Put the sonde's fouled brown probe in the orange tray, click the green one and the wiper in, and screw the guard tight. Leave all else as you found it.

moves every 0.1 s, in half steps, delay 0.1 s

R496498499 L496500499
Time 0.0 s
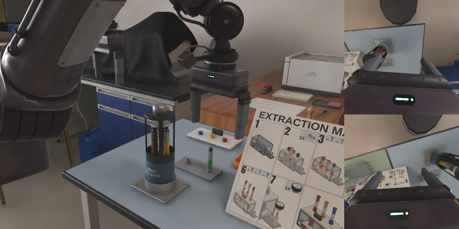C519 R523557388500600500434500575110e491477320 L453545451500600500434500575110e372460456

R496494499 L496494501
R498484500e503484505 L496484501e504484501
R498468501e503468505 L498470500e506468501
R496456501e501458504 L498458500e504460501
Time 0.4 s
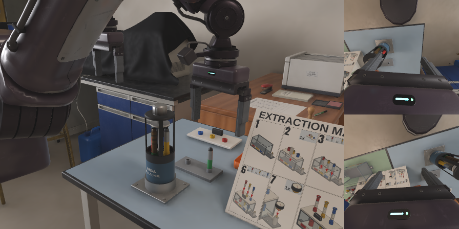C519 R523553388500600500434500575110e491473320 L453541451500600500434500575110e372456456

R496448499e497456505 L496448501e501458496
R498448500e499456506 L496448501e499458496
R496456501e501458504 L496456499e502460499
R496462501e503460505 L498462500e506460501
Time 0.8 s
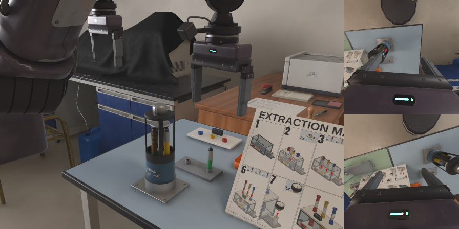C519 R523543388500600500434500575110e490464320 L453530450500600500434500575110e372447455

R498460500e503460505 L498462501e506460501
R498458500e501460504 L498460501e504460501
R496460501e501460504 L496460499e504462501
R496462501e503462505 L496462499e504462501
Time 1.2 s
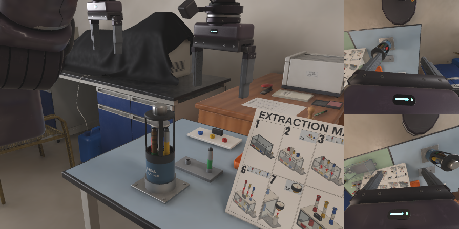C519 R523534388500600500434500575110e490455320 L453522451499600500434500575110e372438455

R496464499e503462503 L496466501e506462501
R496472499e508464502 L496474501e507462506
R498486500 L496486499
hold
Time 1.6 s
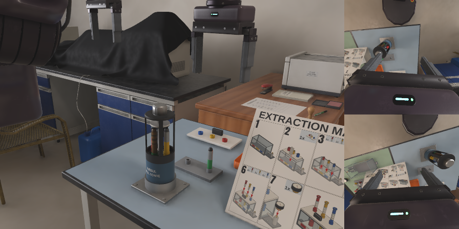C519 R523528388500600500434500575110e491448320 L453516450500600500434500575110e372431456

hold
R496496501
L496498501
hold
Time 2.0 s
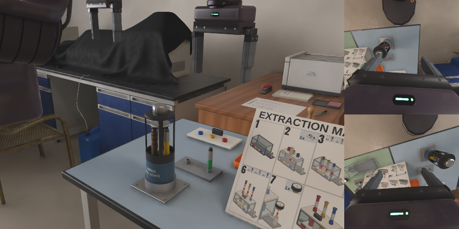C519 R523528388500600500434500575110e491448320 L453516451499600500434500575110e372431456

B500504508
B501513525
B502522541
B502527551
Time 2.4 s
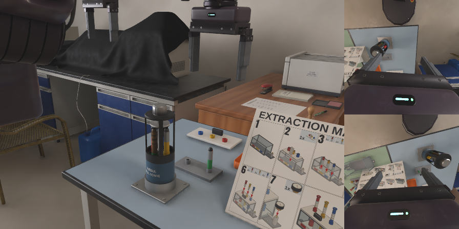C519 R518529404499600500428499569110e491448331 L443516460499600500428499569110e363431458

B501528552
B501523543
B501514527
hold
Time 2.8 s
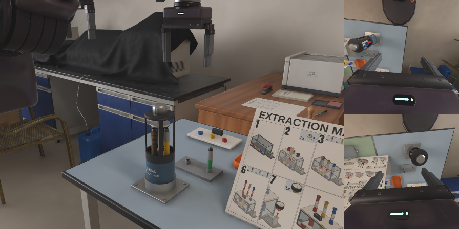C519 R506528427500600499420501561110e490448351 L425517474500600499420501561110e347431461

hold
hold
hold
hold
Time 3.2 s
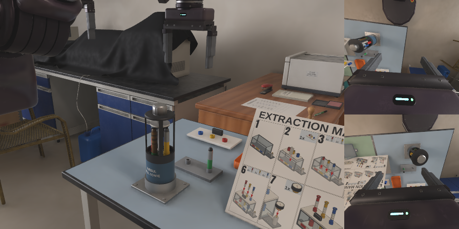C519 R509529423499600500421499561110e490448351 L429516471499600500421499561110e347431461

hold
hold
hold
hold
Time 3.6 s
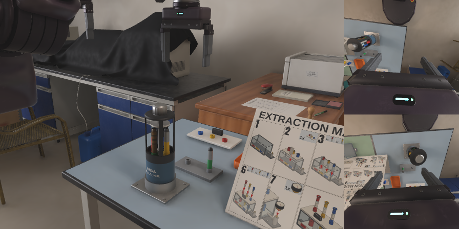C519 R508528425500600500421500561110e490448351 L427516472500600500420500561110e347431461

hold
R483518512500490500489
R460540527500480500471
R445558538500470500500e523512539
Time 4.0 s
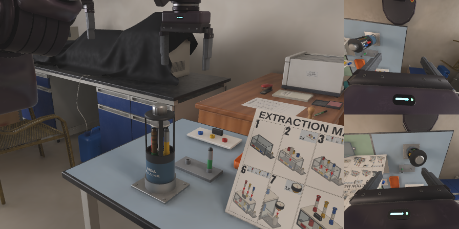C519 R505533427499600500416500555103e492449353 L428516472499600500421499561110e347431461

R439566545500464500466e535524550
R445562540500468500500e539532551
R455550530502476500492e528526544
R468532519502484500500e517518529
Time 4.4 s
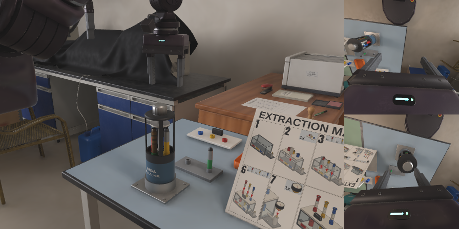C519 R493547436500600499406500534066e498454364 L428516472499600500420500561110e347431461

R481516510502490500500e512514519
Re510512509
hold
R498498500500500498500e505508505
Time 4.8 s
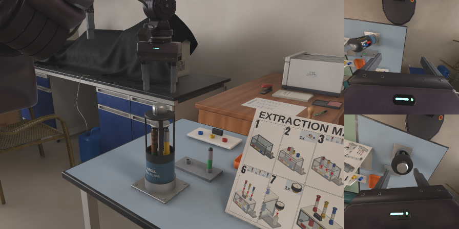C519 R491549437500600500404500529066e500456366 L428516472500600500421500561110e347431461

hold
hold
hold
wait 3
R494498499
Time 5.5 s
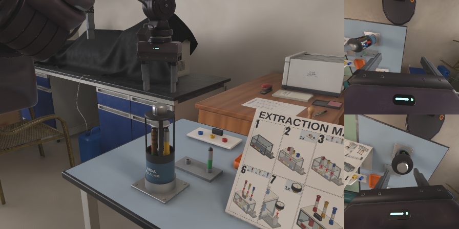C519 R491549437500600500404500529066e501457366 L428516472500600500421500561110e347431461

hold
hold
hold
R497520503
R497542505500500500497
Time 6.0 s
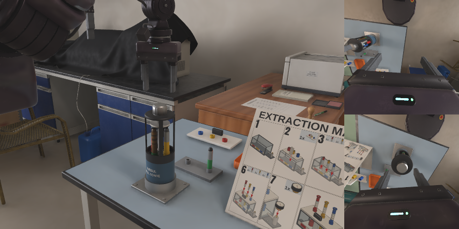C519 R491551437500600500404500529066e501457367 L428516472500600500421500561110e347431461

R499550506
R498550508
R497546503500500500492
R496538499500500500462
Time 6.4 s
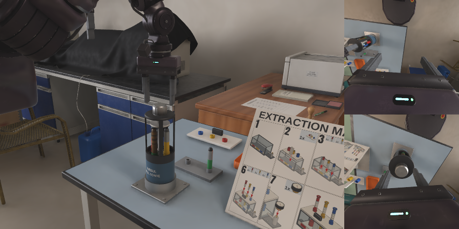C519 R491561439500600499404500529058e503461372 L428516472499600500420500561110e347431461

R496520499
hold
hold
R496500499502492500500
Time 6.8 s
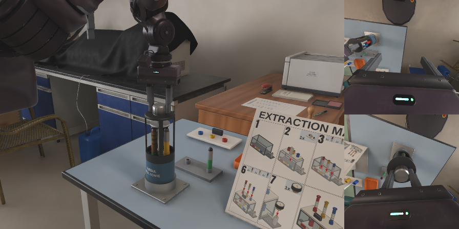C519 R491565439500600499404500529039e504462373 L428516472500600500421500561110e347431461

R496500499502454500500e502502500
R496500499500414500500e506510501
R496500499500396500500
R496500499500394500500e497496503
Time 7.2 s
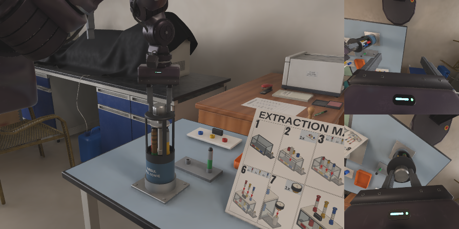C519 R491565439500600500401500487039e504462373 L428516472499600500421500561110e347431461

R496500499500394500500e506506501
R496500499500394500500
R496500499500394500500e499498504
R496500499500394500500e504508501
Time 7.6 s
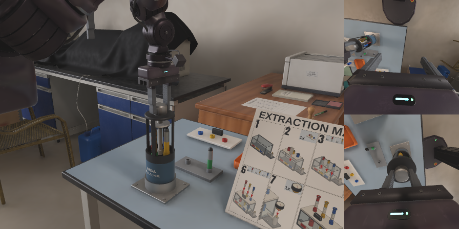C519 R491565439500600500442500419039e504462373 L428516472499600500420500561110e347431461

R496500499500396500500
R496500499500396500500e496496507
R496500499500394500500e505508503
R496500499500394500500
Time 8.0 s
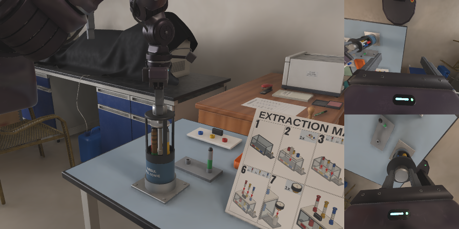C519 R491564439500600500518500402039e505463372 L428516472500600500420500561110e347431461

R496500499500396500500e497498505
R496500499500396500500e503508503
R496500499500394500500
R496500499500394500500e496492507
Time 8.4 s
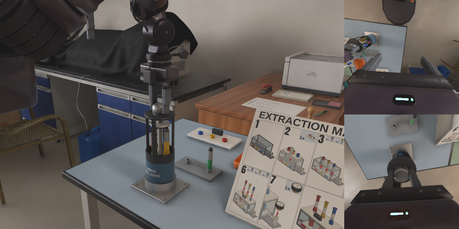C519 R491564439500600500583500445039e504462372 L428516472500600500421500561110e347431461

R496500499500396500500e503506503
R496500499500396500500e503508503
R496500499500396500500
R496500499500394500500e503504505
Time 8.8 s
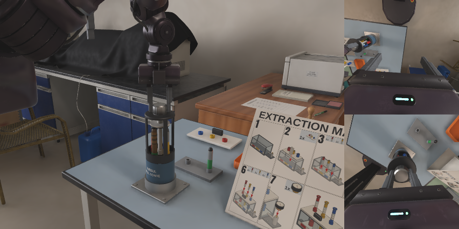C519 R491564439500600500595500531039e504461372 L428516472499600500421500561110e347431461

R496500499500394500500
R496500499500396500500e497496505
R496500499500396500500e503508503
R496500499500396500500e505508503
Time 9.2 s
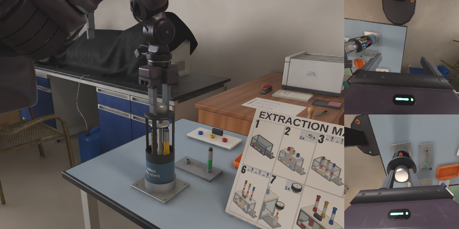C519 R491564439500600500552500586039e504462372 L428516472499600500421500561110e347431461

R496500499500396500500
R496500499500402500500
R496500499500440500500
R496500499500480500500
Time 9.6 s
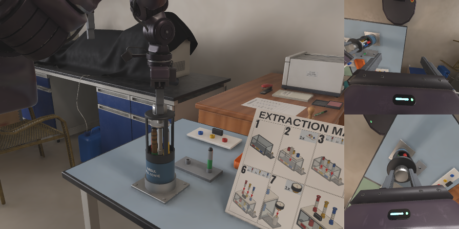C519 R491564439500600500481500598039e503460373 L428516472500600500421500561110e347431461

hold
hold
R496500499500500500512
hold
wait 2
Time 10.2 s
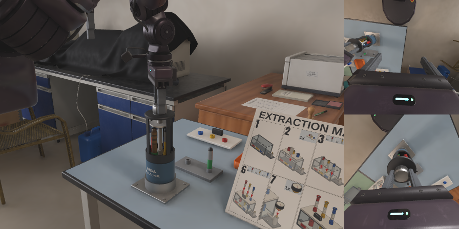C519 R491564439500600500477500597039e503460373 L428516472499600500421500561110e347431461

hold
hold
R498498500500526500500e506510500
R499498498500572500500
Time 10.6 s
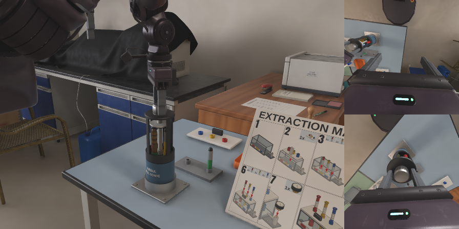C519 R491564439500600500480500598051e503461373 L428516472500600500420500561110e347431461

R499498498500602500500
R498498500500610498500e512518501
R496500499500610498500
R496500499500610500500
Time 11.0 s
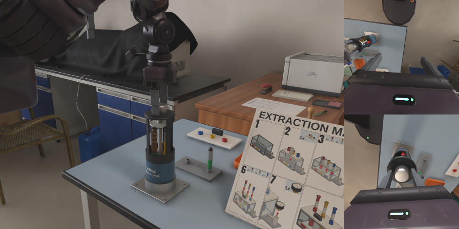C519 R491564439500600500553500585051e506464372 L428516472500600500420500561110e347431461

R498498500500612500500e510518501
R498498500500612500500
R497498497500610500500
R496498499500610500500e508516502
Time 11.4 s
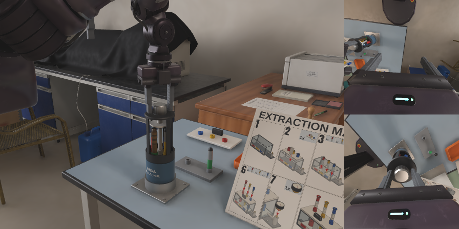C519 R491565439500600500599500516051e507467371 L428516472500600500421500561110e347431461

R496500499500610500500e501504504
R498500500500610500500
R498496500500610500500
R496498499500610500500
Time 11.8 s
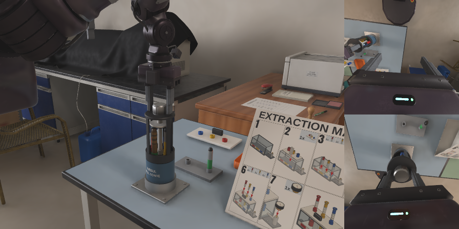C519 R491564439499600500570501428051e508469371 L428516472500600500421500561110e347431461

R496500499498612500500e498494508
R498498500498612500500
R498498500500610498500
R496500499500610500500e499498504
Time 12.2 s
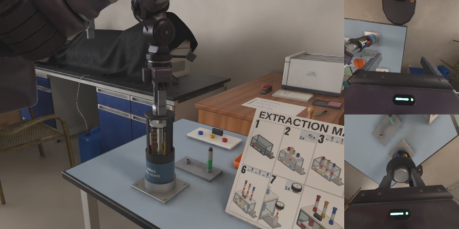C519 R491564439500600500502500400051e508469371 L428516472500600500420500561110e347431461

R498498500500610500500
R498496500500610500500
R496498499500612500500e499502504
R498500500500610500500e496494507
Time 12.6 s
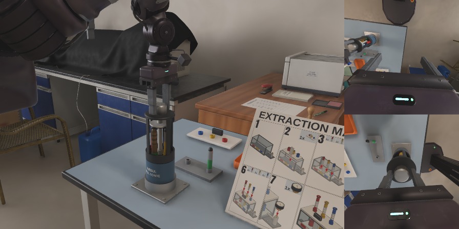C519 R491564439500600500426500433051e508469371 L428516472499600500421500561110e347431461

R498498500500584500474
R496498499500540500500
hold
hold
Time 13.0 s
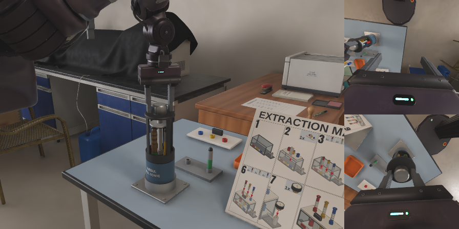C519 R491564439500600500403500477051e508468371 L428516472499600500421500561110e347431461

hold
hold
hold
hold
R496498499500474500500
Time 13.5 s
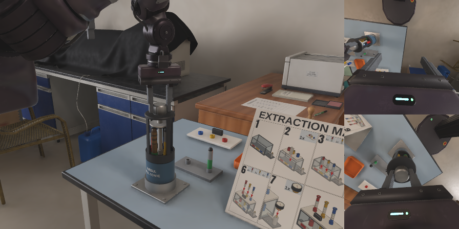C519 R491564439500600500403500476039e508468371 L428516472499600500421500561110e347431461

R496498499500430500500
R496498499500400500500
R496498499500390500500e492488506
R496498499500390500500
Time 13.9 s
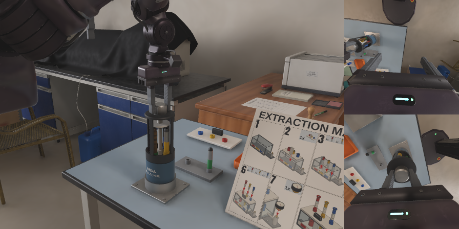C519 R491564439500600500431500428039e506465372 L428516472500600500421500561110e347431461

R496498499500390500500
R496498499500388500500
R496498499500388500500e492488508
R496498499500390500500e505508503
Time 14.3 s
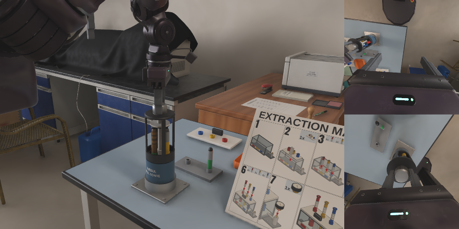C519 R491564439500600500521500402039e504462373 L428516472500600500420500561110e347431461

R496498499500390500500
R496498499500390500500e499498504
R496498499500390500500e504508501
R497498497500390500500
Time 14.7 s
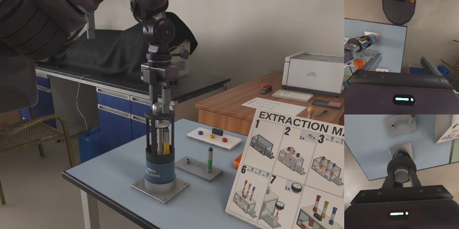C519 R491564439500600500581500442039e504462372 L428516472499600500421500561110e347431461

R497498497500390500500e497494505
R497498497500390500500e506506501
R497498497500390500500
R497498497500390500500e497498503
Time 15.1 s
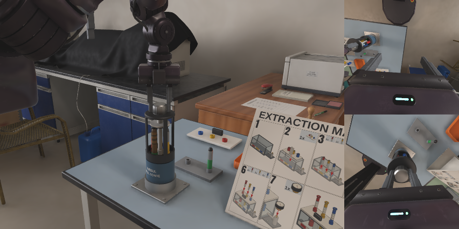C519 R491564439500600500597500523039e504461373 L428516472499600500420500561110e347431461

R497498497500390500500e506510501
R497498497500390500500
R497498497500390500500e499498504
R497498497500390500500e504508501
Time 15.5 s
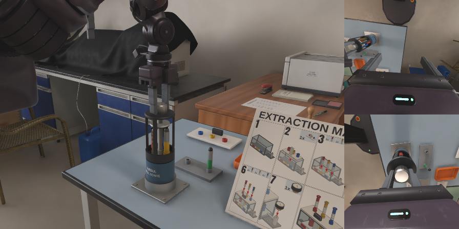C519 R491564439500600500537500593039e504462372 L428516472500600500420500561110e347431461

R496498499500390500500
R496498499500414500500e497494505
R496498499500460500500
hold
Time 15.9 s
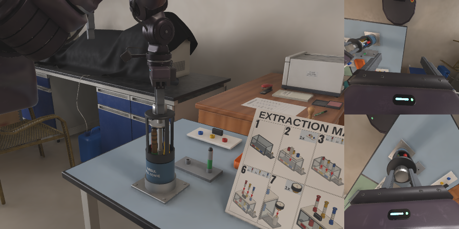C519 R491564439500600500478500597039e504461372 L428516472500600500421500561110e347431461

hold
R496498499500500500512
hold
hold
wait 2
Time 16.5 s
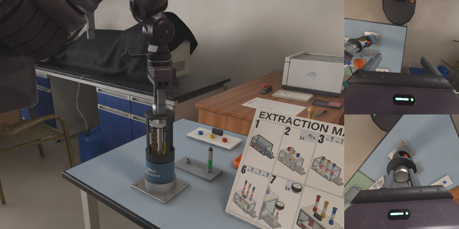C519 R491564439500600500477500597050e504461372 L428516472499600500421500561110e347431461

hold
R498498500500508500500
R499498498500548500500
R499500498500590500500
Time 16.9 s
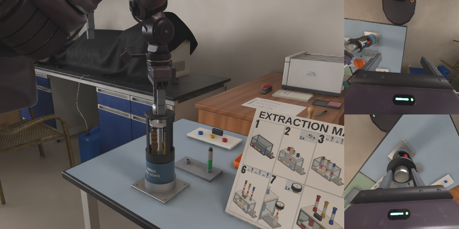C519 R491564439500600500493500600051e504462372 L428516472500600500421500561110e347431461

R498500500500606500500e512520501
R498498500500610500500
R498498500500610500500
R496498499500610500500e510518501
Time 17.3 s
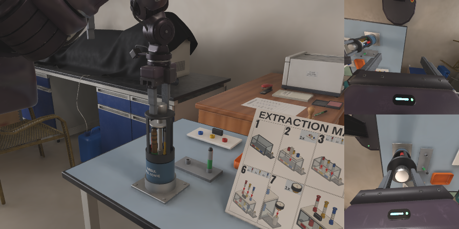C519 R491564439500600500569500572051e506465372 L428516472499600500421500561110e347431461

R496498499500612500500
R498500500500610500500
R498498500500610500500
R496498499500610500500e499500504
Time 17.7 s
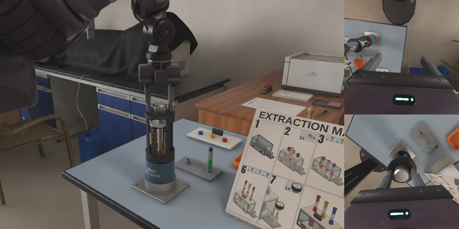C519 R491564439499600500600501495051e508468371 L428516472500600500421500561110e347431461

R496498499498610500500
R496498499498612500500
R496500499500612498500e499498506
R499500498500610498500
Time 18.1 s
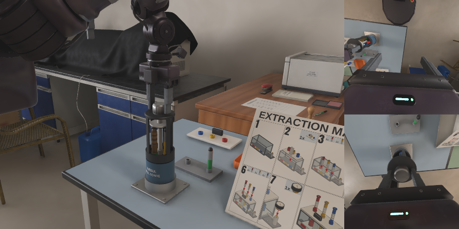C519 R491564439500600500561500421051e508468371 L428516472500600500421500561110e347431461

R498498500500610500500
R498498500500610500500
R498498500500610500500e497494505
R496498499500610500500
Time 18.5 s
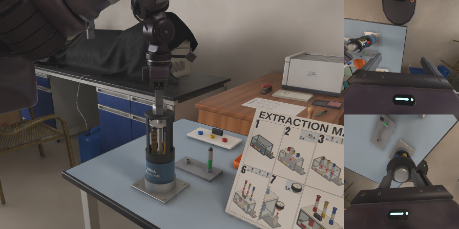C519 R491564439500600500481500402051e508468371 L428516472499600500421500561110e347431461

R496498499500612500500
R496498499500612500500e499498506
R498498500500610500500
R498498500500602500474
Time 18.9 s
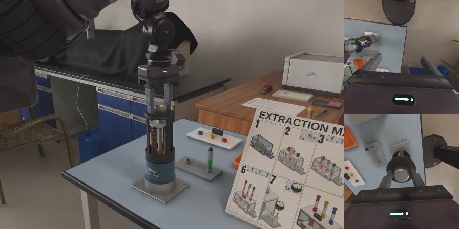C519 R491564439500600500413500450051e508468371 L428516472500600500421500561110e347431461

R498500500500564500500
R499500498500522500500
hold
R496498499
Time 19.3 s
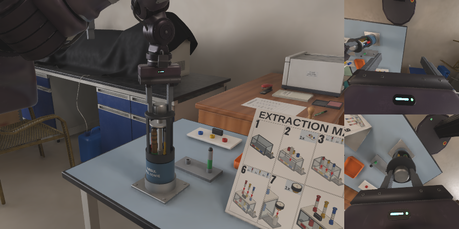C519 R491564439500600500403500477040e508469371 L428516472499600500421500561110e347431461

hold
R496498499500492500500
R496498499500452500500
R496498499500410500500
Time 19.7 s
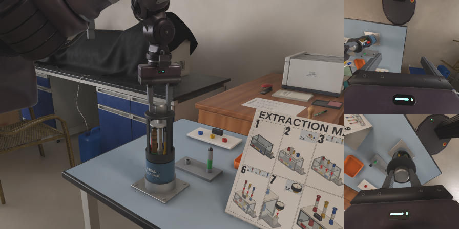C519 R491564439500600500408500462039e508468371 L428516472499600500421500561110e347431461

R496498499500392500500
R496498499500390500500e492488508
R494498499500390500500
R494498499500388500500
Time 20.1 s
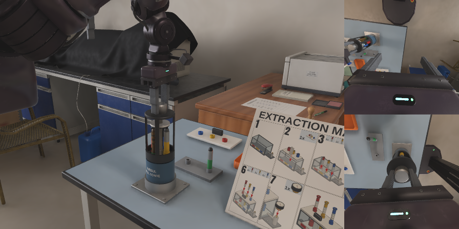C519 R491564439500600500477500403039e506464372 L428516472499600500421500561110e347431461

R494498499500388500500e492486508
R494498499500390500500
R494498499500390500500e499498506
R494498499500390500500e504506501
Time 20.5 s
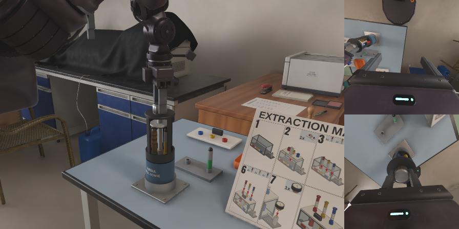C519 R491564439500600500550500413039e504462372 L428516472499600500421500561110e347431461

R495498497500390500500
R495498497500388500500e504504501
R495498497500388500500
R495498497500390500500e497496503
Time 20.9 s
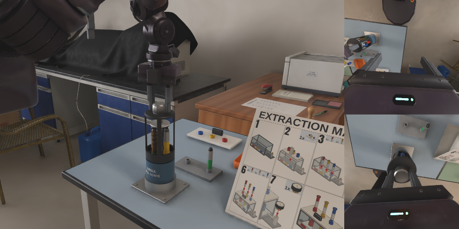C519 R491564439500600500598500481039e504462372 L428516472499600500420500561110e347431461

R497498497500390500500e503506503
R497498497500390500500e504506501
R497498497500390500500
R497498497500390500500e501502502
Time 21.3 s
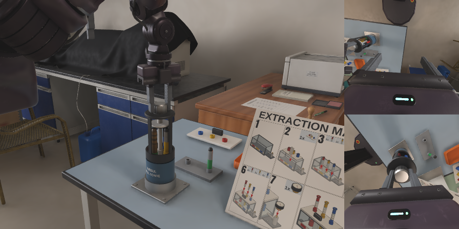C519 R491564439500600500579500561039e504461373 L428516472500600500421500561110e347431461

R497498497500390502500e506508501
R497498497500388502500
R497498497500388502500
R497498497500398502500e492488506
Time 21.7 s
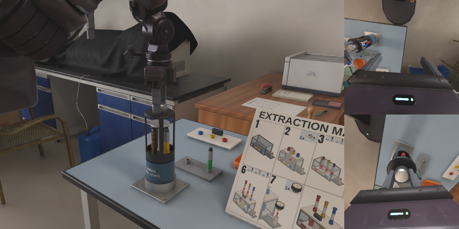C519 R491564439500600500505500600039e503460373 L428516472500600500421500561110e347431461

R497498497500438500500
R497498497500480500500
hold
hold
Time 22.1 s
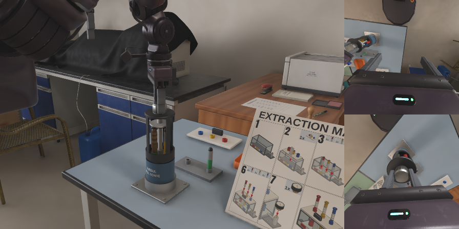C519 R491564439500600500477500597039e502459373 L428516472499600500421500561110e347431461

R496498499500500500512
hold
hold
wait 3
R498498500500526500500
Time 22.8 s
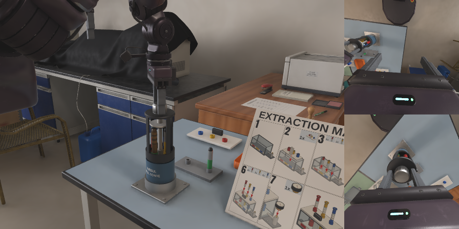C519 R490564439500600500477500597051e502459373 L428516472500600500421500561110e347431461

R499498498500570500500
R499498498500600500500e513518499
R498498500500610500500
R498500500500612500500
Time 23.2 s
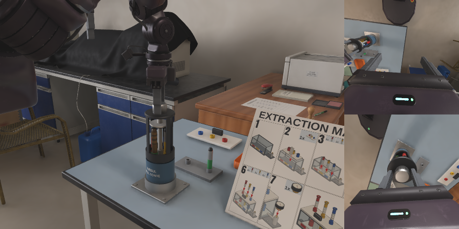C519 R491564438500600500533500594051e504462372 L428516472500600500420500561110e347431461

R498498500500610500500e510520501
R496498499500610500500
R496498499500610500500
R498498500500610500500e510518502
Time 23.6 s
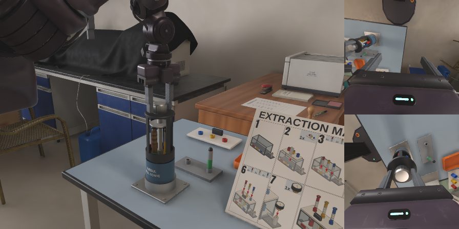C519 R490564439499600500596501527051e506465371 L428516472500600500421500561110e347431461

R498498500500612498500
R498500500500612500500
R496500499500610500500
R496498499500610500500e499498506
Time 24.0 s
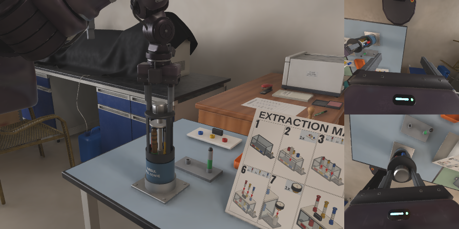C519 R491564439499600500588501453051e508468371 L428516472500600500421500561110e347431461

R496498499500610500500
R496498499500610500500
R496500499498610500500e499496506
R499500498498610500500
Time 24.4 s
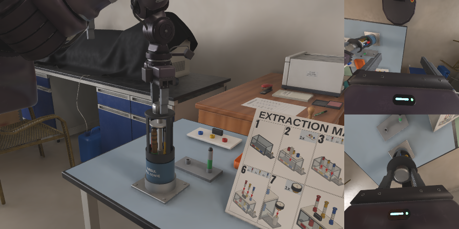C519 R490564439499600500523500403051e508468371 L428516472500600500421500561110e347431461

R498498500500610500500
R498498500500612500500e499498504
R498498500500612500500
R496498499500610500500
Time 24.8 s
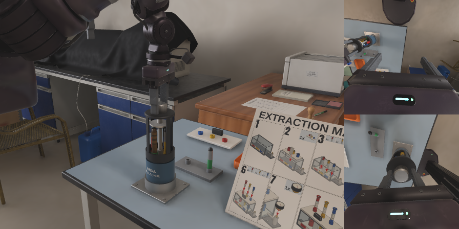C519 R491564439500600500442500419051e508468371 L428516472500600500420500561110e347431461

R496498499500610500500
R498498500498584500474e494488507
R498498500500540500500
R496498499
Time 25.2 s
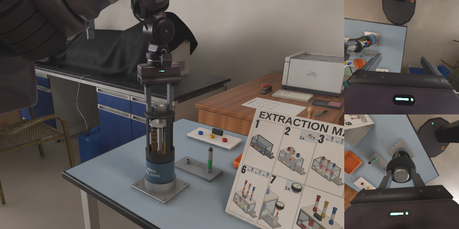C519 R491564439500600500403500475051e507467371 L428516472499600500421500561110e347431461

hold
hold
hold
hold
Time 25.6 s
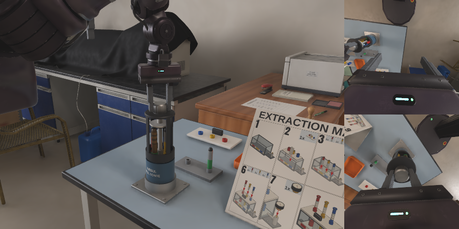C519 R491564439500600500403500476040e507467371 L428516472499600500421500561110e347431461

hold
R496498499498474500500
R496498499498430500500
R496498499500398500500
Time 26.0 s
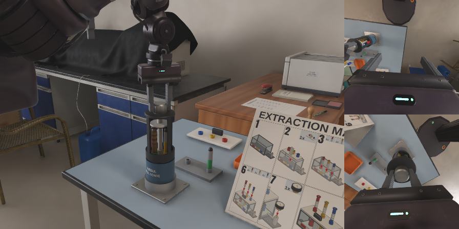C519 R491564439500600500412500453039e507466371 L428516472499600500421500561110e347431461

R496498499500390500500
R494498499500390500500
R494496499500388500500e492486508
R494496499500388500500e499498506
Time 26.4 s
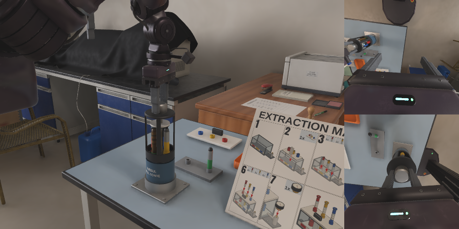C519 R491564439499600500478500402039e504462372 L428516472499600500420500561110e347431461

R494496499500388500500e503504503
R494496499500388500500
R494496499500390500500e497496503
R495496497500388500500e504506501
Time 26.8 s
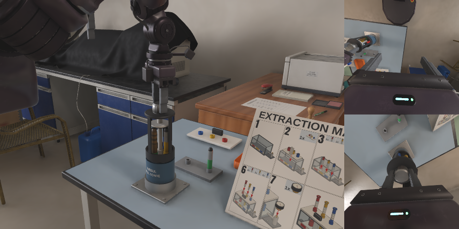C519 R491564439500600500568500427039e504462372 L428516472499600500421500561110e347431461

R495496497500388500500
R495496497502388500500e500500502
R495494497502388500500e504508499
R495494497502390500500
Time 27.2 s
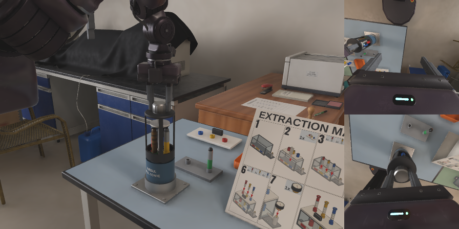C519 R491563439500600500600500504039e504462372 L428516472499600500420500561110e347431461

R495494497502390500500e500502502
R497494497500388500500e504508501
R497494497500388500500
R497494497500390500500e501502502
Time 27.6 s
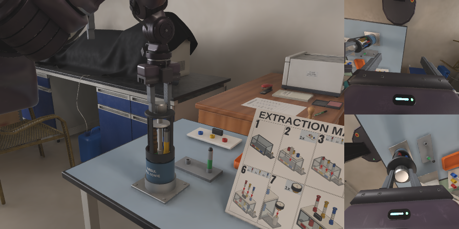C519 R491563439500600500570500571039e504461372 L428516472500600500421500561110e347431461

R497494497500390502500e506506501
R497490497500390502500
R497486497500394502500e489484503
R496486499500420500500e491488504
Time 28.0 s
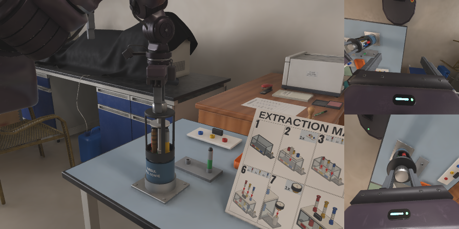C519 R491562438500600500493500600039e503460371 L428516472499600500421500561110e347431461

R496492499500464500500
R498496501500492500500
hold
hold
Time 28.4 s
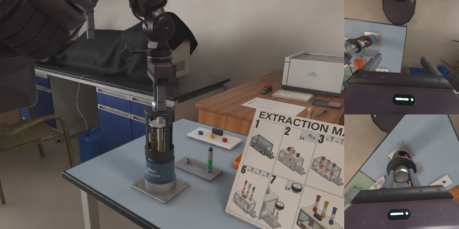C519 R491562439499600500477500597039e503459372 L428516472499600500421500561110e347431461

R498468500500506498500
R496440499500514498500
R496422499500520500500
R497412497500524500500
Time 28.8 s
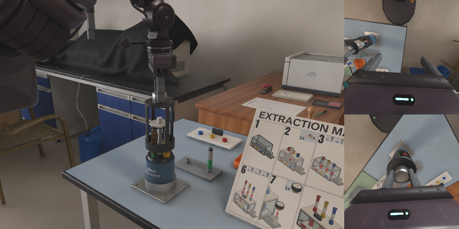C519 R491551439500600500486500599039e500456368 L428516472499600500421500561110e347431461

R498408500500524500500e480478482
R499412498500524500500e481480485
R506424483500526500500e479478476
R516438463500530500500e475478461
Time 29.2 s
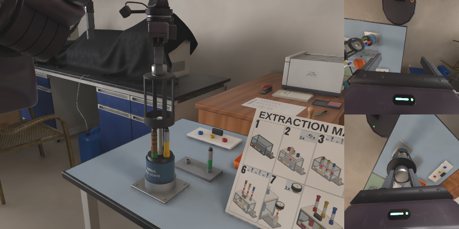C519 R491533437499600500506500600039e495451362 L428516472500600500420500561110e347431461

R529466435500532498500e476488438
R538496415500532498500e475496426
R541522409500534500500e483508428
R538544415500536500500e489518437
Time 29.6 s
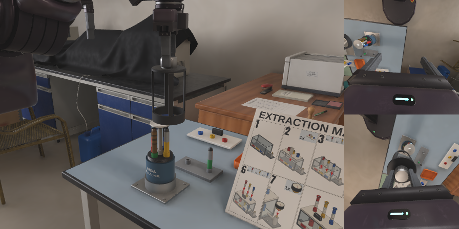C519 R500531420500600500531500595039e491450345 L427516472500600500421500561110e347431461

R529568433498534500500e503526457
R520586452498530500500e509524480
R515596465498526500500e518526492
R509598471500524500500e529536499
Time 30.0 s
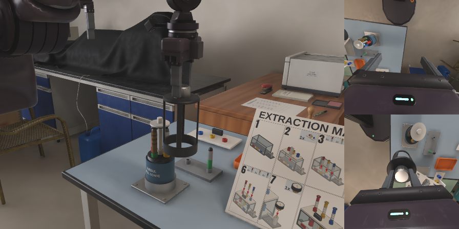C519 R506550409499600500553500585039e493457338 L428516472499600500421500561110e347431461

R505600479500518500500
R504600484500510498500
R501598490500506498500
R497594495
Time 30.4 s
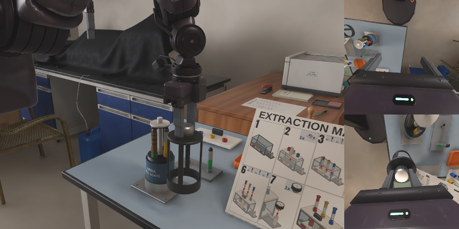C519 R507573405500600500561500579039e500465341 L428516472500600500421500561110e347431461

R496586499
R496574501
R496552499
R498530500
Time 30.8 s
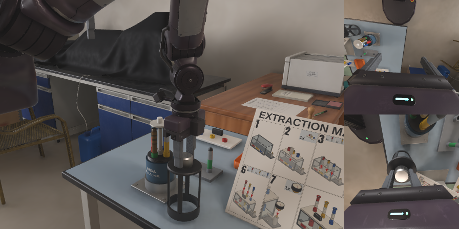C519 R507590405500600500561500579039e507472348 L428516472499600500421500561110e347431461

R496512499500500500500
hold
hold
hold
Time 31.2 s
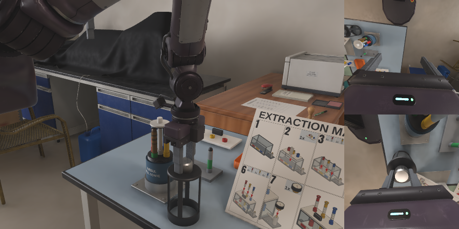C519 R507591405500600500561500579039e507472349 L428516472500600500421500561110e347431461

R497502497500500500515
hold
hold
hold
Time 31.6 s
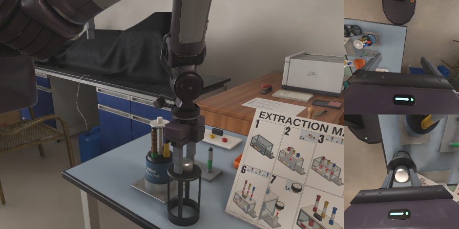C519 R507592405500600500561500579055e507472349 L428516472499600500421500561110e347431461

R498494500
R498474500
R495450503500504500495
R488432514500520500500
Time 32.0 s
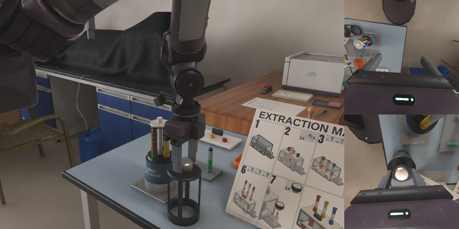C519 R507584406500600500564500577054e505470346 L428516472499600500421500561110e347431461

R483422527498540500487
R478422538498558500500
R475426549500572500493
R468434560500572500500
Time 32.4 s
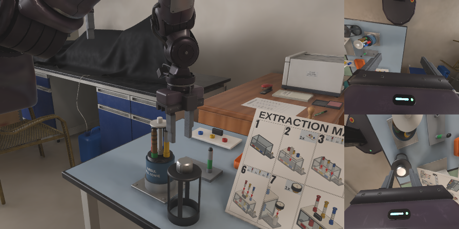C519 R503569414500600500589500546035e502464348 L428516472499600500420500561110e347431461

R464444567500564500500
R460464577500544500500
R457484582500522500500e505488586
R461502575500508502500e515514578
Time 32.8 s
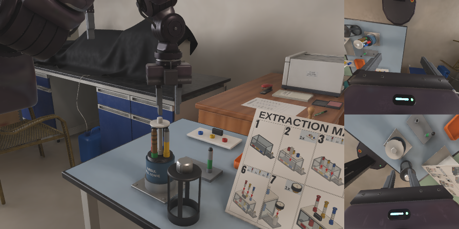C519 R495561430501600499599500513035e502458364 L428516472499600500421500561110e347431461

R469516558e519528563
R482532531502500500500e518530544
R492544508
R496540499
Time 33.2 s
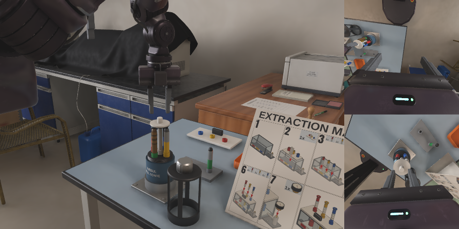C519 R490569439500600499599501512035e505464374 L428516472499600500421500561110e347431461

R499528498502500500465
R499514498
R498504500
hold
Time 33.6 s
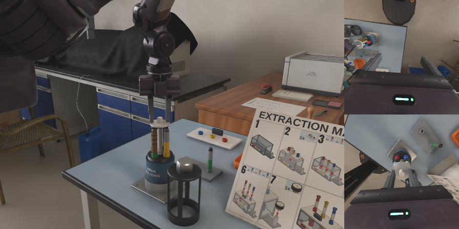C519 R491572439499600500599501512022e506465375 L428516472500600500421500561110e347431461

hold
hold
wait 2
R496486499
R496470499
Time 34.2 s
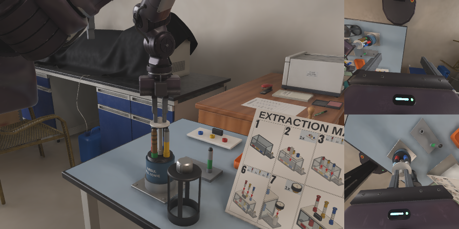C519 R491572439499600500599501512015e506465375 L428516472499600500420500561110e347431461

R496452499
R496438499
R499424498
R499416498e483474479
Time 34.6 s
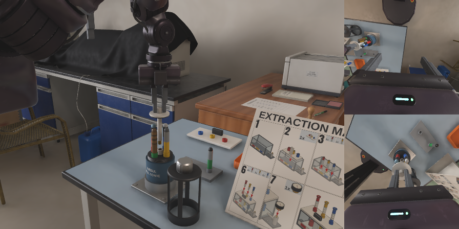C519 R491561439499600500599501512015e503460370 L428516472500600500421500561110e347431461

R500420494e483478477
R501434482e486484474
R503466457e496500458
R505498437e499508446
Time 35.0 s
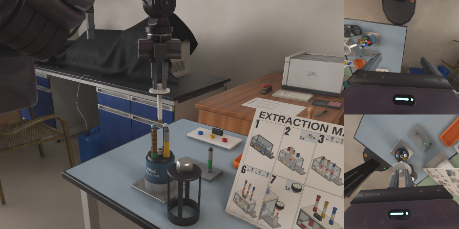C519 R491545434499600500599501512015e501457361 L427516472500600500421500561110e347431461

R505512439e494506451
R503512453e496508466
R500506475
hold
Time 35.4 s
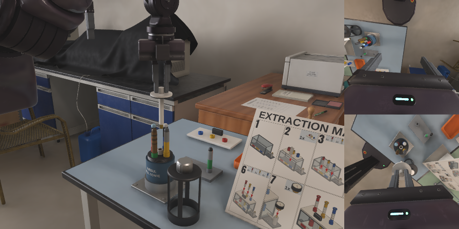C519 R493547424499600500599501512015e500459351 L428516472499600500421500561110e347431461

hold
hold
B500500499
B504494491
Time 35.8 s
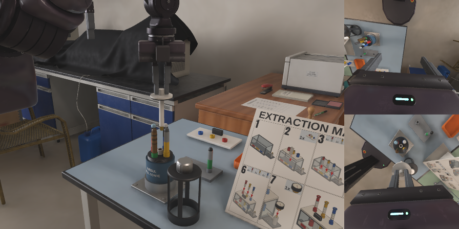C519 R493547424499600500599501512015e500459351 L428516472500600500421500561110e347431461

B510484477
R505502497500500500500 B515473461
B520464448
R512504493 B524458439
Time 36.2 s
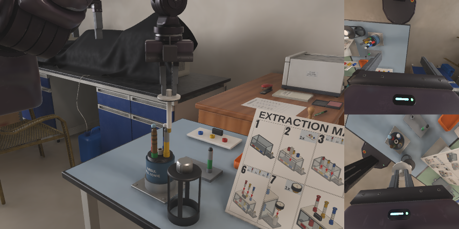C519 R504547414500600499600500504015e508459338 L443516468500600500426500567110e368431463

B525455434
B524455434
B523458439
B520464448
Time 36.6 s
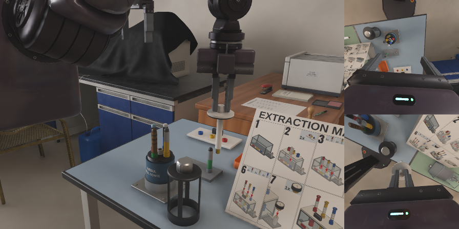C519 R531548384499600500599501483015e517459309 L482517449499600500441499581110e405431461

B515473460
B509483475
B504494490
hold
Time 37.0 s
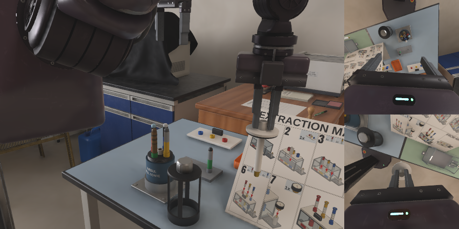C519 R541548366499600501596501473015e520459298 L500516436499600500450499587110e420431458

hold
hold
hold
hold
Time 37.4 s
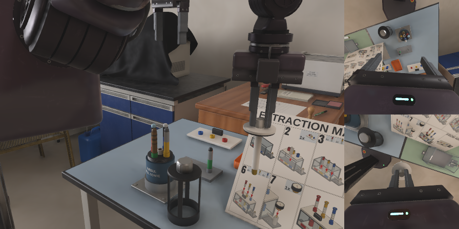C519 R539547368500600500596500473015e519459298 L498516438500600500450500587110e420431458

hold
hold
hold
hold
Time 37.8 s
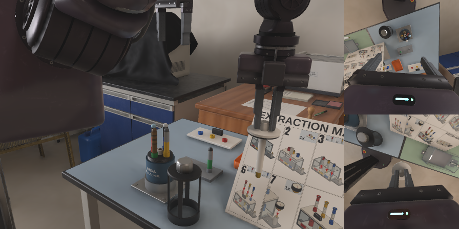C519 R541548367499600500596501473015e520459298 L499516436499600500450499587110e420431458

L492522500500478500491e520512526
L489546495500452500477e539528559
R500500500 L484568496500430500500e557550586
L480580499500416500462e558558583
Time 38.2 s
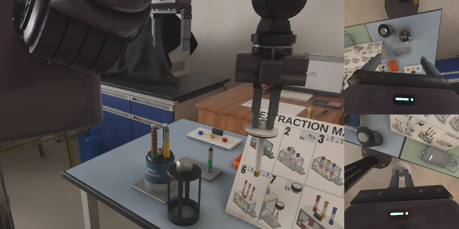C519 R540547367500600500596500473015e520459298 L498523436500600500430500571108e428437470

L476586498500410500500
L474586496500408498471
L475586494500408498500
L477586494500408500484
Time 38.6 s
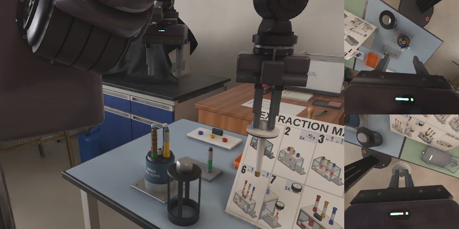C519 R540547368500600500596500473015e520459298 L493543435500600500400499510057e437448480

L479586495500408500500e545542519
L478584497500410500489e544540515
L480574497500422498500e540540514
L482560498500436498497e532538512
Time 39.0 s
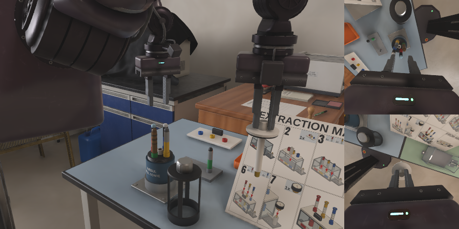C519 R541547367499600500596501473015e520459298 L489562434499600500417499444032e447457484

L486540497500454500500e522528510
L490522498500474500500e514516503
L494510500500488498500e506506501
hold
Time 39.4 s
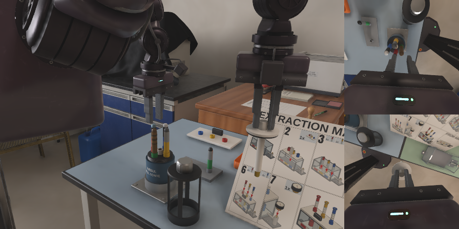C519 R540547367500600500596500473015e519459298 L487570434499600500437500422029e450461485

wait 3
L498498500
hold
L496498499
hold
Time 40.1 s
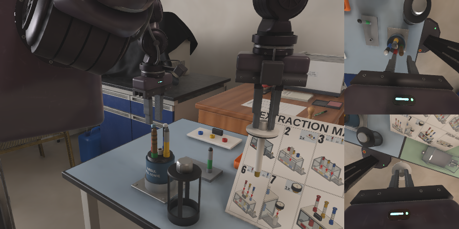C519 R540547367499600500596501473015e520459298 L487570434500600500438500422029e450461485

hold
hold
L498514501
L497532503
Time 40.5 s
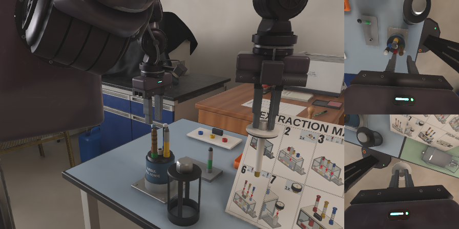C519 R540547367500600500596500473015e520459298 L486573434500600500438500422029e451462485

L497540503
L498538501
L498532501
L496524501
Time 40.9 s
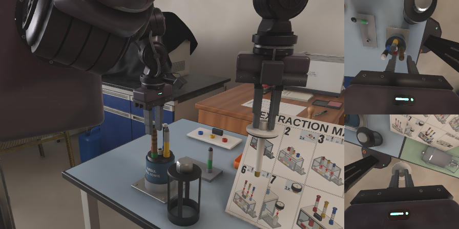C519 R541548367499600500596501473015e520459298 L487580434500600500438500422029e456467486

L496514499
hold
hold
L496498501500500500471
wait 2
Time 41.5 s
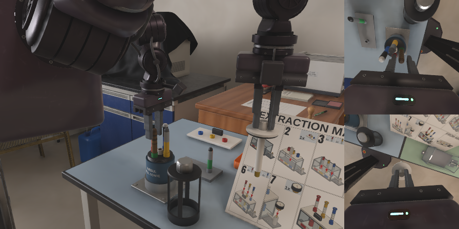C519 R540547367499600500596501473015e520459298 L486582434500600500438500422029e457468486

hold
hold
hold
hold
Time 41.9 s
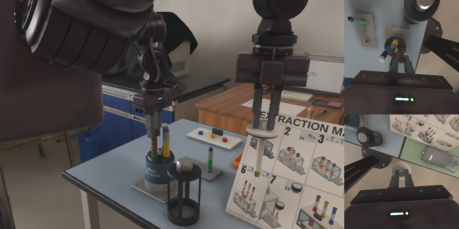C519 R540547367499600500596501473015e520459298 L486582434500600500438500422014e457468486

hold
L498488500
L498472500
L498444500
L498424500e457456499
L496416499e451454498
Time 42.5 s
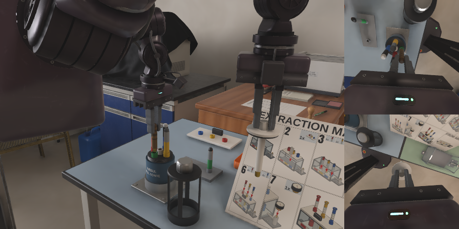C519 R541547367499600500596501473015e519459298 L487573434500600500437500422014e450462486

L500410500e451462500
L520420509497494497500e456472503
L545438519493486494500
L570468532492480490500
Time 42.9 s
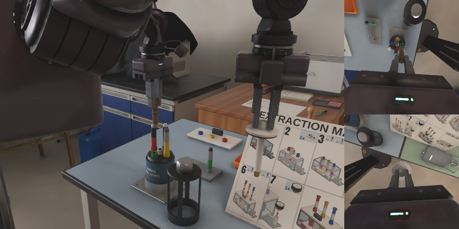C519 R540547367500600500596500473015e520459298 L490555435502600499440500420014e440455487

L589498539491474485500
L601512542492470483500
L604514545492470482500e525526506
L602516544493470480500e526526504
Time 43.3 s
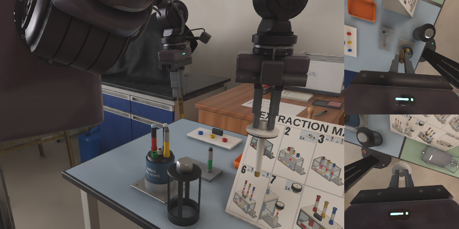C519 R541548368500600500596500473015e520459298 L511555444513599493458499409014e444461489

L602518544493470478500e530530503
L602522544495470478500
L602524546497468479500
L602530546497468479500
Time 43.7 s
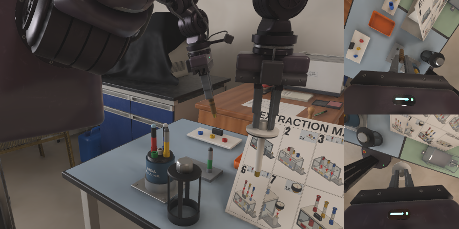C519 R540547367500600500596500473015e519459298 L534559454529596494479500402014e451467489

L600536544497470479500
L595546542499474479500
L587556540501476480500e552550480
L576568536502476482500
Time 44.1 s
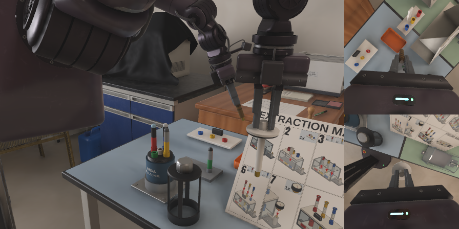C519 R541548367500600500596500473015e519459298 L558570465544590501503500400014e462478487

L566578531502480484500e550578482
L555590526501484488500e543592484
L542596521502488490500
L530584514502492492500
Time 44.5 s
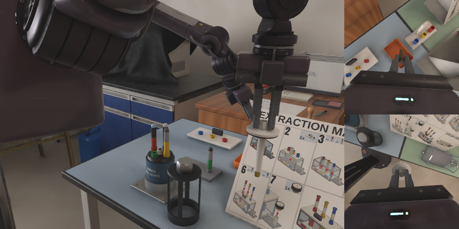C519 R541547367500600500596500473015e519459297 L572590472551586509516500401014e471495483

L518564509501494494500
L509542504
L502524500500498498500e506534491
Le500524498
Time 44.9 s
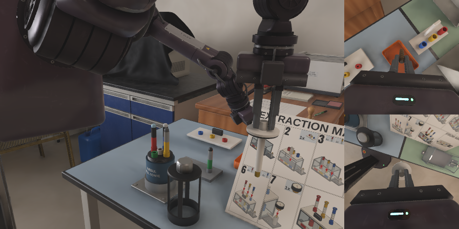C519 R541548367499600500596501473015e519459297 L575600473553584511519501402014e474504480

L496502501
hold
hold
hold
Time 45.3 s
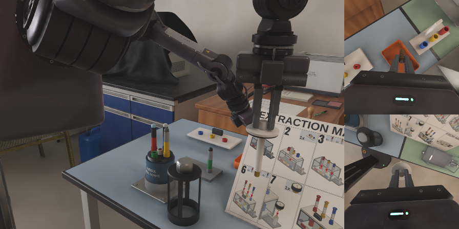C519 R540548367499600500596501473015e519459298 L575601473553584511520500402014e473505480

L504516499500492500507
L511538499500486500500
L509548498500486498500
L504544499500488498500
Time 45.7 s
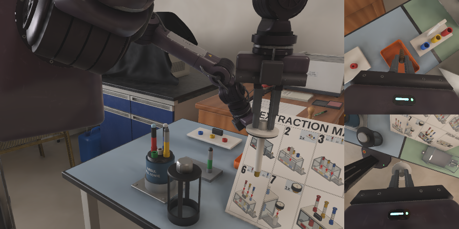C519 R540547367500600500596500473015e519459298 L577607473552584514526500403014e477511475

L492536498
L480528497
L474524496
L472530495500500502507
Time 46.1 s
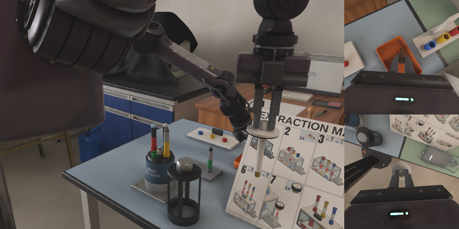C519 R540547367500600500596500473015e519459298 L575615472552584517530500405015e476515475

L477532494
L481532495
L484530496
L486526497500500500514
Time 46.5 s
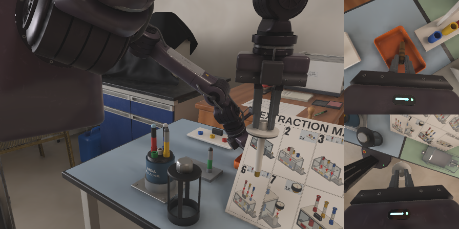C519 R541548367499600500596501473015e520459298 L571621471552584517530500405015e475519475

L490516498
hold
hold
hold
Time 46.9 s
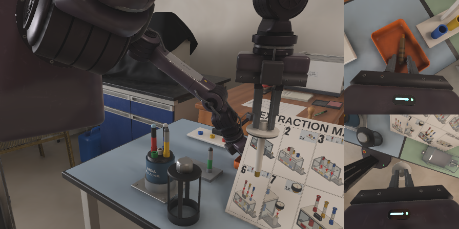C519 R541547367499600500596501473015e519459298 L570624471551584517530500405029e475520474

hold
L496470501
L492440500500502502500
L475424492498506510500
L451422481495514519500
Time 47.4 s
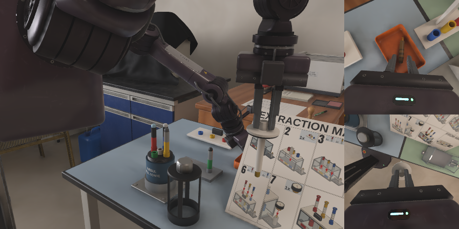C519 R541548367499600500596501473015e519459298 L568614470549586515528501404029e473512479

L423434470492522531500
L400452462492528541500
L391458458493530546500e495444505
L392458461497530545500
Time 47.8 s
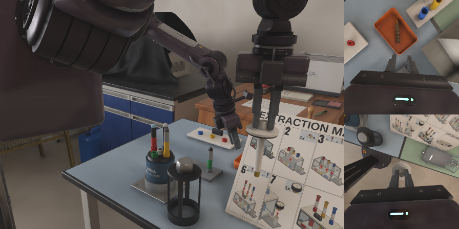C519 R540548367499600500596501473015e519459297 L546600461522598502505500400029e469498485

L405466468498526539500
L424472475500520533500
L449482483500514523500
L469490490500508515500
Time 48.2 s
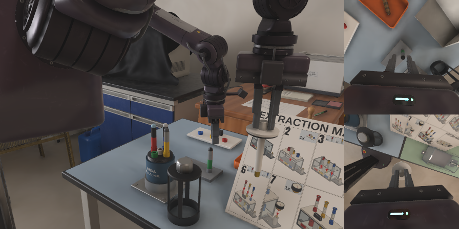C519 R540547367499600500596501473015e519459298 L533595456503600500492500400029e470491483

L484496498
hold
hold
hold
L496498499
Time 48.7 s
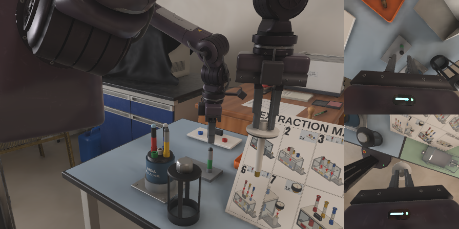C519 R541547367499600500596501473015e519459298 L531595456499600500491500400029e470491482

hold
hold
hold
L498518501
L500536500
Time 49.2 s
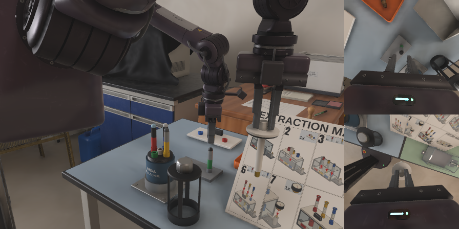C519 R540547367499600500596501473015e519459298 L531595456500600500491500400029e471492482

L500544500
L500544502
L498538501
L496528501
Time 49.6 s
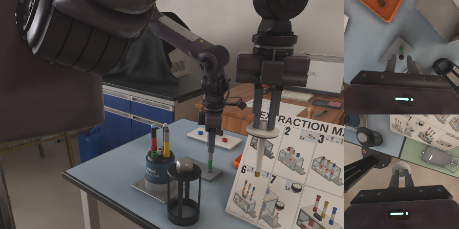C519 R541548367499600500596501473015e519459298 L531605456499600500491500400029e473498481

L496514501
L498502500
hold
L498498500500500500471
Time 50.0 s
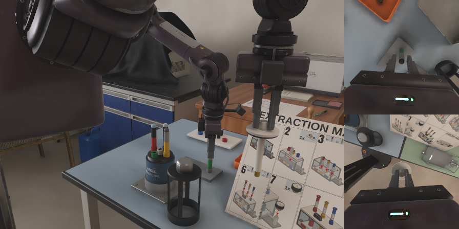C519 R540547367500600500596500473015e519459297 L531608456499600500491500400029e473499480

hold
hold
L496498501
hold
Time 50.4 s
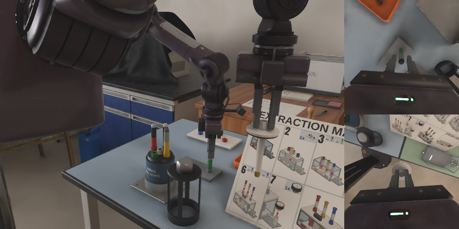C519 R541548367499600500596501473015e519459298 L531608456499600500491500400015e473499480

hold
hold
hold
L498470500
L498438500
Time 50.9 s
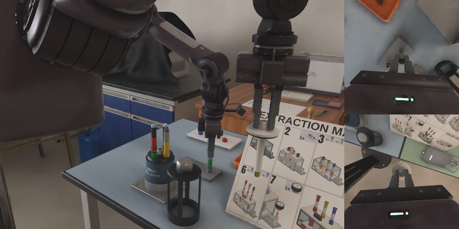C519 R541548367499600500596501473015e519459297 L531606455499600500491500400014e473498481

L494414492500502500500
L489404479500506500500
L487400462500508500500e491440494
L483402446500512500500
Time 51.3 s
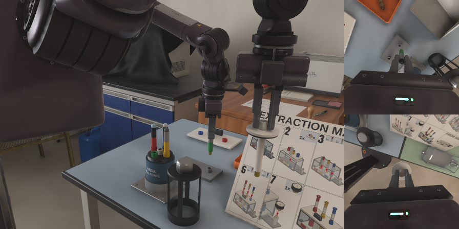C519 R540547367499600500596500473015e519459297 L530585451500600500487500401014e469485482

L481402437500514502500
L476404438500514502500e494436474
L464410439500518500500e486430474
L444422443500524500500e476442488
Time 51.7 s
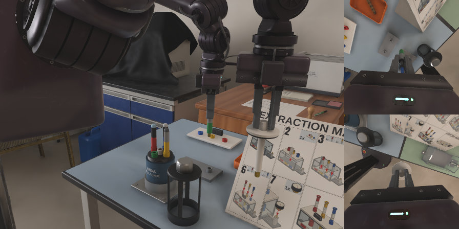C519 R541548367499600500596501473015e519459298 L525564437500600501475501403014e467471478

L419446453498530501500e469462507
L398470464498536501500
L388492476500538502500
L386510486500536502500
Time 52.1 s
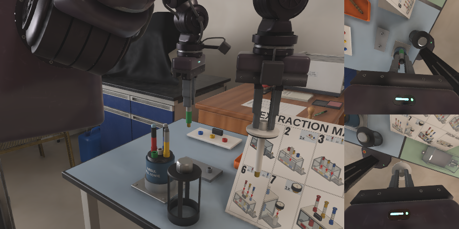C519 R540547367499600500596501473015e520459298 L505557428500600501451500413014e458465482

L394534496500528502500
L409554508500518500500
L444558525498510500500
L477552535498506501500
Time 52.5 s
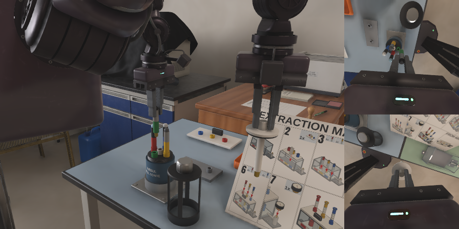C519 R540547367500600500596501473015e520459298 L486568431500600500438500422014e453469489

L497536530e493516513
L504518517
L502504507
hold
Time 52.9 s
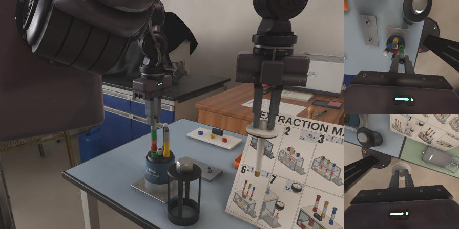C519 R541548368499600500596501473015e520459298 L486572434499600500437499422014e451472491

L498498500
hold
hold
L500516500
L500532500
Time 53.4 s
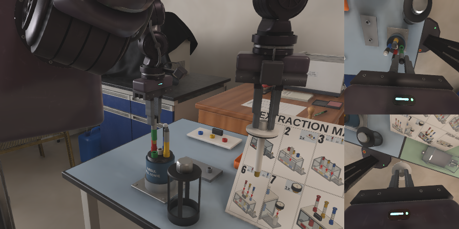C519 R540547367499600500596501473015e520459298 L487572434499600500437499422014e452472491

L498534500
L496528499500500498500
L496524499
L496522499
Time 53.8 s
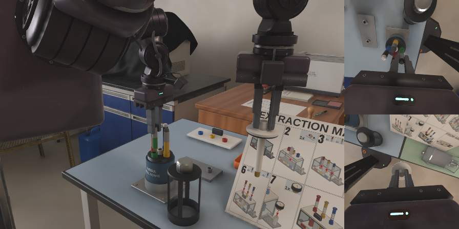C519 R541548367499600500596501473015e520459298 L487580434499600500437499422014e455476491

L498524501
L498522501
L500518502
hold
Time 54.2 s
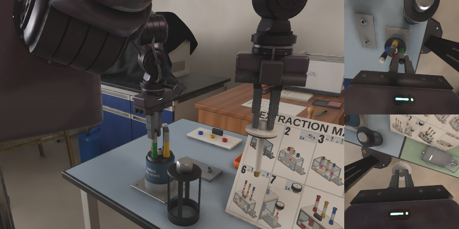C519 R540547367500600500596500473015e520459298 L487582434500600500437500422014e456478491

L498516501
hold
L498514501
L498508501
L498502501
L498498501
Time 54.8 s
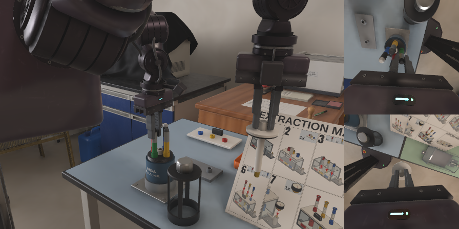C519 R541548367499600500596501473015e520459298 L487582434500600500437500422014e456478491

L498494500
hold
hold
L498494500500500500515
hold
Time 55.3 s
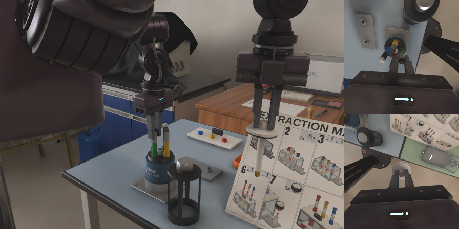C519 R540547367500600500596500473015e519459298 L487582434499600500437499422014e456478491

hold
hold
hold
hold
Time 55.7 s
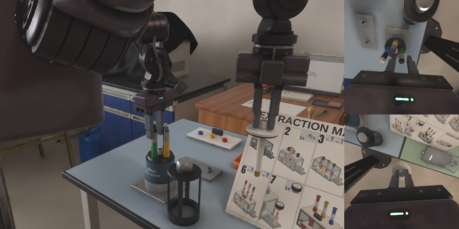C519 R540547367500600500596500473015e519459298 L487581434499600500437499422029e456477491

hold
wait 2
L496500501
hold
L496502501
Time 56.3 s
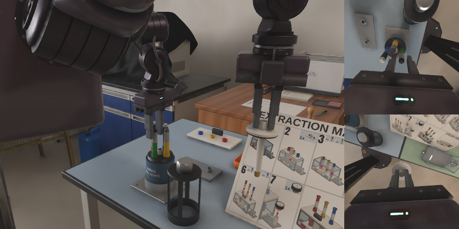C519 R540547367499600500596501473015e520459298 L487582434499600500437499422029e456477491

hold
hold
hold
L498478500
L498454500
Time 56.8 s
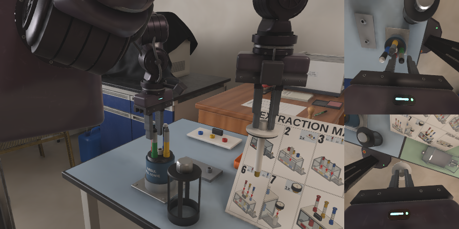C519 R541548367499600500596501473015e520459298 L487581434499600500437499422029e455477491

L498436500
L498426500e470456497
L502422499
L509424498
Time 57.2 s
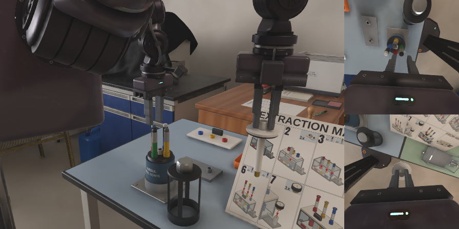C519 R540547367499600500596501473015e519459298 L487564434500600500437500422029e449468491

L509440498
L506458500
L502478499
hold
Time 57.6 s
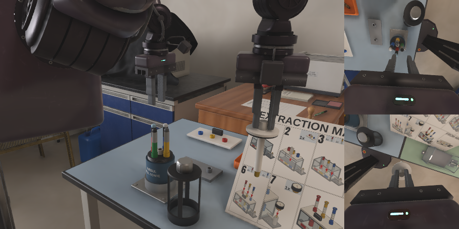C519 R540547367499600500596501473015e519459298 L489555433499600500437499422029e446464490

hold
hold
B498502504
L498500501 B493510516
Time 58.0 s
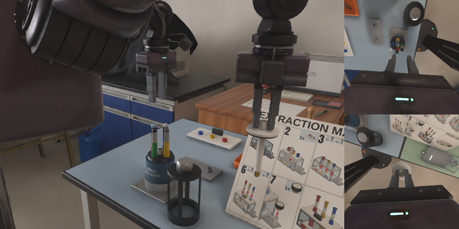C519 R540548368499600500596501474015e519459298 L489555434499600500437499422029e445464490

B486521531
B479531546
B474537558
B471541565
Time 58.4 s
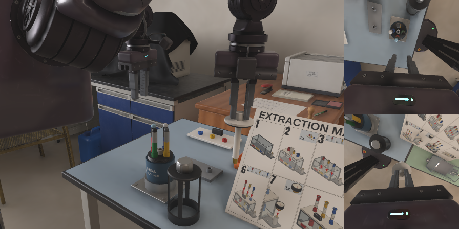C519 R527547389499600500599501487015e515459317 L467555448499600500448499414029e415464498

B470542566
B471540563
L504498491502500500500 B474535556
B480528544
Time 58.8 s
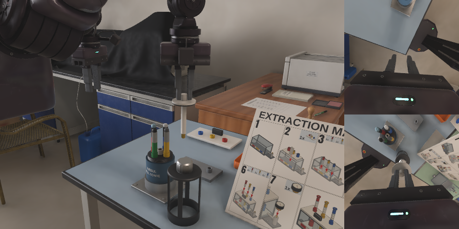C519 R501547417500600500600500506015e505459343 L431555462500600500466500406029e372464501

B487519530
B494509514
hold
L509500496
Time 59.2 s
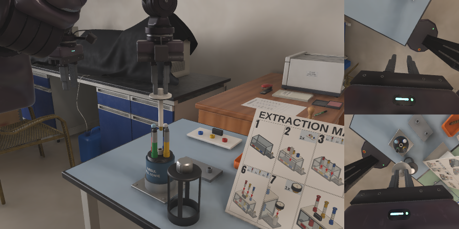C519 R493547423500600500599500512015e501459351 L420555465500600500471500404029e360464500

hold
hold
hold
hold
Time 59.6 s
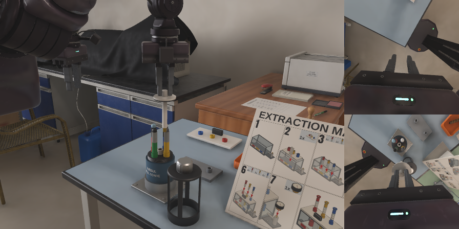C519 R494547423499600500599501511015e501459350 L422555465499600500471500404029e360464500

hold
hold
R496494526
R490486555
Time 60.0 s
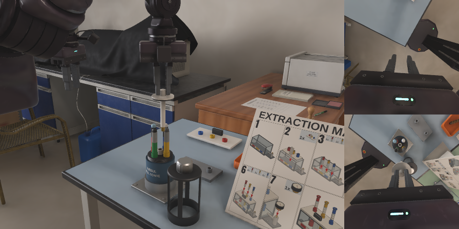C519 R493547425499600500599501511015e500458353 L422555465499600500471500404029e360464500

R486488571
R482498570
R489526545e515516553
R495552513e530538530
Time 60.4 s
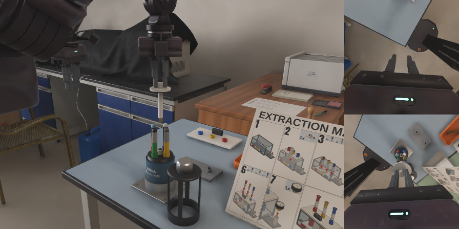C519 R491548439500600499599500512015e500455368 L421555465499600500471500404029e360464500

R500560498e526534521
R501556496
R499540498
R496522499
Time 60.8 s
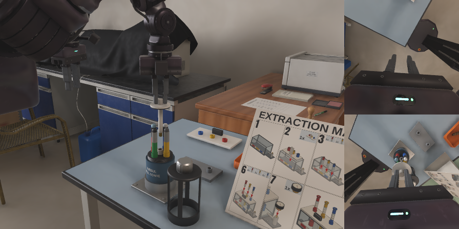C519 R491561439499600500599501511015e504461371 L422555465499600500471500404029e360464500

R496510499
hold
hold
hold
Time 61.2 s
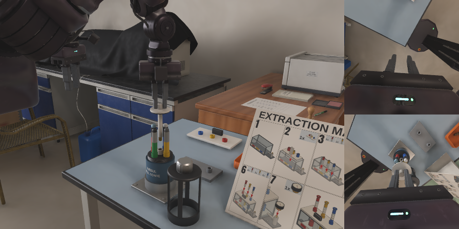C519 R491562439500600500599500512015e504461372 L421555465499600500471500404029e360464500

hold
hold
R497516497
R497536495
R497540495
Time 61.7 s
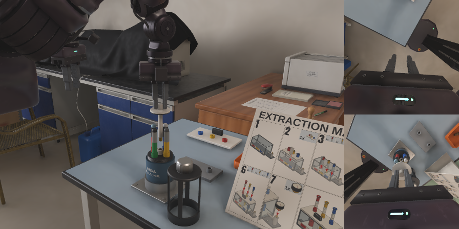C519 R491566439500600500599500512015e505463373 L421555465499600500471500404029e360464500

R498532500
R498526500
R497524497
R497522497
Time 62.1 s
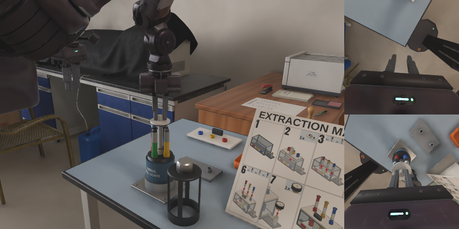C519 R491572439499600500599501511015e506465375 L421555465499600500471500404029e360464500

R499524498
R499526496
hold
hold
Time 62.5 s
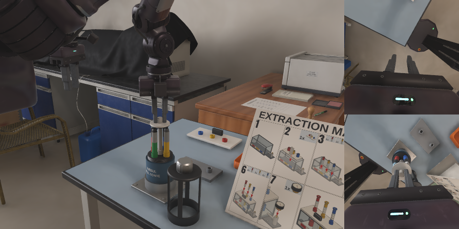C519 R491573439500600501599500511015e506465376 L421555464499600500471500404029e360464501

hold
R499510496 L500498500
R497502497
R497496497e502504500
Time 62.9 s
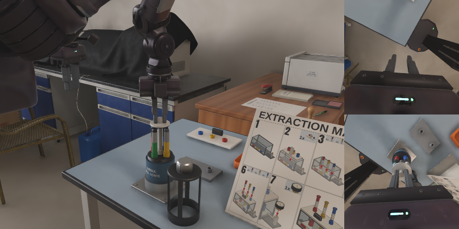C519 R491573439500600500599500511015e506465376 L421555465499600500471500404029e360464500

R497492497
hold
hold
hold
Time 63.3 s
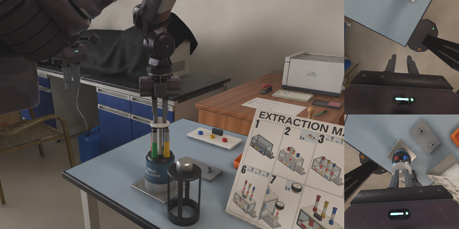C519 R491573439500600500599500511015e507466375 L422555465499600500471500404029e360464500

hold
R499492498500500500515
hold
hold
hold
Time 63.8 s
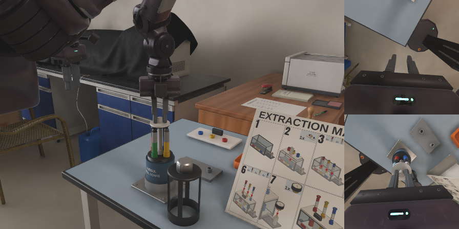C519 R491572439500600500599500511030e507465375 L421555465499600500471500404029e360463500

hold
hold
hold
R496500499
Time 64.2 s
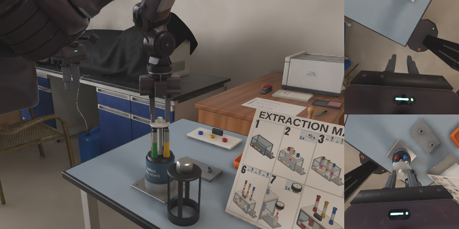C519 R491572439500600500599500511030e507466375 L421555465499600500471500404029e360464500

R496496499
R497474497
R500456494500500500507
R511466474
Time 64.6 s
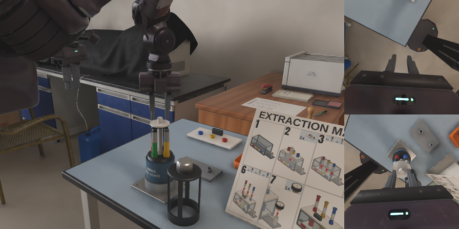C519 R491567438500600500599500512030e506463372 L421555465499600500471500404029e360464500

R523488450500500500517
R533512428
R540530413498500500511e514540421
R543540410
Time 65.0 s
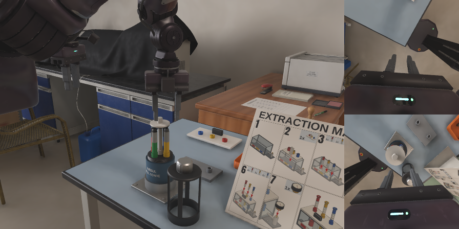C519 R498569424499600500599501511058e508468356 L421555465499600500471500404029e360464500

R541540411500500500506
R533532426
R522522444
R513514464
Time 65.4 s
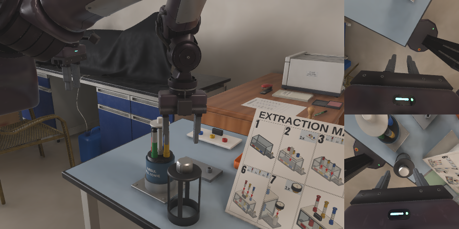C519 R506577407499600501599501512064e507480338 L422555464499600500471500404029e360464500

R507508481e497504489
R502502490e497488503
R499498496499500498503e499482506
hold
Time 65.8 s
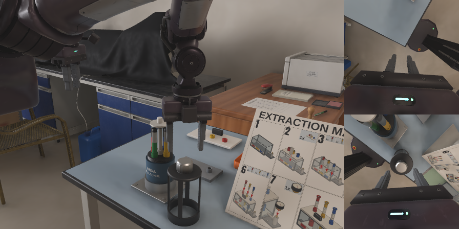C519 R508578405500600500599500512064e506480337 L421555465499600500471500404029e360464501

hold
hold
hold
hold
hold
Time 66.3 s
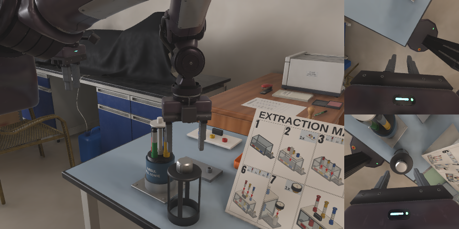C519 R508578405500600500599500512067e506480337 L421555465499600500471500404029e360464500

R498516501
R498534501500500500495
R498542500
R498542500500500500491
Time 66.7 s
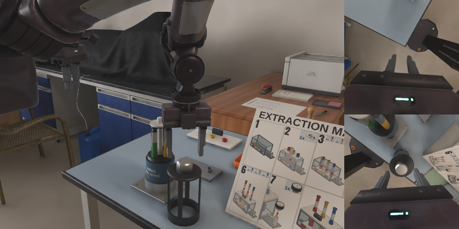C519 R508584405500600500599500512067e508480340 L421555465499600500471500404029e360464500

R496536499
R496528499
R498514500
hold
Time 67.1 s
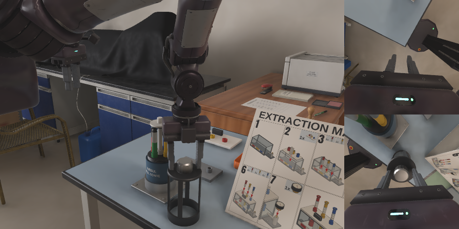C519 R508591405500600499599500512058e509481343 L421555465499600500471500404029e360464500

R496498499
R496498499500500500467
hold
hold
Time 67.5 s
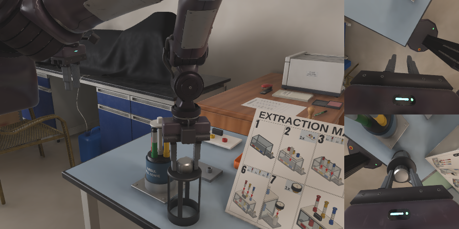C519 R507591405500600500599500512040e509481343 L421555465499600500471500404029e360464500

hold
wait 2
R498470500
R498438500
R498410500
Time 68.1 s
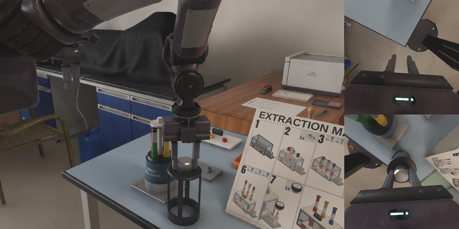C519 R508585405499600500599501512039e508480340 L422555465499600500471500404029e360464500

R496392499e475462477
R493386502e466432489
R492388508e458416502
R490390516e456418510
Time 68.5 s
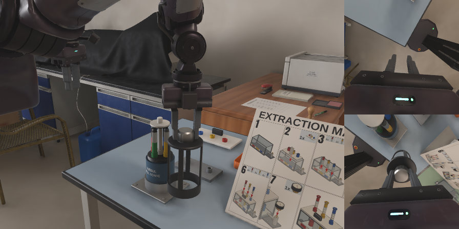C519 R507564406499600500599501512039e500468336 L421555465499600500471500404029e360464500

R486390523500498500500e451418514
R484392531500496500500e449420524
R480396538500496498500e457434530
R470412554e477454544
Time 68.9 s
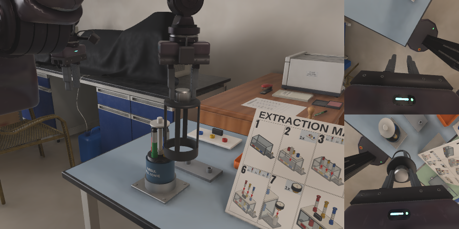C519 R505541412499600500599501513039e490452340 L421555465499600500471500404029e360464500

R464434567500498500500e489462559
R460460577
R459480580500498500500e504480573
R458500576e518498575
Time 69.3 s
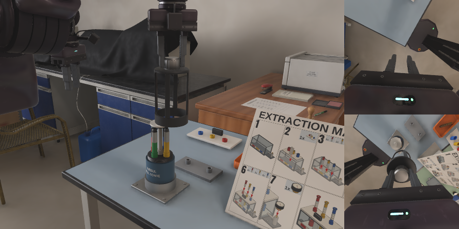C519 R497528427500600499599501515039e488445354 L421555465499600500471500404029e360464500

R463516565502498500500e526512568
R478542540e535526550
R491564512e537532532
R496574499e542542523
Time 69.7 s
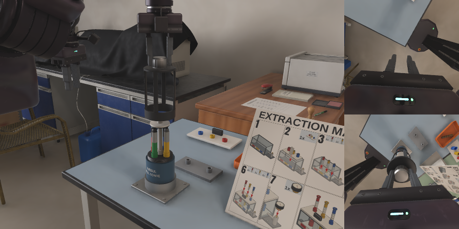C519 R491535439500600499599500516039e495450365 L421555465499600500471500404029e360463500

R499574496e538544522
R499574498e529536524
R498570500e527534525
R496558499e521532522
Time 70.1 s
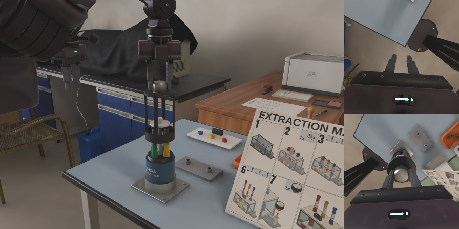C519 R491553439499600500599501516039e503458369 L422555465499600500471500404029e360463500

R497546497
R497534497
R497524497
R496510499
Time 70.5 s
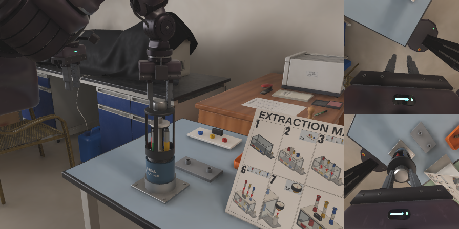C519 R491563439500600500599500516039e505462372 L421555465499600500471500404029e360464500

hold
hold
R496502499500544500500
R496502499500588500500
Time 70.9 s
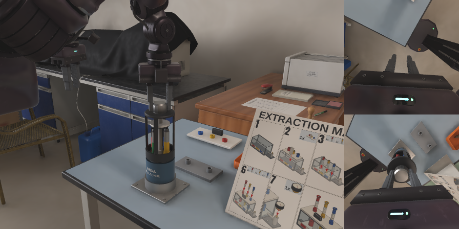C519 R491563439500600500599500511039e505462372 L421555465499600500471500404029e360464500

R497502497500602500500e512520503
R499502498500604500500
R499502498500604500500
R499500498500604500500e510520502
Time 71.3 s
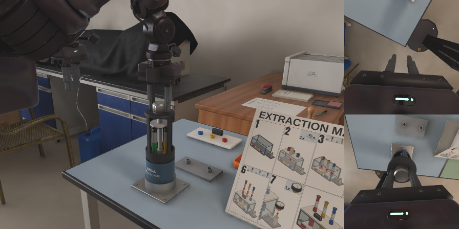C519 R491563439500600500579500438039e507465371 L421555465499600500471500404029e360464500

R499500498500604500500
R499500498500604500500
R499500498500604500500
R499500498500602500500e498498508
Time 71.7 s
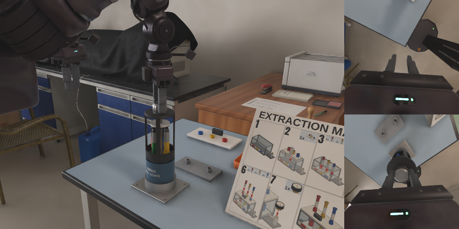C519 R491563439500600500510500401039e509468371 L421555465499600500471500404029e360464500

R499500498500602502500
R497500497500602502500
R497498497500604502500e496498507
R497498497500604502500
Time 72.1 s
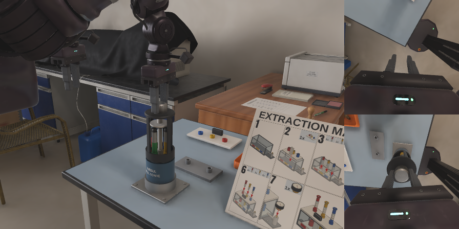C519 R491564439500600500436500423039e508468371 L421555465499600500471500404029e360464500

R497498497500602502500
R497498497500602502500
R497498497500602502500e497494505
R497498497500602502500
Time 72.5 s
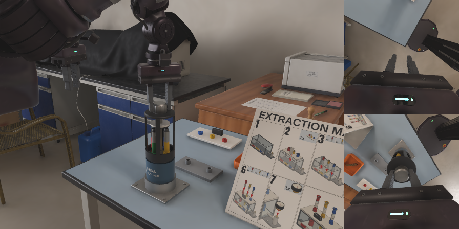C519 R491564439500600500400500501039e508468371 L421555465499600500471500404029e360464500

R497498497500604502500
R497496497500596502500
R497496497500558500500
R497496497500520500500
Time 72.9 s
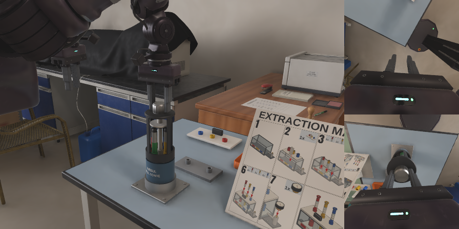C519 R491564439500600500420500560039e509469371 L421555465499600500471500404029e360464500

hold
hold
R497498497500498500512
hold
hold
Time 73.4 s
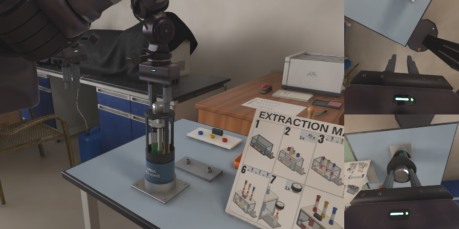C519 R491564439500600500422500563042e509469371 L421555465499600500471500404029e360464500

hold
hold
hold
R498500501500492500500
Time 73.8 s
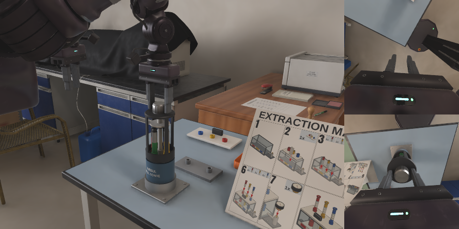C519 R491564438500600500422500562051e509469371 L421555465499600500471500404029e360464500

R498500501500454500500
R498498500502412500500e495492503
R498496500502394500500
R499498498500392500500e494490507
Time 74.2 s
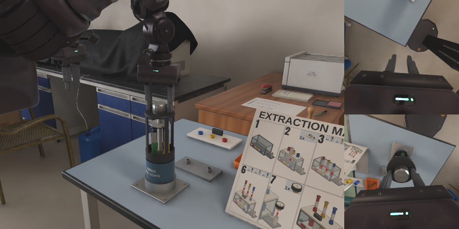C519 R491564439499600500401499511051e508467371 L421555465499600500471500404029e360464500

R499498498500390500500
R498498500500390500500
R498500500500390498500
R496500499500390498500e492488508
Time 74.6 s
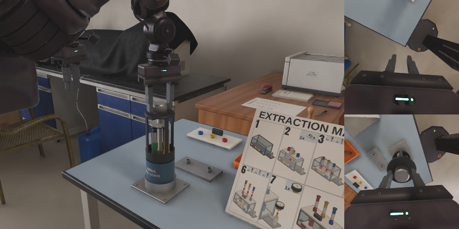C519 R491564439500600500426500433051e506463372 L421555465499600500471500404029e360464500

R496498499500390500500
R498496500500392500500e499498506
R500498500500392500500e503504503
R499500498500390500500
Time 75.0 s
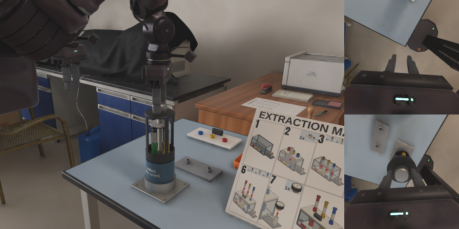C519 R491564439500600500501500400051e505462372 L421555465499600500471500404029e360464500

R498498500502390500500e501502502
R496498499502390500500e506508501
R499500498500392500500
R499498498500390498500e501502504
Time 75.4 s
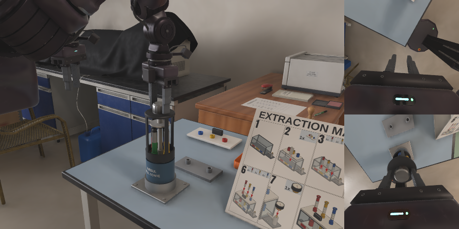C519 R491564439499600500576500435051e505461372 L421555465499600500471500404029e360464500

R498498500500390498500e506508501
R499500498500390500500
R498498500500390500500e501502504
R496498499500392500500
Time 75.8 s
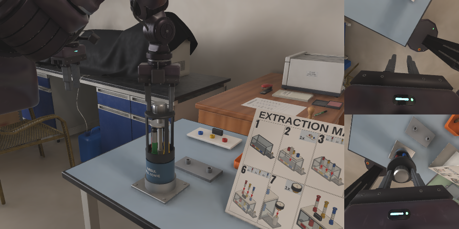C519 R491564439500600500599500514051e505462372 L421555465499600500471500404029e360464500

R498500500500392500500e497494505
R498498500500390500500e503506503
R499498498500390500500
R499498498500400500474e497494503
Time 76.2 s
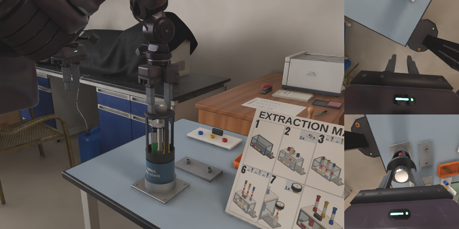C519 R491564439500600500547500588051e505462372 L421555465499600500471500404029e360464500

R496498499500438500500
hold
R498498500500498500500
hold
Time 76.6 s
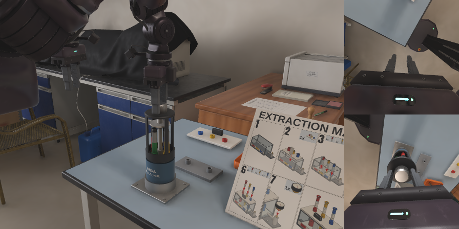C519 R491564439500600500531500595040e504461372 L421555465499600500471500404029e360464500

hold
R498498500500508500500
R498498500500546500500
R498498500500588500500
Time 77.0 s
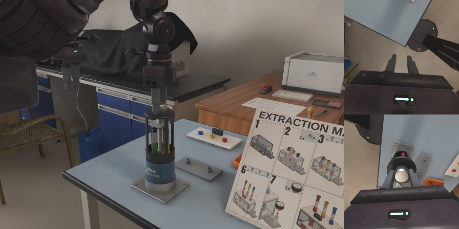C519 R491564439500600500553500585039e505462372 L421555465499600500471500404029e360464500

R499498498500606500500e513520499
R499498498500610500500
R499498498500610500500
R499498498500608500500e508518502
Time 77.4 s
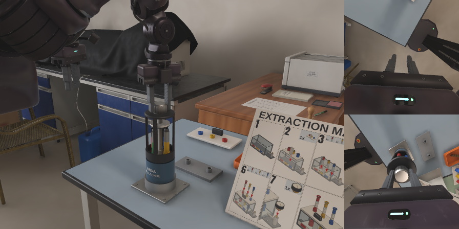C519 R491564439500600500596500527039e507465372 L421555465499600500471500404029e360464500

R499498498500610500500
R499498498500610500500
R499498498500608500500
R498498500500608500500
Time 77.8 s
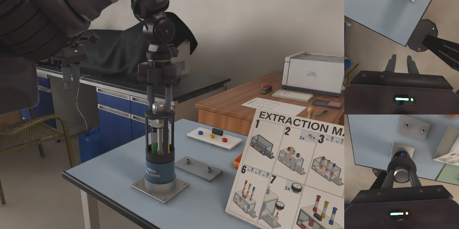C519 R491564439500600500584500446039e508468371 L421555465499600500471500404029e360464500

R496498499500610500500
R496498499500610500500
R496498499500610500500e496492507
R496498499500608500500
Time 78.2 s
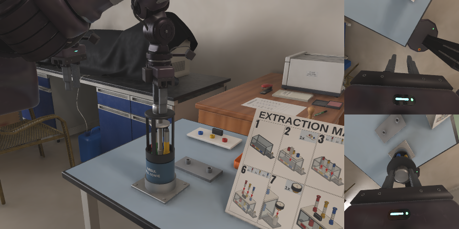C519 R491564439500600500514500401039e508468371 L422555465499600500471500404029e360464500

R496498499500608500500
R496498499500610502500
R496498499500610502500e497494505
R496498499500610502500
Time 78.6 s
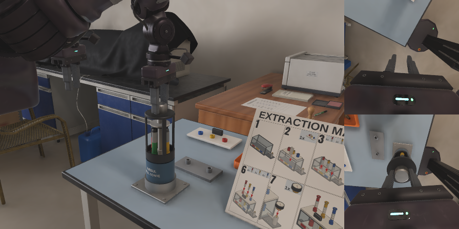C519 R491564439500600500435500424039e508468371 L421555465499600500471500404029e360464500

R498498500500608502500
R498498500500608502500e499498506
R498498500500610502500
R498498500500610500500
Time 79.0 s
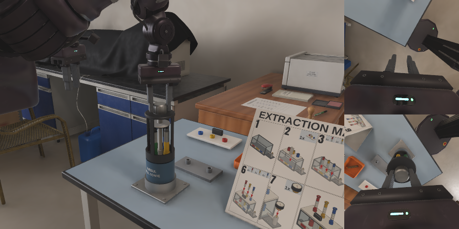C519 R491564439500600500400500508039e508468371 L421555465499600500471500404029e360464500

R498498500500610500500
R498498500500602500500
R498498500500562500500
R498498500500520500500
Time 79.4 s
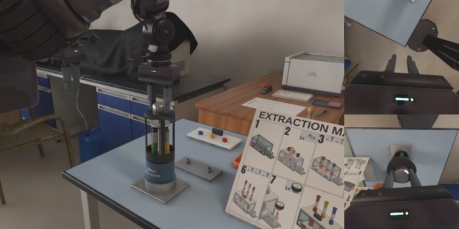C519 R491564439500600500421500561039e509470371 L421555465499600500471500404029e360464500

hold
hold
R498498500500500500512
hold
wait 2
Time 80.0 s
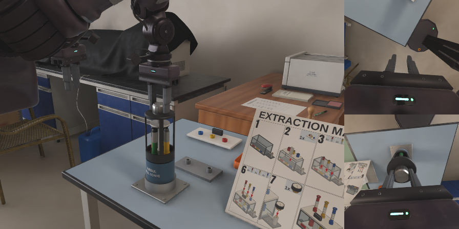C519 R491564439500600500422500563049e509470371 L421555465499600500471500404029e360464500

hold
hold
R496498499500474500500
R498498500500430500500e497496503
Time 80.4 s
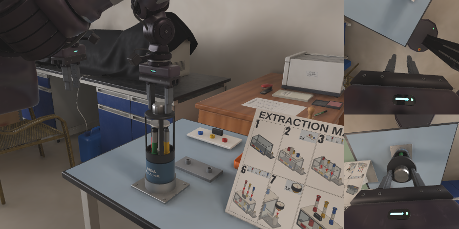C519 R491564439500600500417500556051e509469371 L421555465499600500471500404029e360464500

R498500500500400500500
R497500497500392500500
R497498497500392500500
R497498497500390500500e495490505
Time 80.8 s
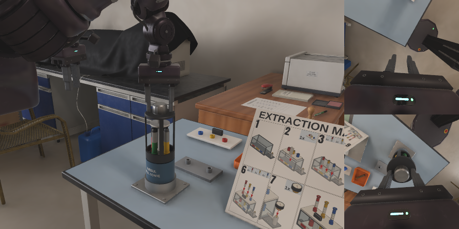C519 R491564439500600500402500480051e507466372 L421555465499600500471500404029e360464500

R498498500500390500500
R498498500500390500500
R498498500500390500500
R498498500500390500500
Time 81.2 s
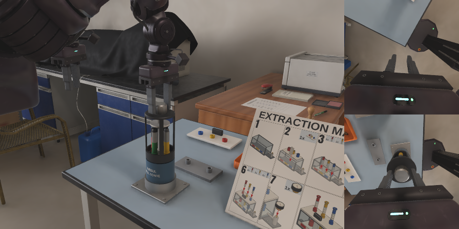C519 R491564439500600500451499413051e505463372 L421555465499600500471500404029e360464500

R499500498502392500500e497494505
R499498498502392500500e506510500
R498498500500390500500
R498500500500390498500e499500506
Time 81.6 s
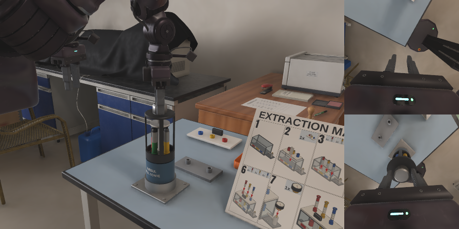C519 R491564439500600500542500409051e505462372 L421555465499600500471500404029e360464500

R498498500502390499500e506510500
R497498497500392500500
R497498497500392500500e499498506
R498498500500390500500e503506503
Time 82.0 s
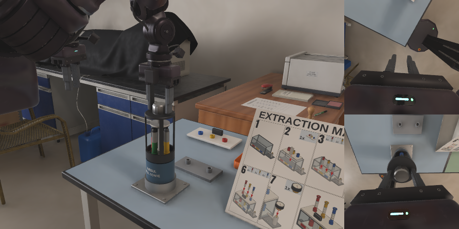C519 R491564439500600500592500461051e505462372 L421555465499600500471500404029e360464500

R498500500500390500500
R498498500500390500500e496494507
R499498498500392500500e503506503
R498500500500392500500
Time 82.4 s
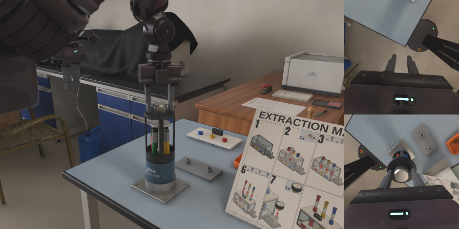C519 R491564439500600500585501552051e505462372 L421555465499600500471500404029e360464500

R498500500500390500500e501500504
R496498499502390500500e506508501
R497498497500416500474
R499498498500460500500
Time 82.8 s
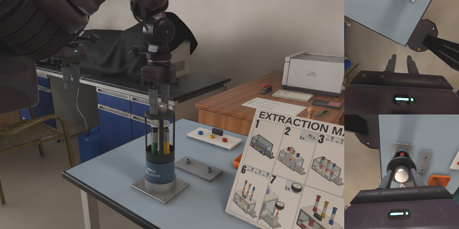C519 R491564439500600500532500595051e505462372 L421555465499600500471500404029e360464500

hold
hold
hold
hold
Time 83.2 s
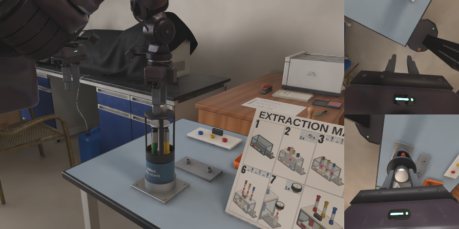C519 R491564439499600500530500595039e505462372 L421555465499600500471500404029e360464500

hold
hold
R498498500500526500500
R498498500500570500500e510516502
R498498500500600500500
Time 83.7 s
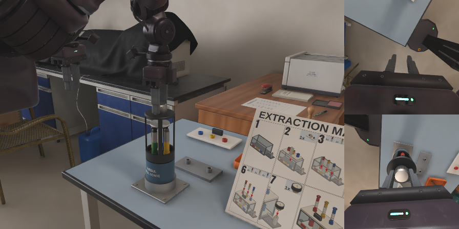C519 R491564439499600500554500584039e506463372 L421555465499600500471500404029e360464500

R498498500500608500500
R498498500500610500500e510520501
R498498500500610500500
R498498500500608500500
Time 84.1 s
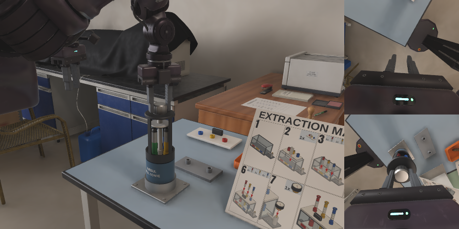C519 R491564439500600500600500506039e508467371 L421555465499600500471500404029e360464500

R498498500500608500500e507516504
R498498500500610500500e503508505
R496498499500610500500
R496498499500608502500
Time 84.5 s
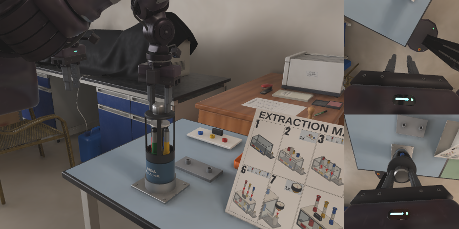C519 R491564439500600500571500429039e509469371 L421555465499600500471500404029e360464500

R496498499500608502500
R496498499500610502500e497492505
R496498499500610502500
R496498499500610502500
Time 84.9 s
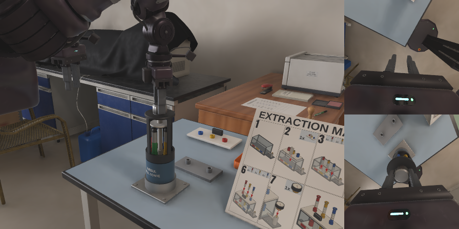C519 R491564439500600500504500400039e508468371 L421555465499600500471500404029e360464500

R496498499500610502500e499500504
R496498499500610502500
R496498499500610502500
R496498499500608502500
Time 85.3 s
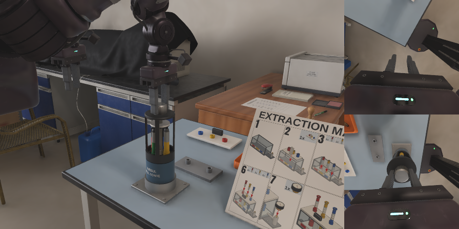C519 R491564439500600500421500439039e509469371 L421555465499600500471500404029e360464500

R498498500500608500500e497492503
R498498500500610500500
R498498500500610500500
R498498500500610500500e500498502
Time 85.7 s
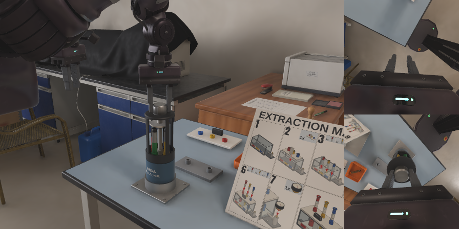C519 R491564439500600500400500508039e509469372 L421555465499600500471500404029e360464500

R498498500500610500500
R498498500500584500500
R498498500500538500500
hold
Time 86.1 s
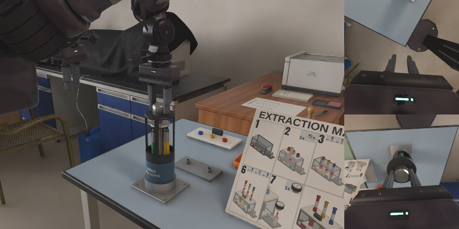C519 R491564439500600500422500562039e509469372 L421555465499600500471500404029e360464500

hold
R498498500500500500512
hold
hold
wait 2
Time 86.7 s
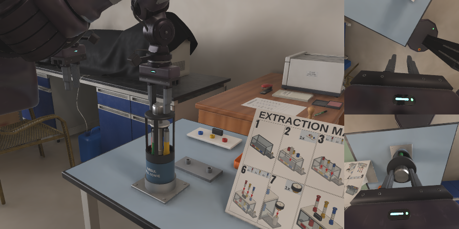C519 R491564439500600500422500562051e509469372 L421555465499600500471500404029e360464500

hold
R497498497500492500500
R497498497500454500500
R496500499502412500500
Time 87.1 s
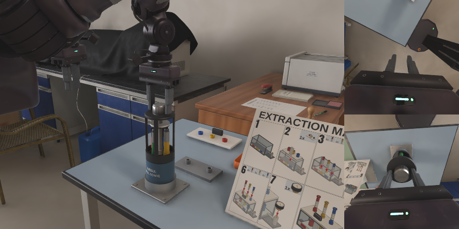C519 R491564439500600500413500550051e508468372 L421555465499600500471500404029e360464500

R498500500502394500500
R498498500500390500500
R498498500500390498500
R498498500500390498500e492486508
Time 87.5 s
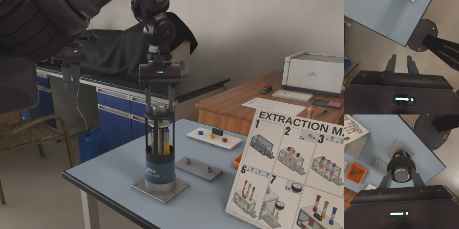C519 R491565439500600500405500469051e506464372 L421555465499600500471500404029e360464500

R497498497500390500500
R497498497500392500500e494492507
R498498500500392500500e503504505
R498498500500390500500
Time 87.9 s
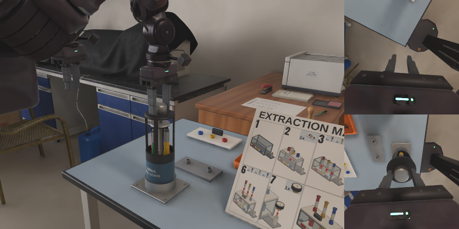C519 R491564439499600500460499408051e505463372 L421555465499600500471500404029e360464500

R498500500500390500500e499498504
R498498500502390499500e504506501
R499498498502390500500
R499498498500390500500e501500504
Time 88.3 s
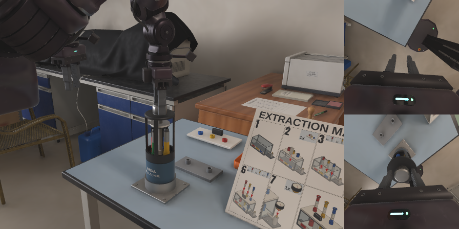C519 R491564439499600500542500409051e505462372 L421555465499600500471500404029e360464500

R498498500500392498500e505508505
R498500500500392500500
R496500499500390500500e501502502
R496498499500390500500e504506501
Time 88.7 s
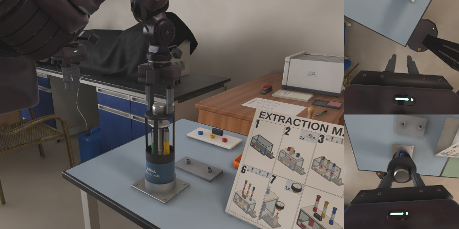C519 R491565439500600500596500472051e505463373 L421555465499600500471500404029e360464500

R499498498500392500500
R498498500502390500500e499498504
R498498500500390500500e503504503
R499498498500392500500
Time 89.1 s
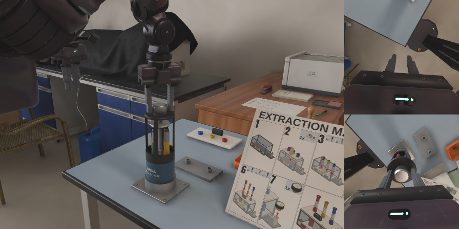C519 R491564439500600500585500553051e505462373 L421555465499600500471500404029e360464500

R499498498500392500500e501502502
R496498499500398500474e505508503
R498500500500436500500
hold
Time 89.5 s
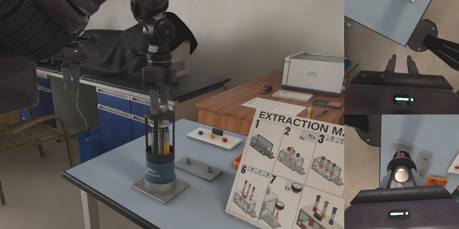C519 R491564439500600500532500595051e505462373 L421555465499600500471500404029e360464500

hold
hold
hold
R498498500502508500500
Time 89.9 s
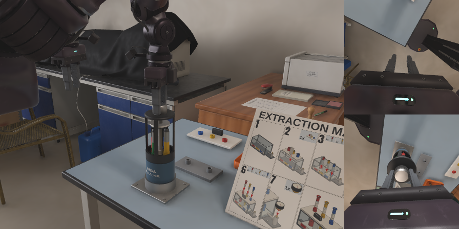C519 R491564439499600499531501595039e505462373 L421555465499600500471500404029e360464500

R498498500500548500500
R498498500500590498500e510516501
R498498500500608498500
R498498500500610498500
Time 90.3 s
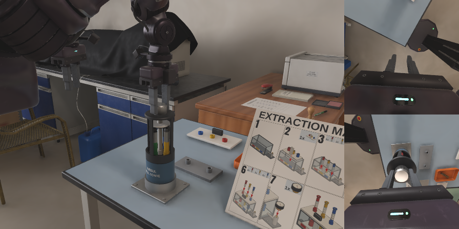C519 R491565439499600500578501563039e507465372 L421555465499600500471500404029e360464500

R498498500500612498500e510518502
R498498500500612500500
R498498500500612500500
R498498500498612500500
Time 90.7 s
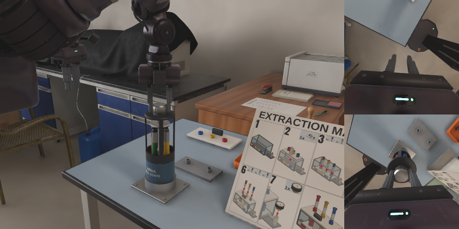C519 R491565439499600500598501482039e508468371 L421555465499600500471500404029e360464500

R498498500498612500500e498498508
R498498500498610500500
R498498500498610500500
R498498500498612500500e498494508
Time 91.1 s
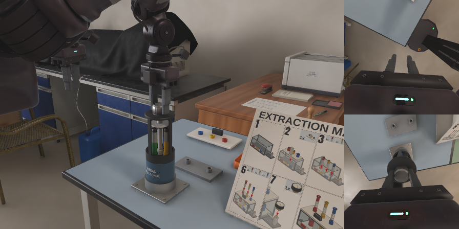C519 R491565439500600500550500414039e509469371 L421555465499600500471500404029e360464500

R498498500498612500500
R498498500500612502500
R498498500500612502500e499498506
R498498500500612502500
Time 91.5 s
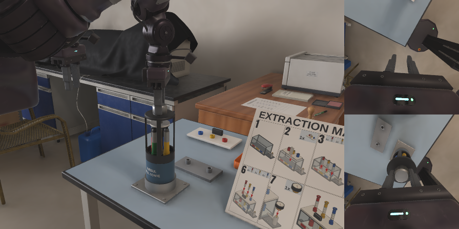C519 R491565439500600500467500406039e509468371 L421555465499600500471500404029e360464500

R498498500500612502500
R498498500500610502500
R498498500500612502500e497494505
R498498500500612502500
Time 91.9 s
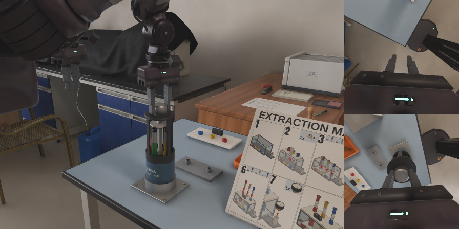C519 R491565439500600500407500464039e508468372 L421555465499600500471500404029e360464500

R498498500500610502500
R498498500500608502500e497496503
R498498500500590502500
R498498500500568502500
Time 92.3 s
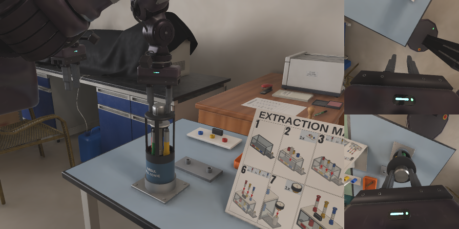C519 R491565439500600500408500539039e508468372 L421555465499600500471500404029e360464500

R498498500500548500500
R496498499502536500500
R497498497502524500500
hold
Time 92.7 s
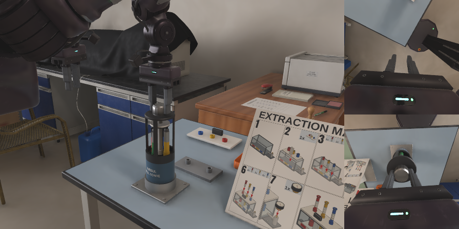C519 R491565439500600500420500561040e509469371 L421555465499600500471500404029e360464500

hold
hold
R497498497500504500521
hold
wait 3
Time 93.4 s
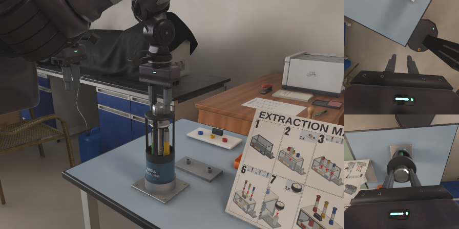C519 R491565439500600500421500561049e509469371 L421555465499600500471500404029e360464500

hold
R498484500500502500500
R498458501
R501440488500498500500
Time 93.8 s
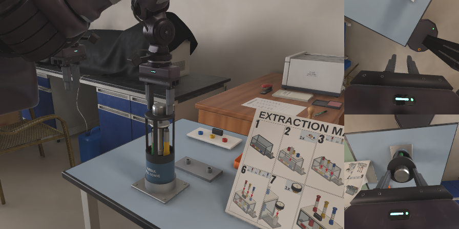C519 R491562439500600500422500563060e508467370 L421555465499600500471500404029e360464500

R506434467500494500500e484472457
R513438441500490500500e475464434
R520444420498486500500e468466416
R522454421498486500500e467476419
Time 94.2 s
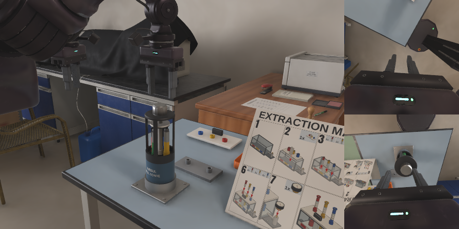C519 R494547427500600500418500557060e503461354 L421555465499600500471500404029e360464500

R516466438500488500500e470484439
R509480463e480488466
R504492484498498500500
R499498498
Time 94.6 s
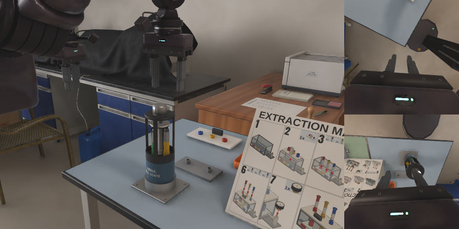C519 R497542418499600501415499552060e498459344 L421555464499600500471500404029e360464500

hold
hold
hold
hold
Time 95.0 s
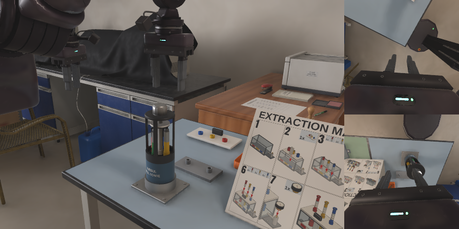C519 R497542418500600500414500552060e498459344 L421555465499600500471500404029e360464500

hold
hold
hold
hold
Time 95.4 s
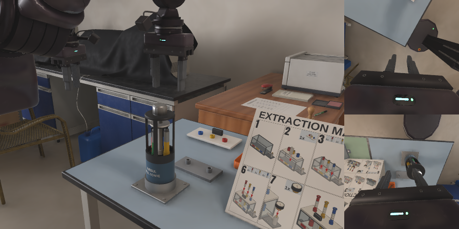C519 R497542418500600500414500552060e498459344 L421555465499600500471500404029e360464500

hold
hold
hold
hold
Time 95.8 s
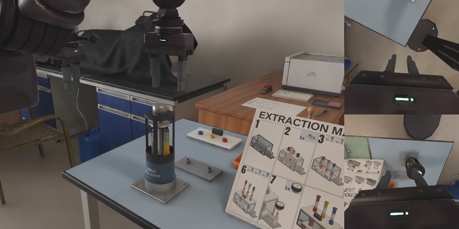C519 R497542418500600500414500552060e498459344 L421555465499600500471500404029e360464500

hold
hold
hold
hold
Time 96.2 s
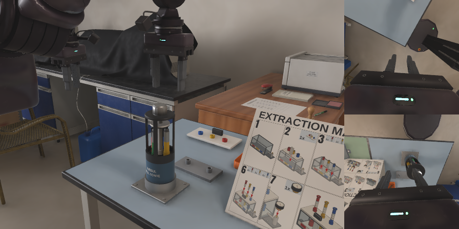C519 R497542418500600500414500552060e498459344 L421555465499600500471500404029e360464500

done
